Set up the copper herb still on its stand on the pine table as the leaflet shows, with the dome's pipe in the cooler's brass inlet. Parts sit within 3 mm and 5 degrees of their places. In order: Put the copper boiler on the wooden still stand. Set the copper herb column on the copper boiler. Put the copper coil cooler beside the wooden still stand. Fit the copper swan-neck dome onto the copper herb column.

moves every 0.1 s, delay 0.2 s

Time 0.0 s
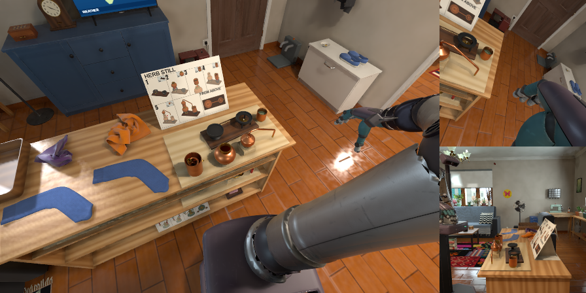C554 R605619351500600500484500599096t515488623i521606624m504606625r487607622l472604602e557529269

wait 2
Ri501500500r500489501l500498501
Ri502500500m501500500r500458494l502476507
Rm502500500r502437467l506446496
Rm502500500r503451448l507440468
Ri501500500l505464455
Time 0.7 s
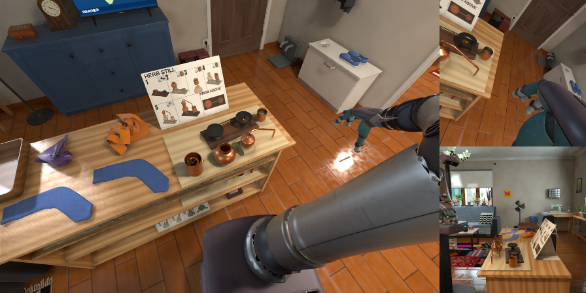C554 R605619351500600500484500599096t515488623i523605624m505606625r488560612l474574609e557529269

Rl501490466
Rl500501485
Rt500501500i500498501m500499500r500501495
R495501501500499500500t500503501i500496501m500498500l500501497
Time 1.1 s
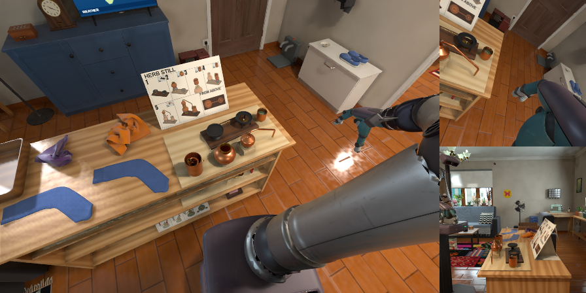C554 R605619351500600500484500599096t515488623i524605624m506606625r490539570l478538562e557529269

R489504502500498500500t500510503i500492502m500495501r500500496l501500497
R478509505500497500500t500505501i500497500m500495500r500500499l500500499
R467513508500495500500t500505501i500499500m500499500
R456517511500494500500t500513502i500495501m500495500r500501498l500501499
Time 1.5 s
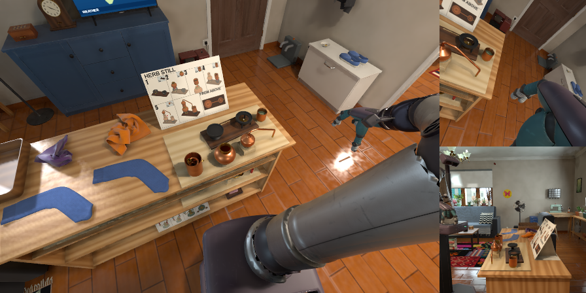C554 R602621351500600500482500598090t515495625i524599626m506602626r490540566l479539559e556528269

R449520513500492500500t500503501i500498501m500498500r500501500l501500500
R444522513500492500500t500510501i500494501m500493500r500500499l501500499
R443523514500491500500t500495498i500500499m500496500r500500501l500500501
R443524514501492500500m500496500l500500501
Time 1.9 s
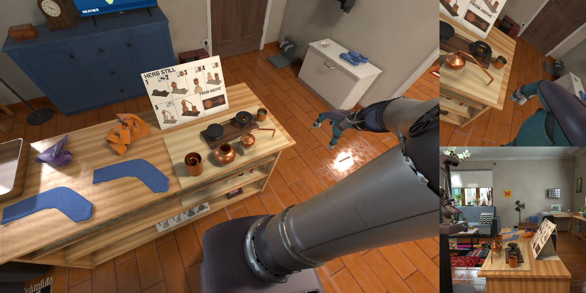C554 R585627355500600500473500596079t515502626i524596627m506598626r490540565l479539559e553528270

R443524514501492500500t500495498i500501499
R443524513500492500500i500501500
R443524513500491500500t500511501i500495501m500494500r500500498l500500498
R444524514500491500500t500505501i500498500m500498500r499500500l500500499
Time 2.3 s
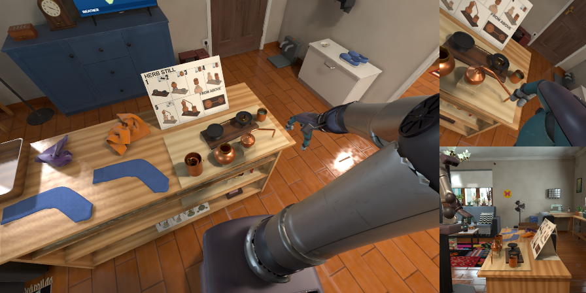C554 R565636360500600500464500593081t515499624i524595626m506594626r490540566l479539560e553528273

R444524514501491500500t500511500i500494500m500495499r500500498l500500498
R444524514501492500500t500495499i500501499m500503500r500500501l500500501
R443525514501492501500
R444525514500492501500
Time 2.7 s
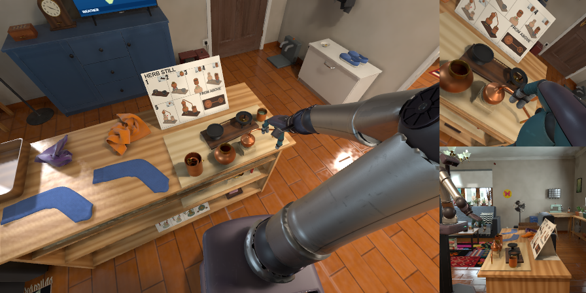C554 R545645365500600500454500589068t515508625i524591626m506590625r490540564l479539558e559530280

R444526513500491500500r500500501
R445526513501492500500
R445527513501492500500
R449527512501493500500
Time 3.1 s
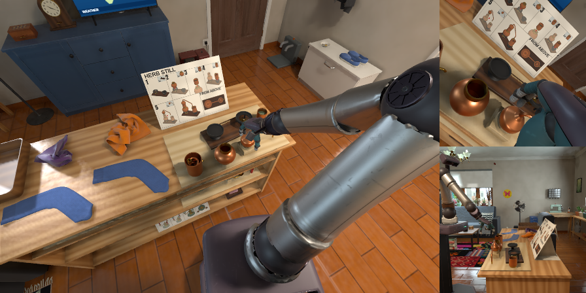C554 R524654369500600500445500583078t515501624i524593625m506593626r490540566l478539559e562535295

R455525511500493500500
R465522508500494500500
R477518505
R487512502
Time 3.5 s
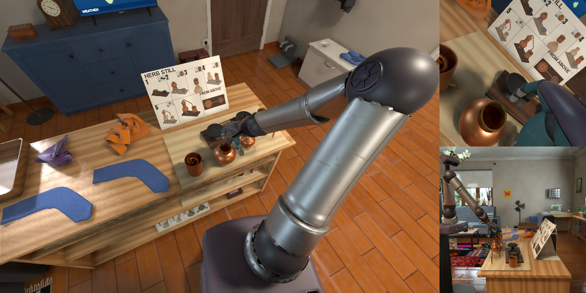C554 R508664373500600500438501578078t515501624i524593625m506593626r490540566l478539559e560542311

hold
hold
hold
hold
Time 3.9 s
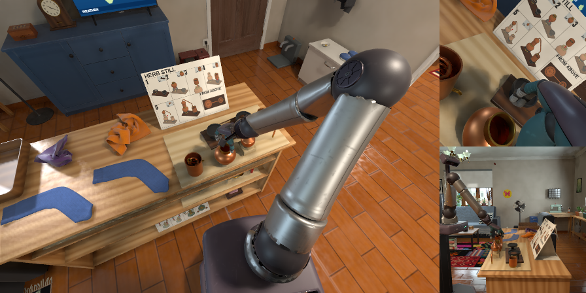C554 R505667374500600500437500578078t515501624i524593625m506593626r490540566l478539559e560545315

hold
hold
R501499498
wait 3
R501505500
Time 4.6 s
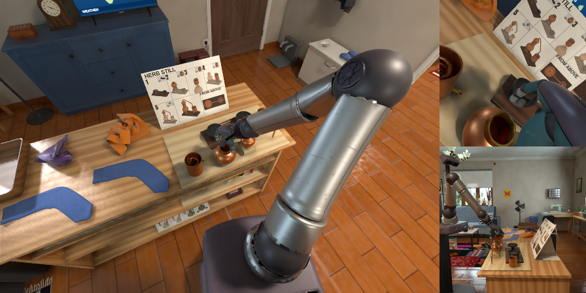C554 R505667374500600500437500578078t515501624i524593625m506593626r490540566l478539559e560545315

R501511500500499500500t500501500
R501516500t500506500i500497500m500497499r500500499
R501517500t500505500i500495500m500496500r499500500
R501516500t500501500i500499500m500499500r499500500
R500513499t500510500i500495500m500495500r500500499l501500499
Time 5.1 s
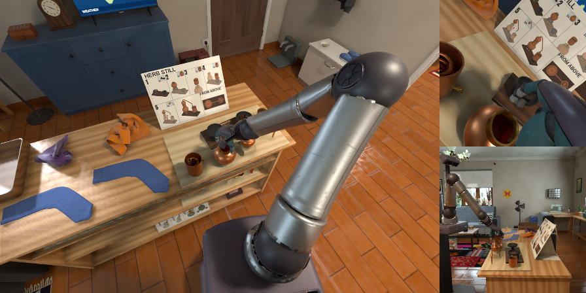C554 R505671374500600500436500577073t515504624i524591625m506591625r490540566l478539559e563549319

R500508499t500501500i500499500m501500500r501500500l501500500
Rt500508500i500495500m500496500r500500499
Rt500496500i500501500m500499500r500500501l500500501
Rt500504500i500495500m500494500
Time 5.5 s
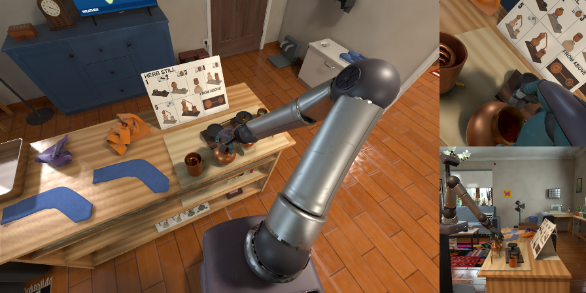C554 R505675374500600500436500577064t515509624i524588625m506589625r490540565l479539559e565552322

Rt500510500i500488500m500488500
Rm500488500
Rt500498500i500488500m500488500
Rt500506499i500497500m500497499r500500499
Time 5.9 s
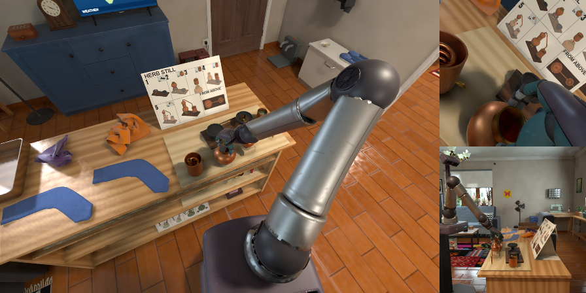C554 R505675374500600500436500577051t515514625i524579626m506580626r490540566l479539560e565552322

Rt502524496i499493499m500492497r500500497l500500498
Rt503540490i498488497m499488495l501500497
Rt503541488i498484496m499483494r500500497
Rt503540487i498479495m500479493r500500497l501501497
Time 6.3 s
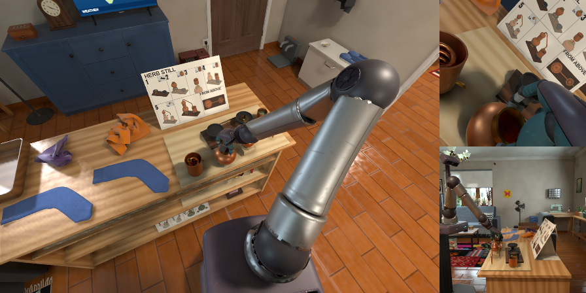C554 R505675374500600500436500577049t515514625i524577626m506578625r490540564l479539558e565552322

Rt503539488m500479494r500500497
Rr500500497l500500498
Rr500500497l500500498
hold
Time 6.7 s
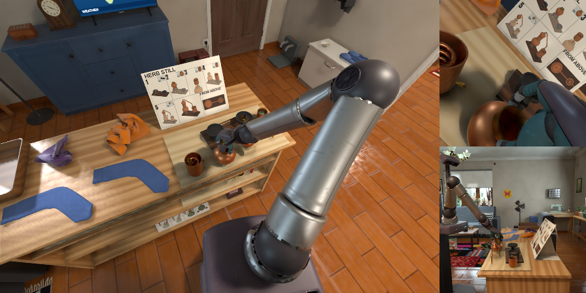C554 R505675374500600500436500577048t516515624i524577625m506578625r490540561l479540555e565552322

Rr500501498l500501498
R501498499
R501493499
R501485499r500501499l500501499
R501474501
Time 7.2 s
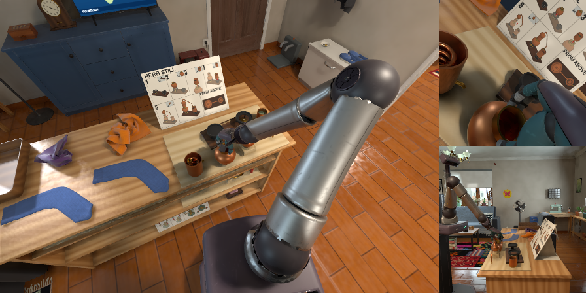C554 R505675374500600500436500577048t516515625i524577626m506578625r490541558l479541552e565552321

R502464503
R505453509r499501499l500500499
R508446516
R513447527
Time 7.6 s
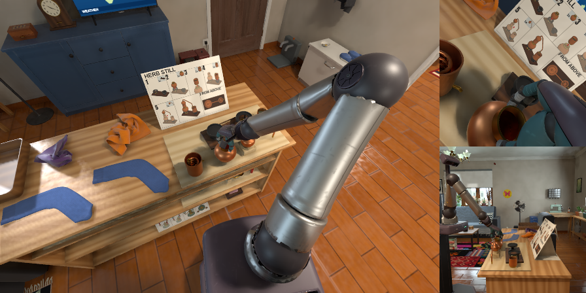C554 R505666375500600500436500577048t516515625i524577626m506578625r490542557l478542551e558543313

R518452536
R523462544
R526471549
R527482553
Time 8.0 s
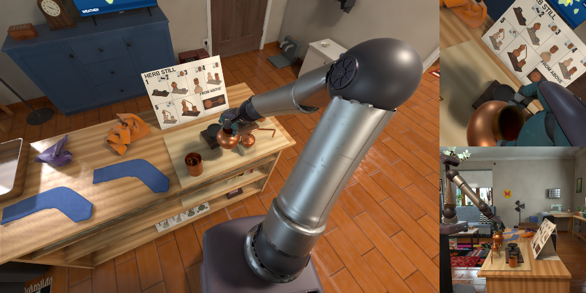C554 R510649385500600500436500577048t516515625i524577626m506578625r490542556l478542551e550536306

R528491555
R528500556501501500500
R528506555
R526513553t502539487r500501499e506534540
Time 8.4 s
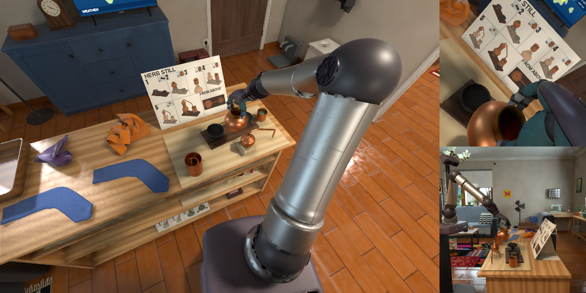C554 R519643404500600499436501577048t516515625i524577626m506578625r490542556l478542551e551542315

R525518550e506538540
R520523541e506536535
R515524530e506532528
R508522517e505523519
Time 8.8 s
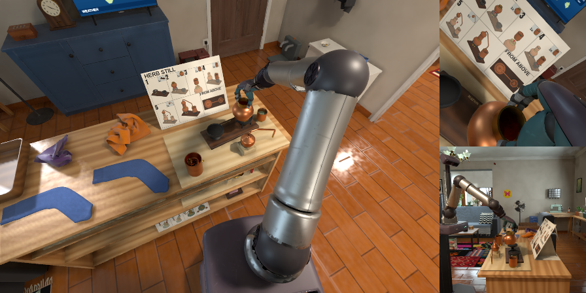C555 R528648423500600500437500577048t515515624i524577626m506579625r490543556l478542551e553555329

R504517507e503516512
R502510502e502508506
Re501504503
hold
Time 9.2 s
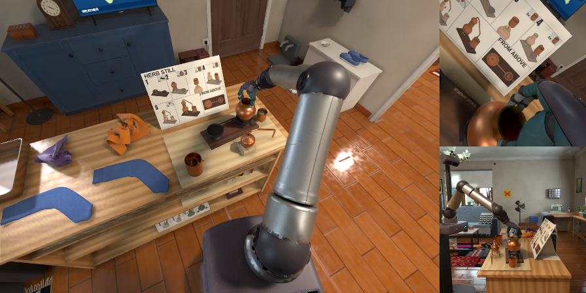C555 R530656430500600500437500577048t515516624i524577626m506579626r490543556l478542551e554561334

hold
hold
hold
R499497499
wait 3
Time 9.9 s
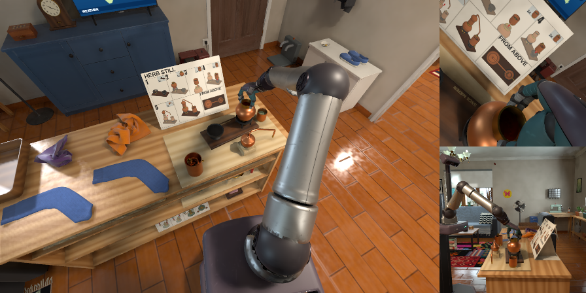C555 R530657430500600500437500577048t515516624i524577626m506579626r490543556l478542551e554561334

hold
R500500498
R499501498501500499500
R499503498
R499503499
R500504499
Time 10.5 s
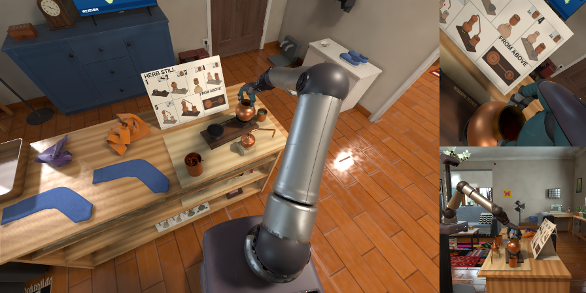C555 R530658430501600501437500578048t515516624i524577626m506579626r490543556l478542551e554561334

R500504499
R500504499
R500503498
R500503499
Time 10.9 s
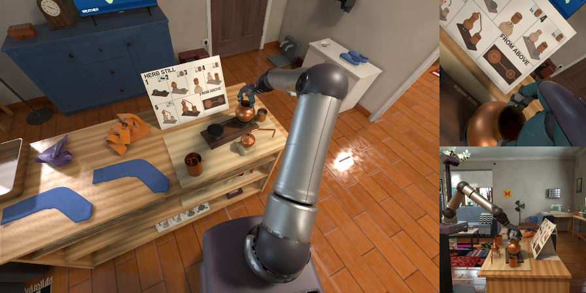C555 R530660430501600501437500577048t515516624i524577626m506579626r490543556l478542551e554562335

R500503499
R500504499
R500503499
hold
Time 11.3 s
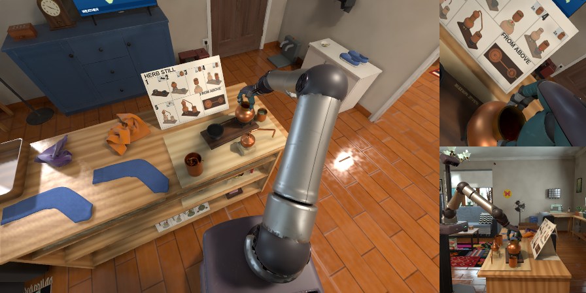C555 R530662430501600501437500577048t515516624i524577626m506579626r490543556l478542551e555563335

R500498499
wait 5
R500499499t502524495i498487498m500487497
Rt500504500i500498500m500498500
Rt500498500i500502500m500502500
Rt500497500i500504500m500504500
R501500498t500492500i500508500m500507500r500499501l500499501
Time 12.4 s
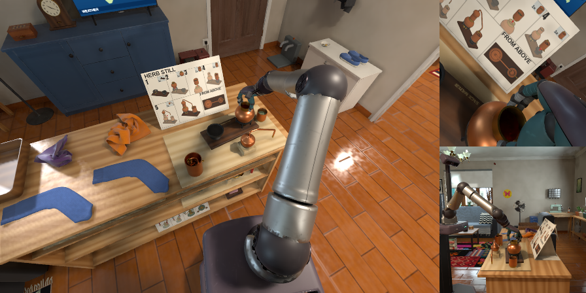C555 R530662430501600501437500577050t515514624i524578626m506579626r490543556l478542551e555563335

Rt500491500i500509500m500508500r500499502
Rt500496500i500504500m500503500r500498506l500499504
R500499499t500501500r500499504
Rl501499506
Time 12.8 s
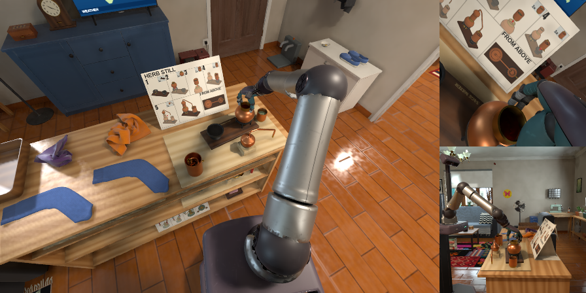C554 R530662430501600501437500577067t515505624i524587626m506587626r490542557l478541552e555563335

Ri500499500r500498503
Rr500498504l501499504
hold
Rr500500502
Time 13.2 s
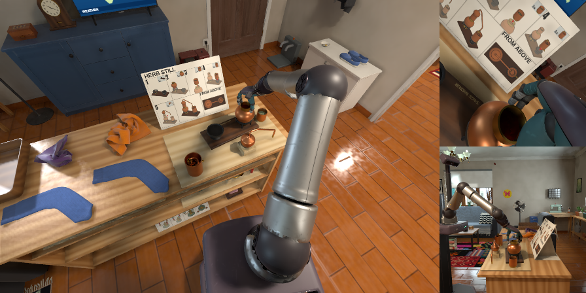C554 R530662430501600501437500577064t515507624i524586626m506587626r490540562l478539558e555563335

Rr500501501
R500496499t500498500i500502500m500502500r500501501
R500490499r500501501
R505483501500502500500t500495500i500505500m500504500
R515480505500508501500
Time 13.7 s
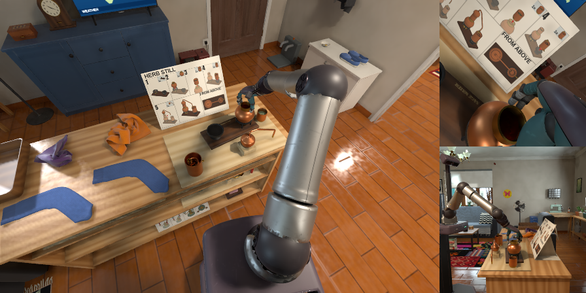C555 R530661430501600501437500577067t515506624i524587626m506588626r490540566l479539560e555563335

R529484511500516501500t500495500i500505500m500504500
R541496516500524501500
R548510520499528500500
R548525520499527500500
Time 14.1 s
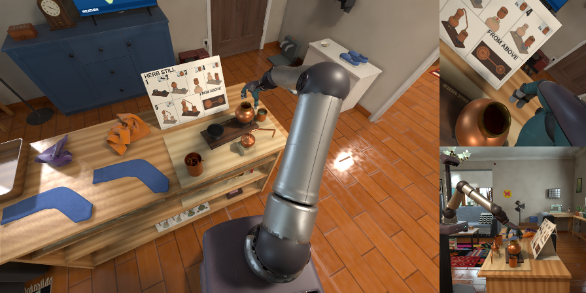C554 R538656434500600501450499587077t515501624i524593626m506592626r490540566l479539560e554561334

R542534517500524500500
R531539511500518500500
R521537507501512500500
R511530503
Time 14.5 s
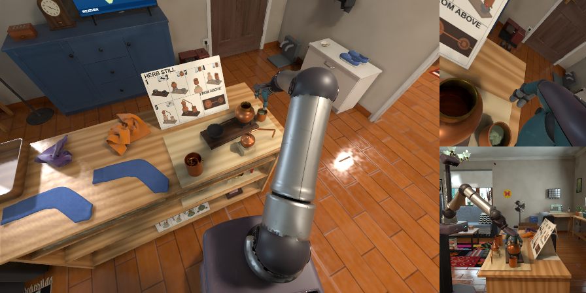C555 R553666440500600500478500598078t515500624i524593626m506593626r490540566l479539560e552569339

R505521501
R501510499
R500503499
R499500499500500500500
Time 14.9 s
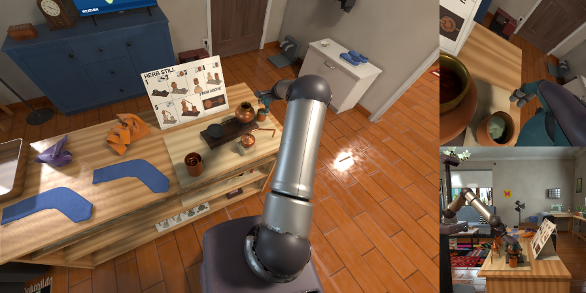C555 R556675442500600500483500599078t515500624i524593626m506593626r490540566l479539560e553574342

hold
hold
R500505499
R500510498499501499500t500503500i500497500m500498500
R500515498t501507500i500498500m500497499r500500499
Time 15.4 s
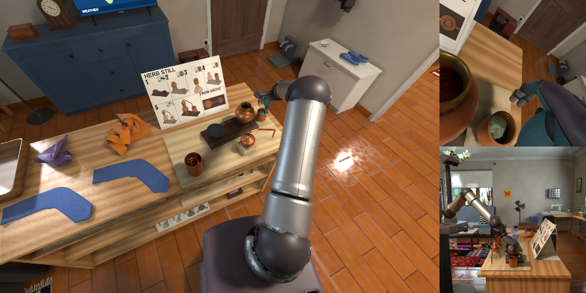C555 R556675442500600500483500599078t515500624i524593626m506593626r490540566l479539560e553574342

R500516499t500504500i500497500m500496500r500500501
R500515499t500503500i500497500m500497500r500500501
R500512499i500497500
R500507499t500508500m500496499r500500499l500500499
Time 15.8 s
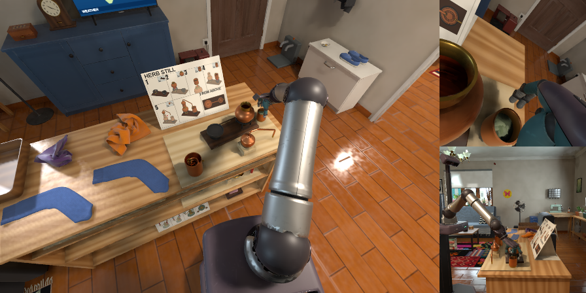C555 R556681442500600499484501599070t515505624i524590626m506589625r490540566l479539560e553578344

R500503499t500501500m500499500l501500500
hold
Rt500505500i500496500m500494500l500500501
Rt500511500i500489500m500488500
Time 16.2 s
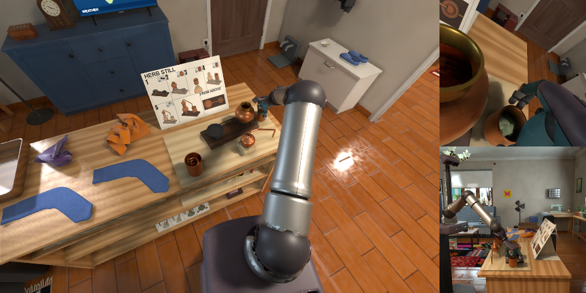C555 R556684442500600499484501599064t515509625i524588626m506587625r490540566l479539559e554579344

Rt500511500m500488500
Rt500498500i500489500m501492500
Rt500505499i500497499m500497499l500500499
Rt501522496i499492498m500491497r500501498l501501498
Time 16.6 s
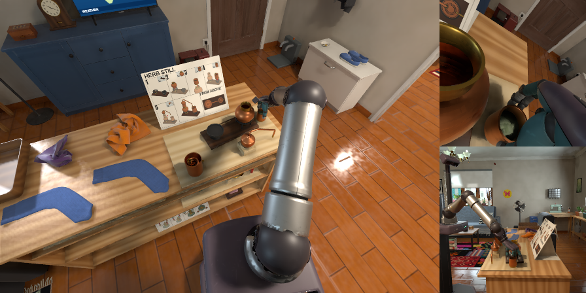C555 R556684441500600499484501599051t515513625i524579626m506579626r490540566l478539560e554579344

Rt503538490i498488497m499486495r500500497l501500497
Rt504540489i498483497m500482495r500500497l501500497
Rt504540488i498481496m500480493r500500497
Ri498480496r500500497l501500498
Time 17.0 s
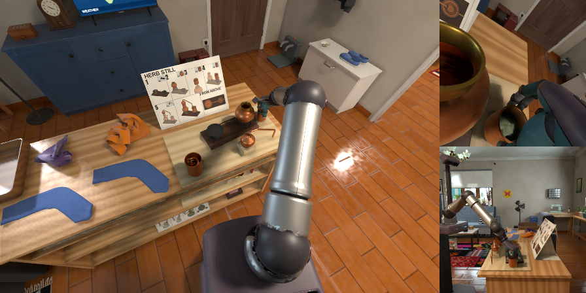C555 R556684441500600499484501599048t515515624i524578625m506578625r490540563l479539557e554579344

Rt503539488r500500497l500501498
Rm500480494l500500498
Rr500501497l500500498
hold
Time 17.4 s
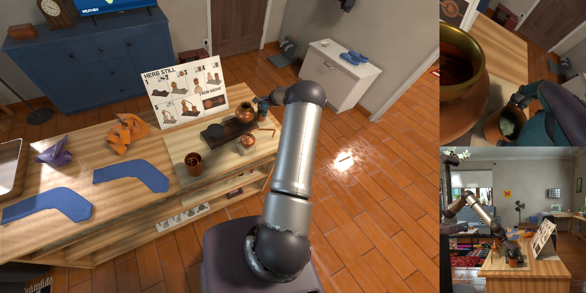C555 R556684441500600499484501599048t515515624i524577625m506578625r490540560l479540554e554579344

R500497499l500501498
R500492499
R500484499r499501499
R500473499
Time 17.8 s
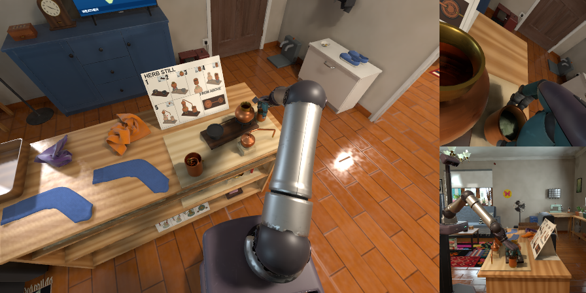C555 R556683441500600499484501599048t515515624i524577625m506578625r490541557l479540552e554579344

R499462498501499500500r500501499l500501499
R497451497500498500500
R494442497500496500500
R490438495500494500500
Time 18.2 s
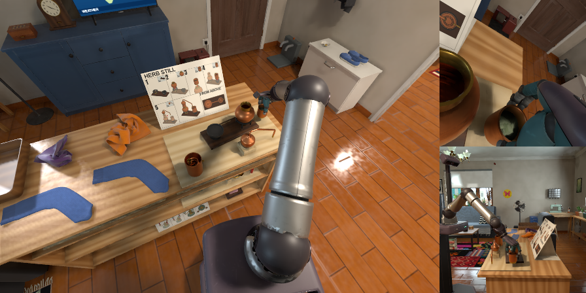C555 R556672441500600500483500599048t515515624i524577625m506578625r490542556l478541551e552572341

R486437493500492500500
R479440490500488500500e492472481
R471445487500483500500e494475482
R460457483500477500500e497480484
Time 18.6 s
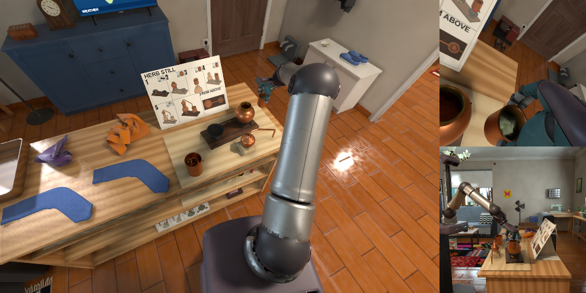C555 R551650439501600500474500597048t515515624i524577625m506578625r490542556l478541551e550560334

R454471480500473500500
R456491481500474500500
R464506484500479501500
R477515490499486501500
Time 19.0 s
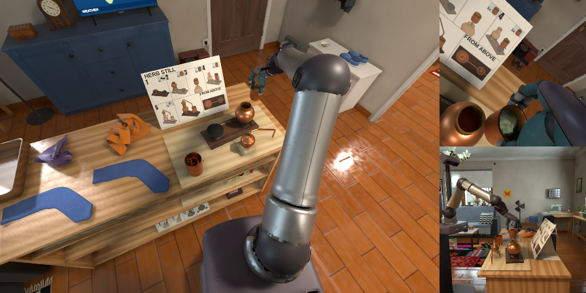C554 R537639433501600500447500585048t515515624i524577625m506578625r490542556l478541551e550554329

R488516494
R496509497500497500500
hold
hold
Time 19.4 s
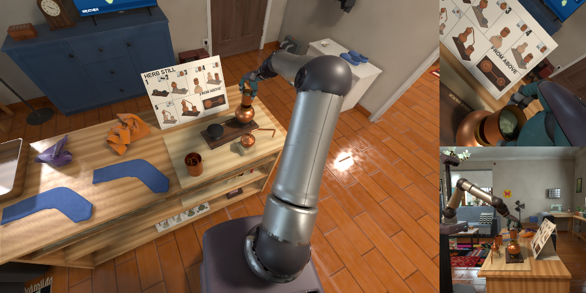C555 R530644430501600500437501577048t515515624i524577625m506578625r490542556l478541551e551556330

R500499499
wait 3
R500500499
R500502499
R500503499
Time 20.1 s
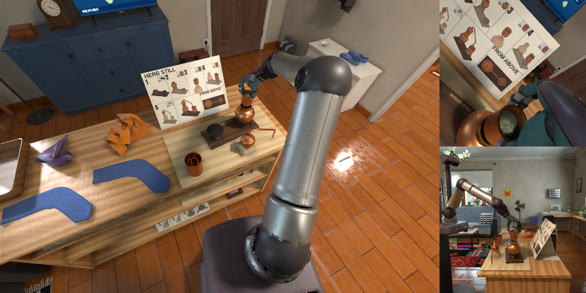C554 R530644430501600500436501577048t515515624i524577625m506578625r490542556l478541551e551556330

R500504499
R500504499
R500505499
R500505499
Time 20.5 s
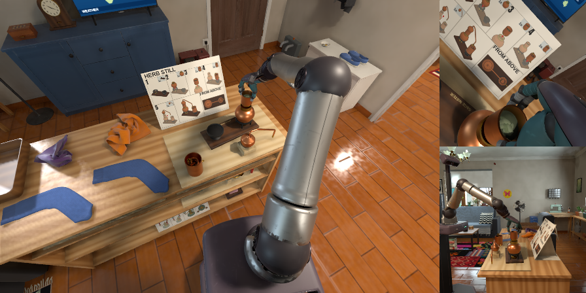C554 R530646430501600500436501577048t515515624i524577625m506578625r490542556l478541551e551557331

R500505499
R500504499
R500504499
R500504499
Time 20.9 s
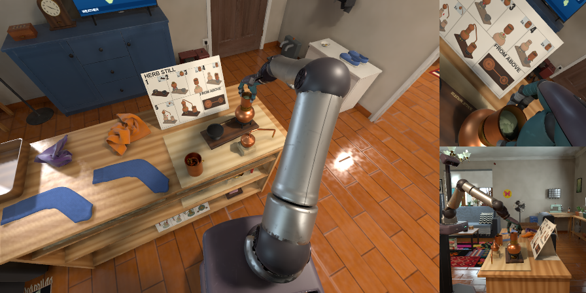C555 R530648430501600500436501577048t515515624i524577625m506578625r490542556l478541551e551558332

R500505499
R500505499
R500505499
hold
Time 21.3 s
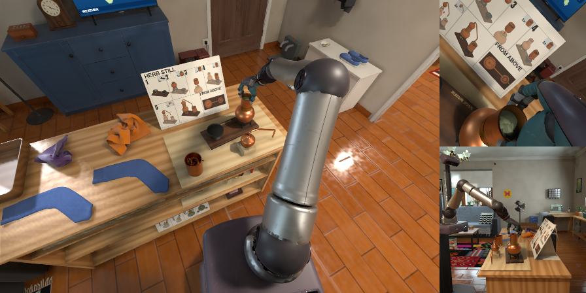C555 R530650430501600500436501577048t515515624i524577625m506578625r490542556l478541551e552558332

hold
R500499499
hold
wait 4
Rt501525495i498488498m500487497r500501500
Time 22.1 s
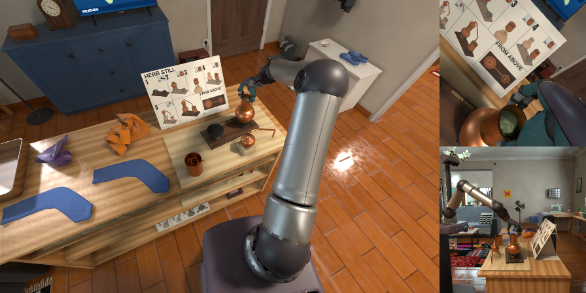C554 R530650430501600500436501577049t515514624i524578625m506578626r490543556l478541551e552559332

Rt500504500i500498500m500498500r500501500
Rt500498500i500502500m500502500r500499500
Rt500497500i500504500m500504500r500499500
Rt500492500i500508500m500507500r500499501l500499501
Rt500492500i499508500m500508500r500499502l501498503
Rt500496500i499503500m500503500r500499506l501498505
Rt500501500
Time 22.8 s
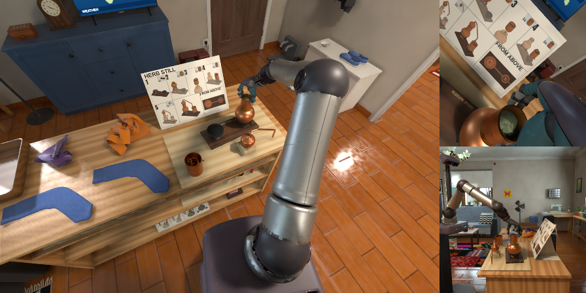C554 R530650430501600500436501577064t515507625i524586625m506586626r491541557l478540552e552558332

hold
Rr500500502l500500502
Rr500500502
Rl500500502
Rr499500502l500500502
hold
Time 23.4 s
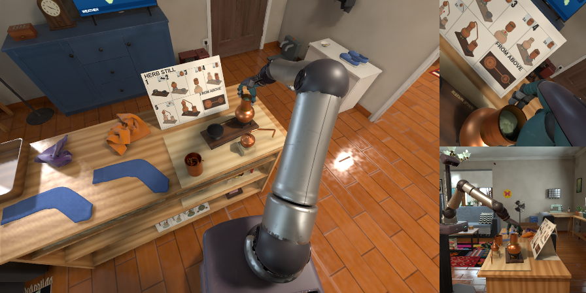C554 R530650430501600500436501577064t515507625i524586625m506586626r490540564l479539558e552559332

R501497499t500498500i500503500m500503500r500500502
R501490499
R497484494500498500500t500495500i500505500m500505500
R487483483500492500500
R476487471500485500500t500495500i500505500m500505500
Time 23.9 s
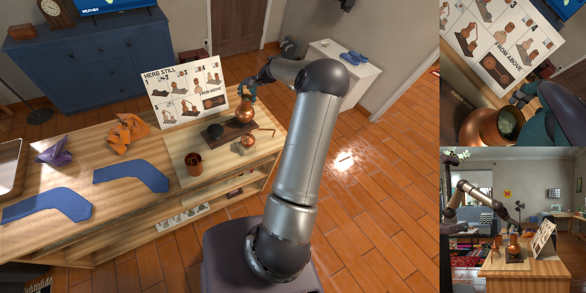C555 R530648430501600500436500577069t515505625i524589625m506589626r490540566l478539559e552557331

R467494461500479501500
R462500454499475501500t500495500i500505500m500505500
R459505451499474501500
R458506451500473500500t500495500i500505500m500505500
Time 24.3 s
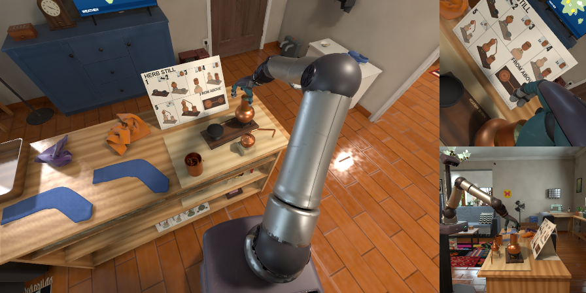C554 R520645418500600500420500561081t515499625i524595625m506595626r490540566l478539559e553552326

R459508451500474500500i500503500
R459509451500474500500t500495500i500504500m500505500
R460510451499474501500
R459510452499473501500t500497500i500503500m500503500
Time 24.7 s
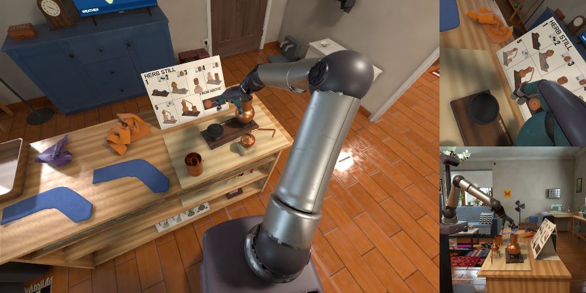C554 R506648400501600500405501532092t515493625i524600625m506600626r490540566l478539559e554549323

R460511452499474501500
R459512452500474500500
R460513452500474500500
R460514452500474501500
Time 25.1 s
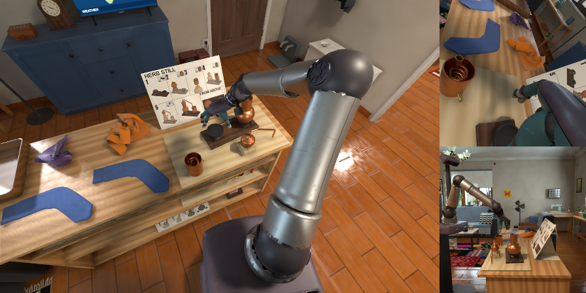C554 R492652383500600500400500500096t515490623i524602626m506603626r490540566l478539559e552549323

R461515452499474501500e484506510
R463516454499476501500
R466516459500478500500
R472516466500482500500
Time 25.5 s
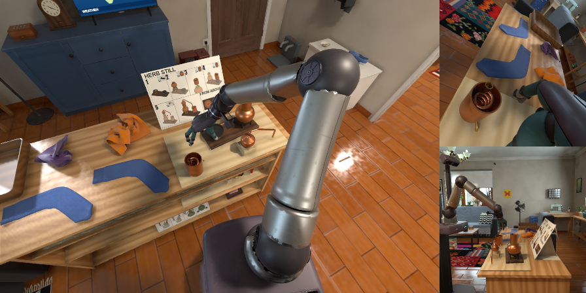C554 R478657366500600500405500469096t515491623i524602626m506603626r490540566l478539559e547550326

R481515476500487500500
R489512485500492500500
R495507493
hold
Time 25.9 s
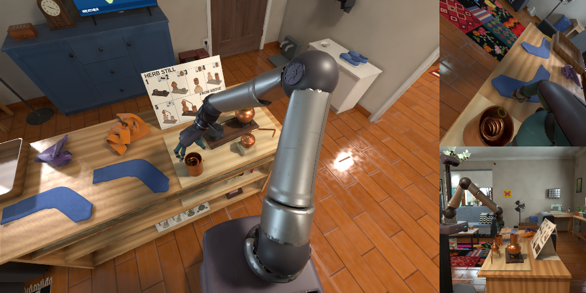C554 R470663357500600500412500452096t515491623i524602626m506603626r490540566l478539559e543553330

hold
R501499499
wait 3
R502499499
hold
hold
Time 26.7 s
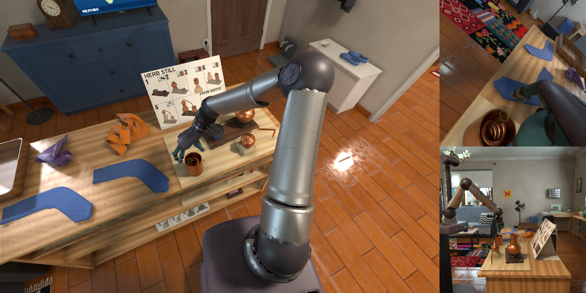C554 R469664356500600500413500451096t515491623i524602626m506603626r490540566l478539559e542554330

hold
R501507500
R501515500t500503501i500499500m500498500
R501523500t500507502r500500499
R501525500t500505501i500499500m500497500r499500500
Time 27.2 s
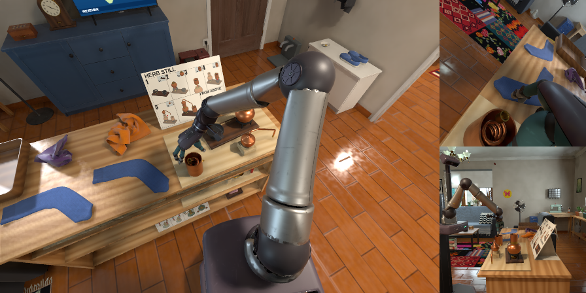C554 R470665356500600500413500451096t515491623i524602626m506603626r490540566l478539559e542555332

R501522500i500501499m500496500
R501516499i500503498
R501509499
Rr501500500
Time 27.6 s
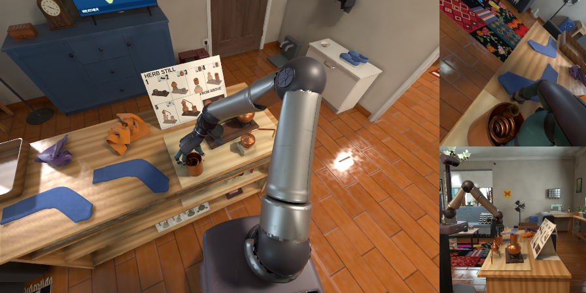C554 R470673356500600499413500451086t515496625i523595627m506599626r489540566l478539559e542560336

Ri501504498
Rt500501501i501506499m500498500
Rt500515502i500499500m500491500r500500498l501500498
Rt500509499i500497498m500491499r499500500l501500500
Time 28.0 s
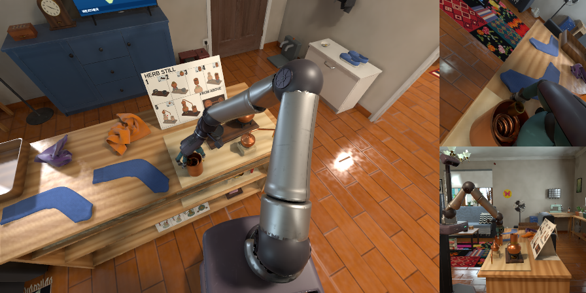C554 R470675356500600500413500451085t515497625i523595627m506598626r490540566l478539559e542561336

Rt500496499i500493499m500489500r500500501l500500501
Rt500487498i500494499m501500500r500500501
Ri500491500m500502500
Ri500490499
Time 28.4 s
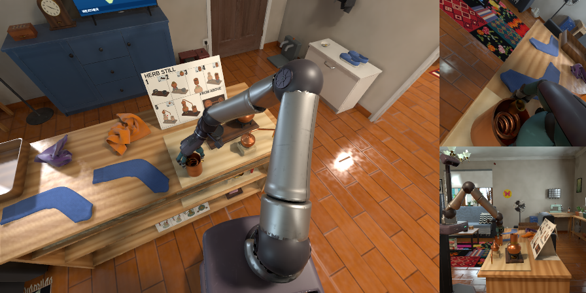C554 R470675356500600500413500451076t515499625i523591626m506588626r490540566l479539559e542561336

Ri500496500
Rt500516503i500498500m500492499r500500499l501500499
Rt501532503i499492500m500484498r500500497l501500497
Rt501542500i499485499m500480497
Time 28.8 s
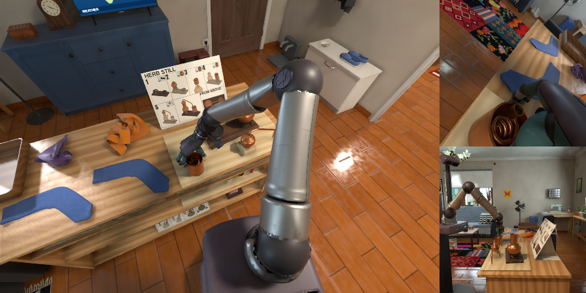C554 R470675356500600500413500451080t515492624i524584626m506591625r490540566l478539560e542561336

Rt502535499i498480498r500500497l501500497
Rt501534497i498477497m500481496r500500497
Rr500500497l500500498
Ri498478497r500500497l500500498
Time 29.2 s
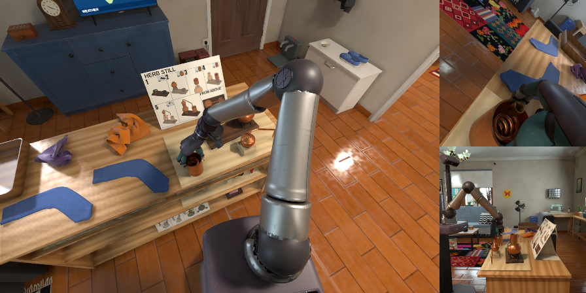C554 R470675356500600500413500451069t515502626i524585626m506585625r490540562l479539555e542561336

Rt502535498r500500497l500500498
hold
R502493500500501500500m500483497r500501498l500501498
R502487501500504500500
R503482505500511500500
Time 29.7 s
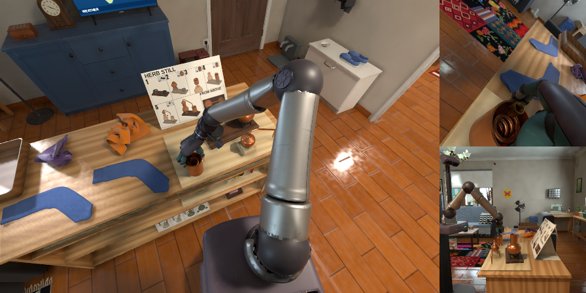C554 R470675356500600499413499451069t515501626i524584626m506585625r490540559l479539553e542561336

R505482509500519500500i498480498r499501499l500501499
R508482514500528500500
R510483516500534500500
R510484518501538500500r500501499l500501499
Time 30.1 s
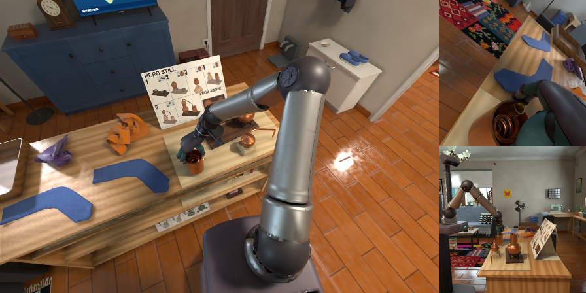C554 R471670359500600499406499465069t515501626i524584626m506585625r490541557l478541551e545556331

R510485518501539500500
R511486519501539500500
R511487519500538500500
R511488519500538500500
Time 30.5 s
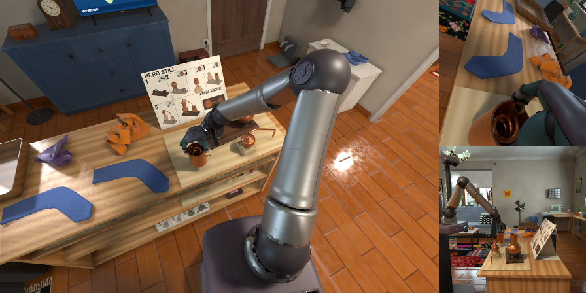C554 R474665365500600500401500511069t515501626i524584626m506585625r490542556l478542551e546548324

R510488518500538500500
R510488518501539500500
R509489518501538500500
R509490517501535499500
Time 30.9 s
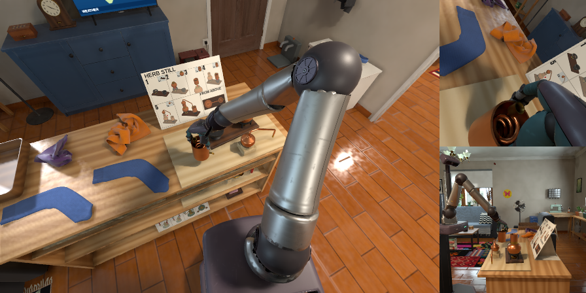C554 R477661372499600499417500555069t515501626i524584626m506585625r490542556l478542550e541542317

R508491516500532499500
R508491514501530499500
R507492513501528500500
R507492512501526500500
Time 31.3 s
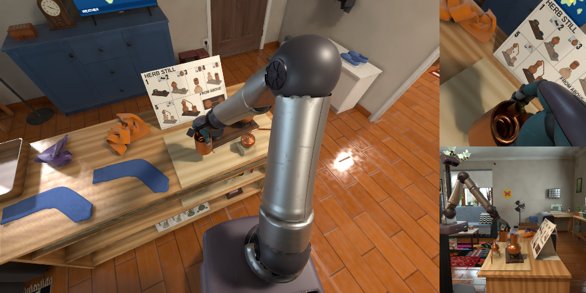C554 R480658379500600499447500585069t515501626i524584626m506585625r490542556l478542550e523537308

R507493512500525500500e430510472
R508493513501526499500e424519470
R508493514501528499500e421528469
R509492516501532499500e415543468
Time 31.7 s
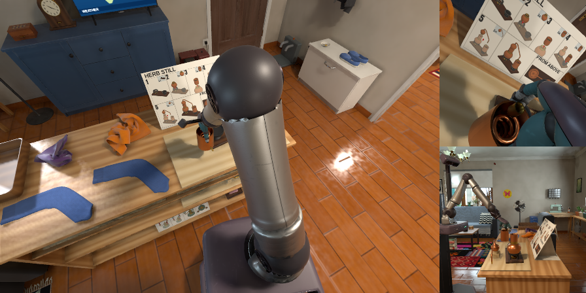C554 R482657383499600500478500598069t515501626i524584626m506585625r490542556l478542550e500540298

R509491518500535499500e414558470
R509491519501537499500e420571476
R509491519501538498500e434575486
R510492518501539498500e450574498
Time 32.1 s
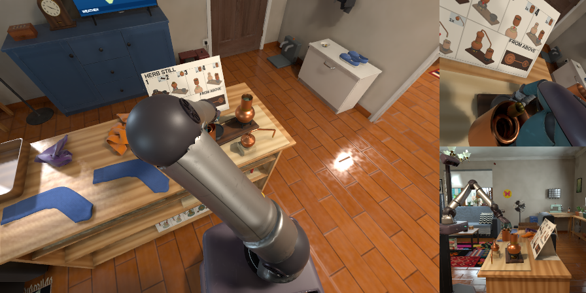C554 R485655390499600500517500598069t515501626i524584626m506585625r490542556l478542550e472557288

R511494518500539499500e466567510
R511496519501539500500
R511497519501539500500
R511498519500539500500
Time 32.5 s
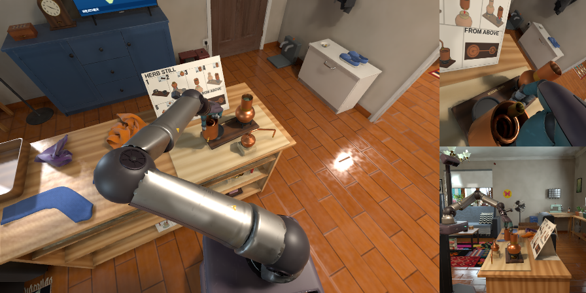C554 R488652397501600501560499580069t515501626i524584626m506585625r490542556l478542550e458581289

R512500518500539499500
R511503516500535500500
R509505514500530500500t503535498r500501500
R507508510500521500500
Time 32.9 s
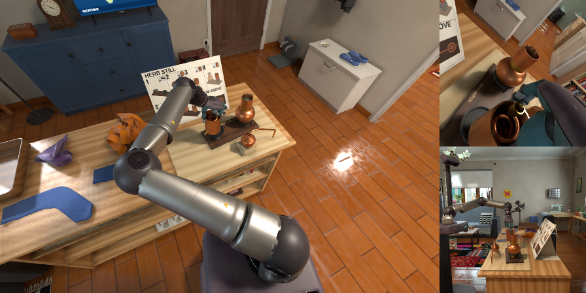C554 R492652404502600501590498543069t515501626i524584626m506585625r490542556l478542550e458594302

R505511506500513500500
R503510502500507500500
hold
hold
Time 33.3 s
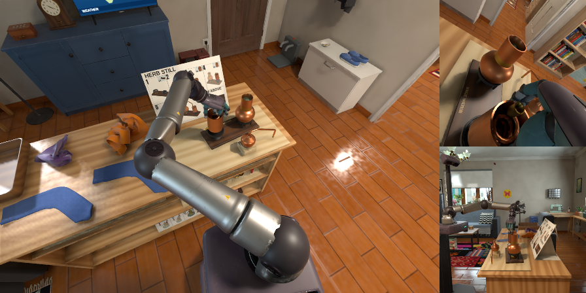C554 R494656407502600501598498519069t516501626i524584626m506585625r490543556l478542550e461599310

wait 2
R501499499499499501500
R500501499498498500500
R500502499
R501503499
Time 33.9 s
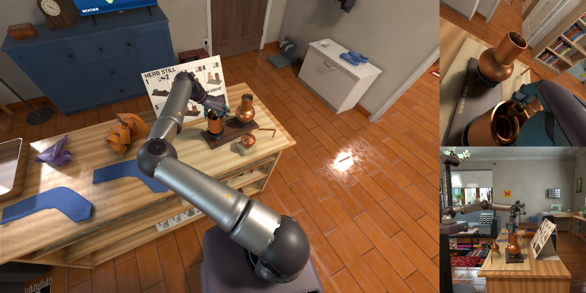C554 R494657407502600500598498518069t516501626i524584626m506585625r490543556l478542550e462599311

R501503499t501534498e499507500
R501504499
R501504499
R501504499
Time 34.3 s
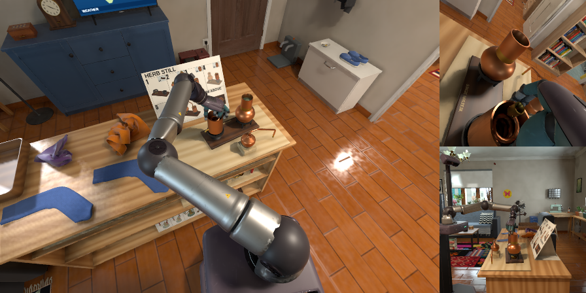C554 R493659407502600499598498519069t516501626i524584626m506585625r490543556l478542550e461601311

R501503499
R501503499
R501503499
R501503499
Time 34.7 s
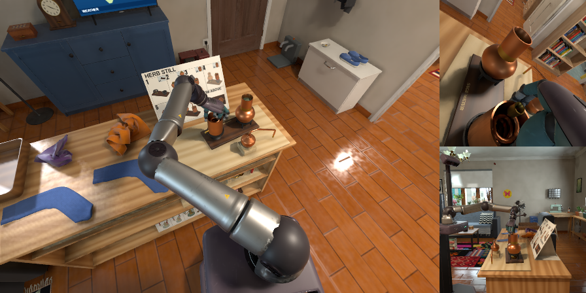C554 R493661407503600499598498519069t516501626i524584626m506584625r490543556l478542550e461602311

R501502499
hold
hold
R501498499
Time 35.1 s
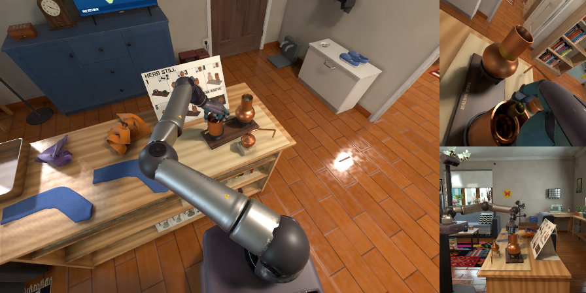C554 R493662407503600499598498519069t516501626i523584626m506584625r490543556l478542550e461603311

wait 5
R501500499t500521500i499488499m500490498
Rt500503500i500498500m500498500
Rt500498500i500502500m500502500
R501499499t500497500i500504500m500504500
Rt500494499i500510500m500510500r500499501l500499501
Rt500492498i500513500m500514500r500500503l501497503
Rt500495499m500510500r500499504l500499504
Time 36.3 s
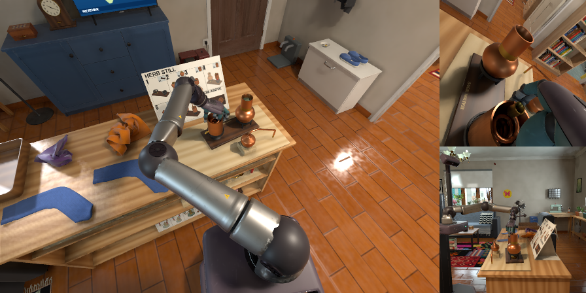C554 R493662407503600499598498519079t515496625i524590626m506590625r490543556l478542551e461602311

Rt499500500i500504499m500504500r500497505l500499503
Rt500504501r500497504l501499505
Rr500498504l501499504
Rr500500502l501500504
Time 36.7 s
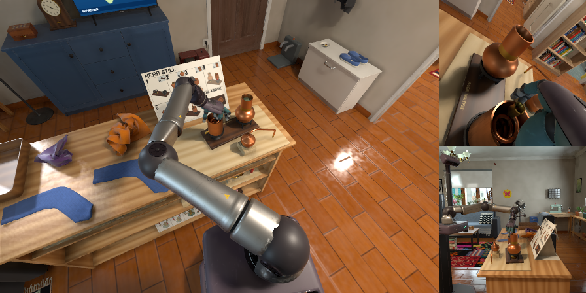C554 R493662407503600499598498519092t515493624i524599625m506599625r490540562l478539556e461602311

Rr500500502
hold
Rr500501501
R501497500t500498500i500501501m500501500r500501501
R501489500
R503479499m500501500
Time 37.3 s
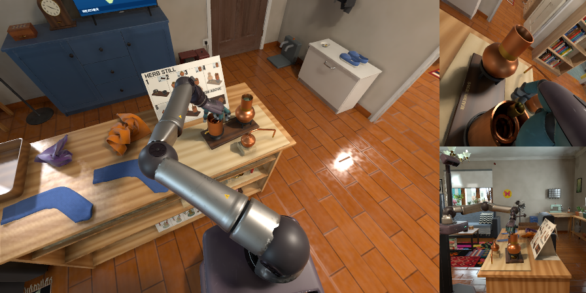C554 R493662407503600499598498519091t515494625i524600625m506600625r490540565l479539560e461602311

R506466496500503500500
R515462492500509500500
R528467487501520501500
R540479481501529501500e511494515
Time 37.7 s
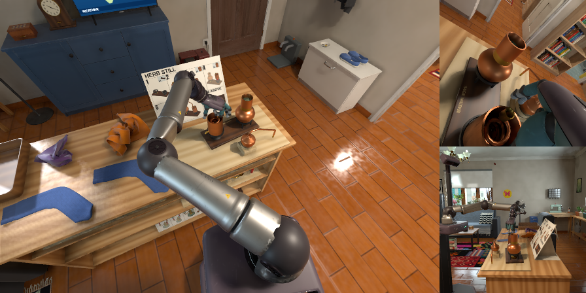C554 R495652406502600499599498515093t515493625i524601626m506600625r490540566l479539560e462597311

R547491478500534501500e513500518
R548500476500535501500e514504521
R548508476500535501500
R548515476500535501500
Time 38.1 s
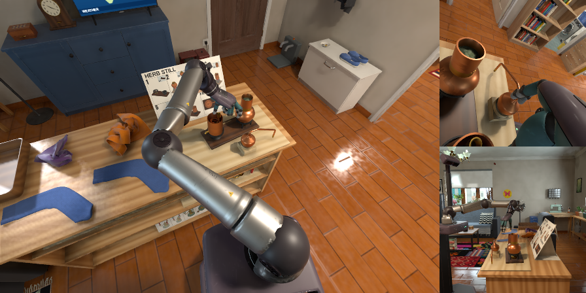C554 R510647400501600499597499477093t515493625i524601626m506600625r490540566l479539560e466595316

R548522477500535500500
R544529478501533500500
R536535482501527500500
R526535486500519500500e512519516
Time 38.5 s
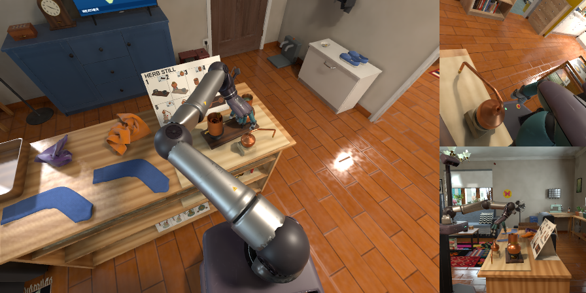C554 R526654392500600500579500439093t515493625i524601626m506600625r490540566l479539560e472598324

R516530492500511500500e508517511
R508521495e504514507
R503511498500502500500
hold
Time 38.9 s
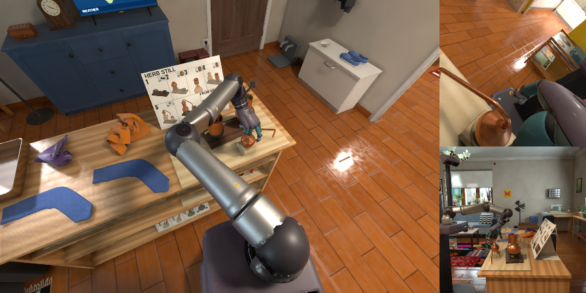C554 R533665389500600500567500426093t515493625i524601626m506600625r490540566l479539560e475604328

hold
hold
R501506499
R501514499t500503500i500498500m500498500
R502521499t500506501i500499500m500497500
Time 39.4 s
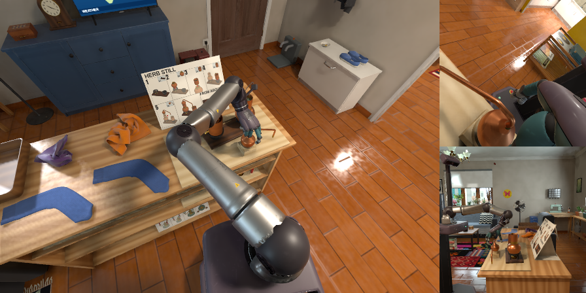C554 R533667389500600500566500425093t515493625i524601626m506600625r490540566l479539560e475605329

R502524499t500503500i500499499m500496500
R501521499t500502499i500497499m500497500
R500517499m500498500
Rt500505501i500498501m500496500
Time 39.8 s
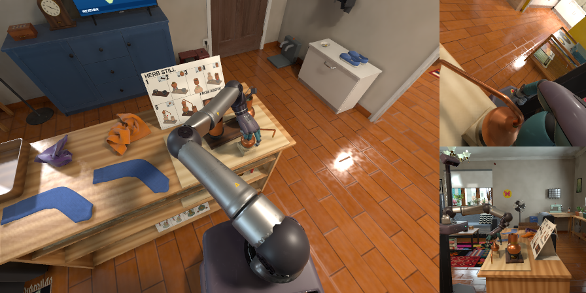C554 R534674389500600500566500425085t515497625i524598626m506597625r490540566l479539560e475608329

R501504499t499500500i500499500m500499500
hold
Rt500503499i500497499m500494500
Rt500511500i500488500m500488500
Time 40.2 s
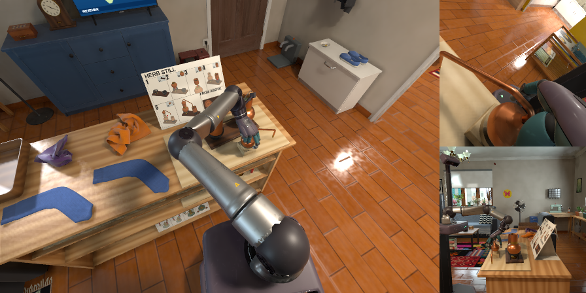C554 R533678389500600500566500425080t515500625i524595626m506594625r490540566l479539560e475610329

Rt500512500i500487500m500488500
Rt500507500i500487500m500488500
Ri500498500m500497499
Rt501522499i499492500m500491498r500500498l500500498
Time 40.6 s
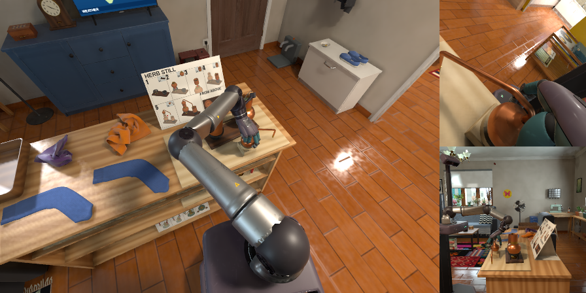C554 R533678389500600500566500425066t515505624i524585625m506586626r490540566l479539560e475610330

Rt502538495i499486499m500485497r500500497
Rt503542492i498482498m500482496r500500497l501500497
Rt503542491i498480497m500480495r500500497
Rr500500497l501500497
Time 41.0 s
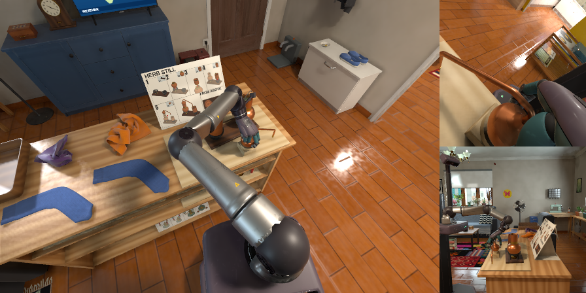C554 R533678389500600500566500425063t515506625i524584626m506585625r490540564l479539558e475610329

Rr500500497
Rr500500497l500500498
Rr500501497l500500498
hold
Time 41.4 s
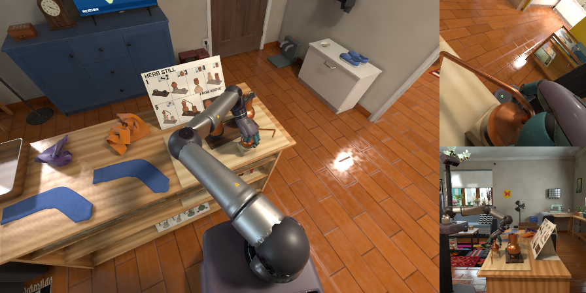C554 R533678389500600500566500425063t515507625i524584625m506585625r490540560l479539555e475609329

R501499499l500501498
R501493499r499501498
R501486499e500496500
R501474499e498491497
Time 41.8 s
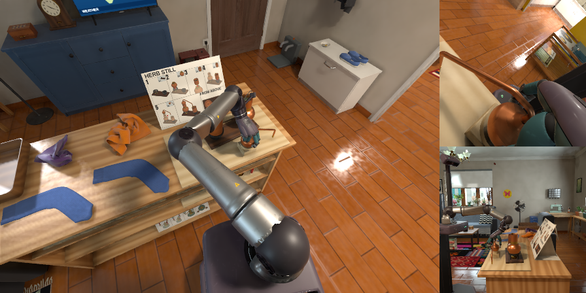C554 R533677389500600500566500425063t515507625i524584625m506585625r490541557l479540552e475609329

R501463500501499500500r500502499l500501499e498486497
R501451502501495500500
R501442503500490500500
R501437506500483500500
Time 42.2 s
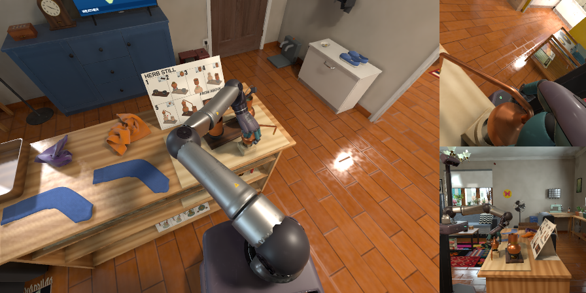C554 R533666389500600501568500426063t515507625i524584625m506585625r490543556l478541551e474605328

R501437509500476500500e495470488
R501442513500470500500
R500450515500465500500
R500458516500463499500
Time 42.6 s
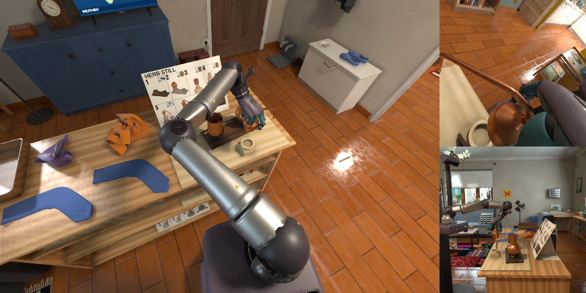C554 R533644392499600500585501447062t515507625i524584625m506585625r490543556l478541551e472593324

R500465515500462499500
R500472515501463499500e494478481
R500477516501463500500e496478482
R501480516501463500500
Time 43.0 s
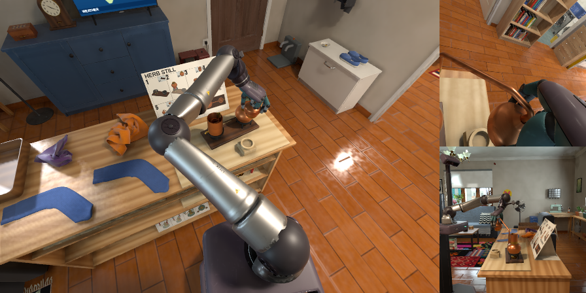C554 R533631398500600500599500490062t515507625i524584625m506585625r490543556l478541551e470583317

R501483516500462499500
R500486516501462499500
R500488516501462499500
R500490516501462500500
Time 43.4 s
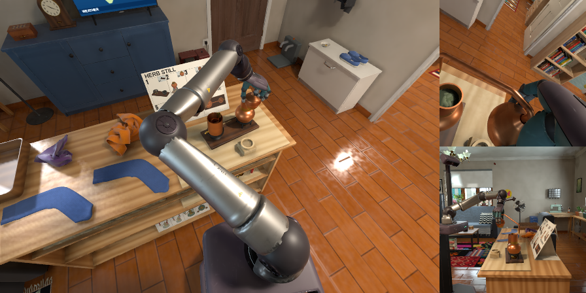C554 R532625404500600500593500536062t515507625i524584625m506585625r490543556l478541551e471574311

R501492515501462500500e524463492
R501493516501463500500
R500495516501463500500
R500497516500463501500
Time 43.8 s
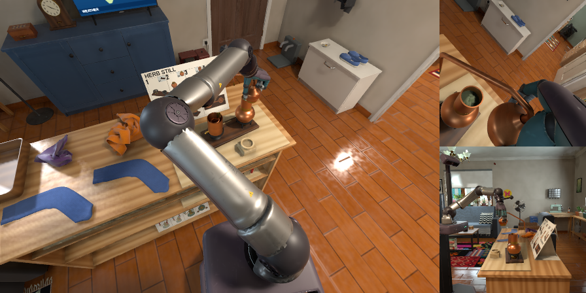C554 R532623410501600500567500574062t515507625i524584625m506585625r490543556l478541551e479560308

R500498516500462501500
R501499516501462501500
R500499516502462500500
R500501516502462501500e552486515
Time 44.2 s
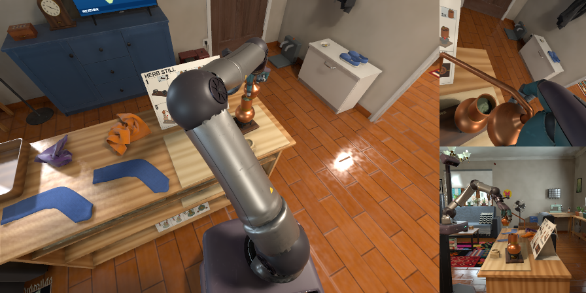C554 R532623416501600499527501596063t515507625i524584625m506585625r490543556l478541551e497548309

R499502517501462501500
R500504517501462501500
R500506517501463501500
R500509516500463501500
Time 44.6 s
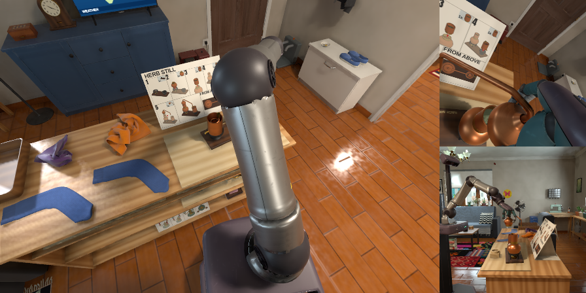C554 R531624422501600500481500598063t515507625i524584625m506585625r490543556l478541551e513545316

R500512515500464501500
R500514513500468502500
R500516511500473502500
R500516507500482501500
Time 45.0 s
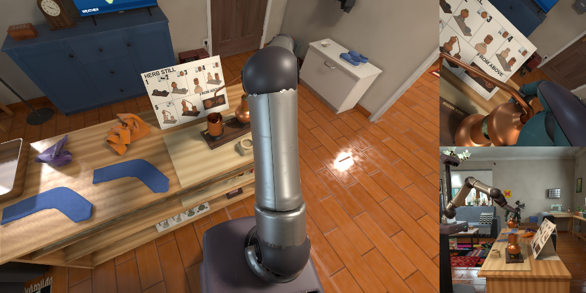C555 R531628428501600501441500581063t515507625i524584625m506585625r490543556l478541551e525551326

R500515503501489501500
R500510500
hold
hold
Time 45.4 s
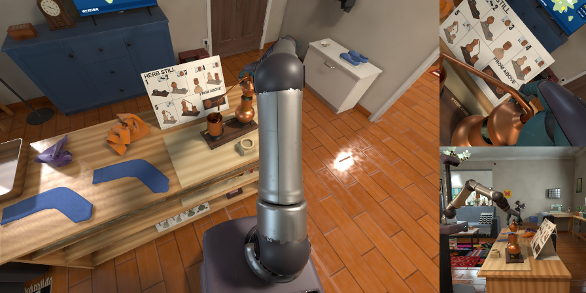C555 R530634430500600501428499569063t515507625i524584625m506585625r490543556l478541551e530556332

hold
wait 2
R500499499498500500500
R499501499496500501500
R499503500496500501500
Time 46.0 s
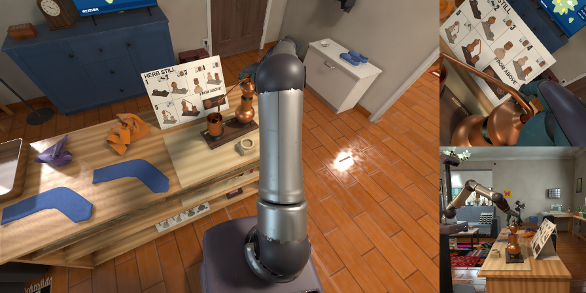C555 R530634430500600501428499569063t515507625i524584625m506585625r490543556l478541551e530556332

R500504500
R500504499e497506505
R500504499e497504504
R500505499
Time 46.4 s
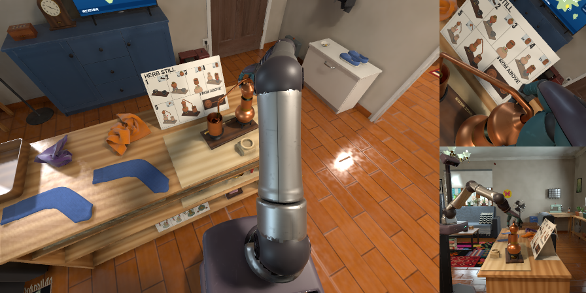C555 R530636430499600497428501569063t515507625i524584625m506585625r490543556l478541551e530558334

R501506499
R501506499
R500505498
R500505498
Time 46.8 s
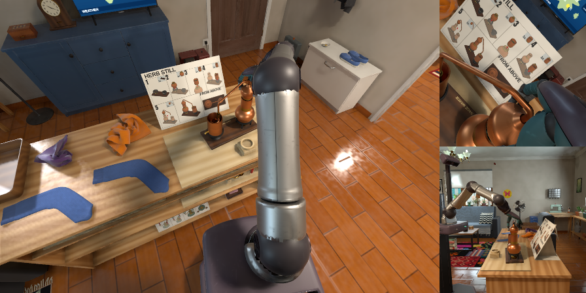C555 R530639430499600497428501569062t515507625i524584625m506585625r490543556l478541551e530559335

R500505498
R500505499
R501504499
R501502499
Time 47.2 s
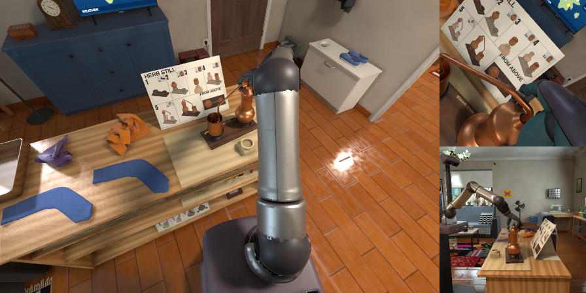C555 R530641430499600497427501569062t515507625i524584625m506585625r490543556l478541551e530560335

R501502499
R500499499
hold
hold
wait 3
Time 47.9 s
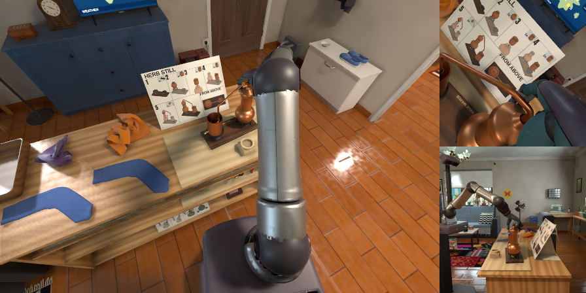C554 R530641430499600497428501569064t515506624i524584625m506585625r490543556l478541551e530560335

Rt501525497i499488499m500487498
Rt500504500i500498500m500498500
Rt500498500i500502500m500502500
Rt500497500i500504500m500504500
Rt500493500i500508500m500508500r500499501l500499501
Rt500490500i500511500m500511500r500499502l501498503
Rt500494500i500507500m500506500r500498506l500499505
Rt500499500i500502500r500499504l500499504
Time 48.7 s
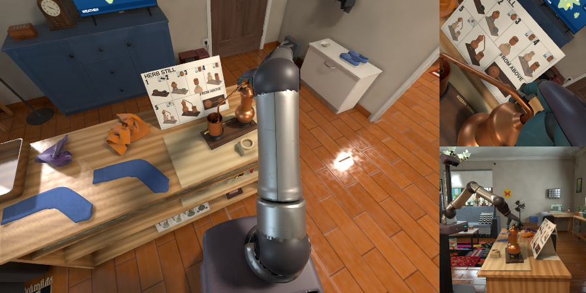C554 R530641430499600497428501569081t515498625i524594626m506594625r490542557l478540552e530560335

R501497499t500499500i500502500m500502500r500499507
R501491499t500499500l501500502
R501482499t500497500i500504500m500504500r500499503
R501470500r500500501l500500502
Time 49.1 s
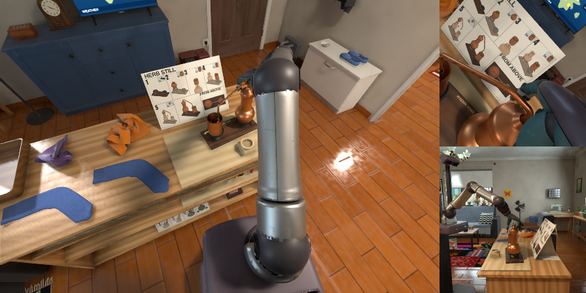C555 R530640430499600497428501569088t515495624i524598626m506598625r490540565l478539556e530560335

R501460500r500500501l500500502
R501453500
R501448499l500500501
R501447495
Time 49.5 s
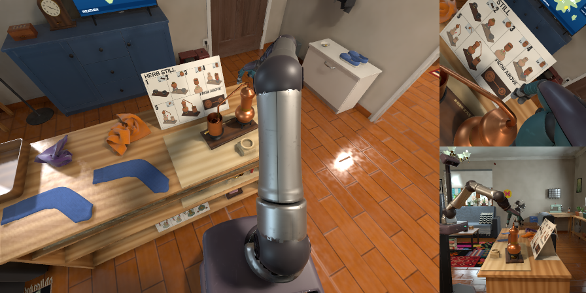C554 R530628431499600497428501569093t515493625i524601626m506600625r490540566l479539559e530557333

R501450487
R501458473e494476476
R501468461e491470467
R501478454
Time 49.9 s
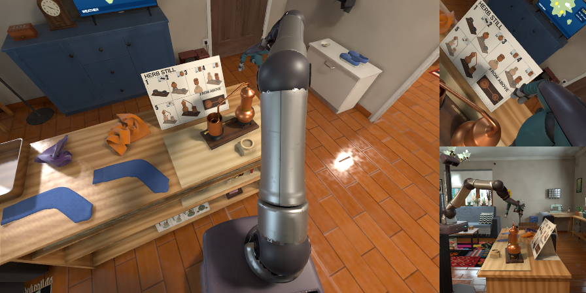C555 R531611427499600497428501569093t515493625i524601626m506600625r490540566l478539559e530551327

R501485456
R501490465
R500494476
R500497487
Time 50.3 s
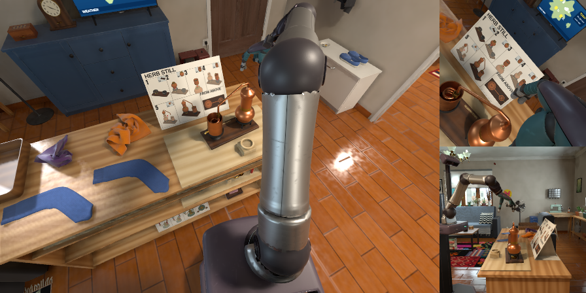C554 R531604413499600498428501569093t515493625i524601626m506600625r490540566l478539559e528540314

hold
hold
hold
hold
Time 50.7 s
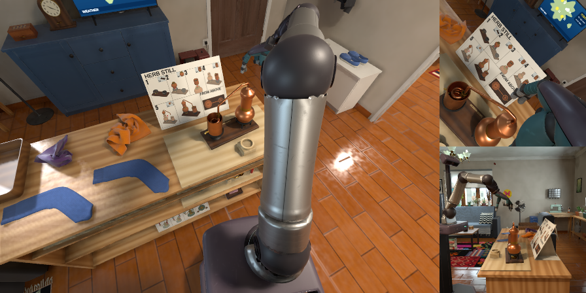C554 R531604409499600497428501569093t515493625i524601626m506600625r490540566l478539559e528538311

hold
hold
hold
hold
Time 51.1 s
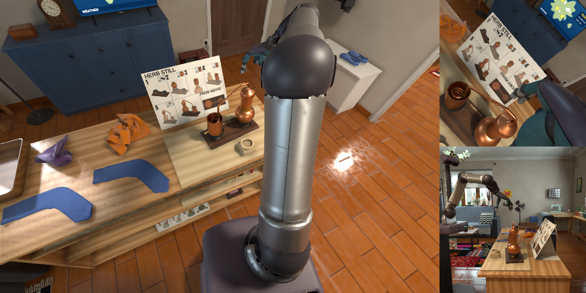C554 R531604409499600497428501569093t515493625i524601626m506600625r490540566l478539559e528538311

hold
hold
hold
hold
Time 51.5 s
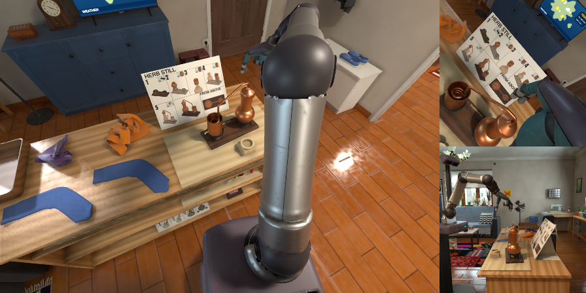C554 R531604409499600497428501569093t515493625i524601626m506600625r490540566l478539559e528538311

done
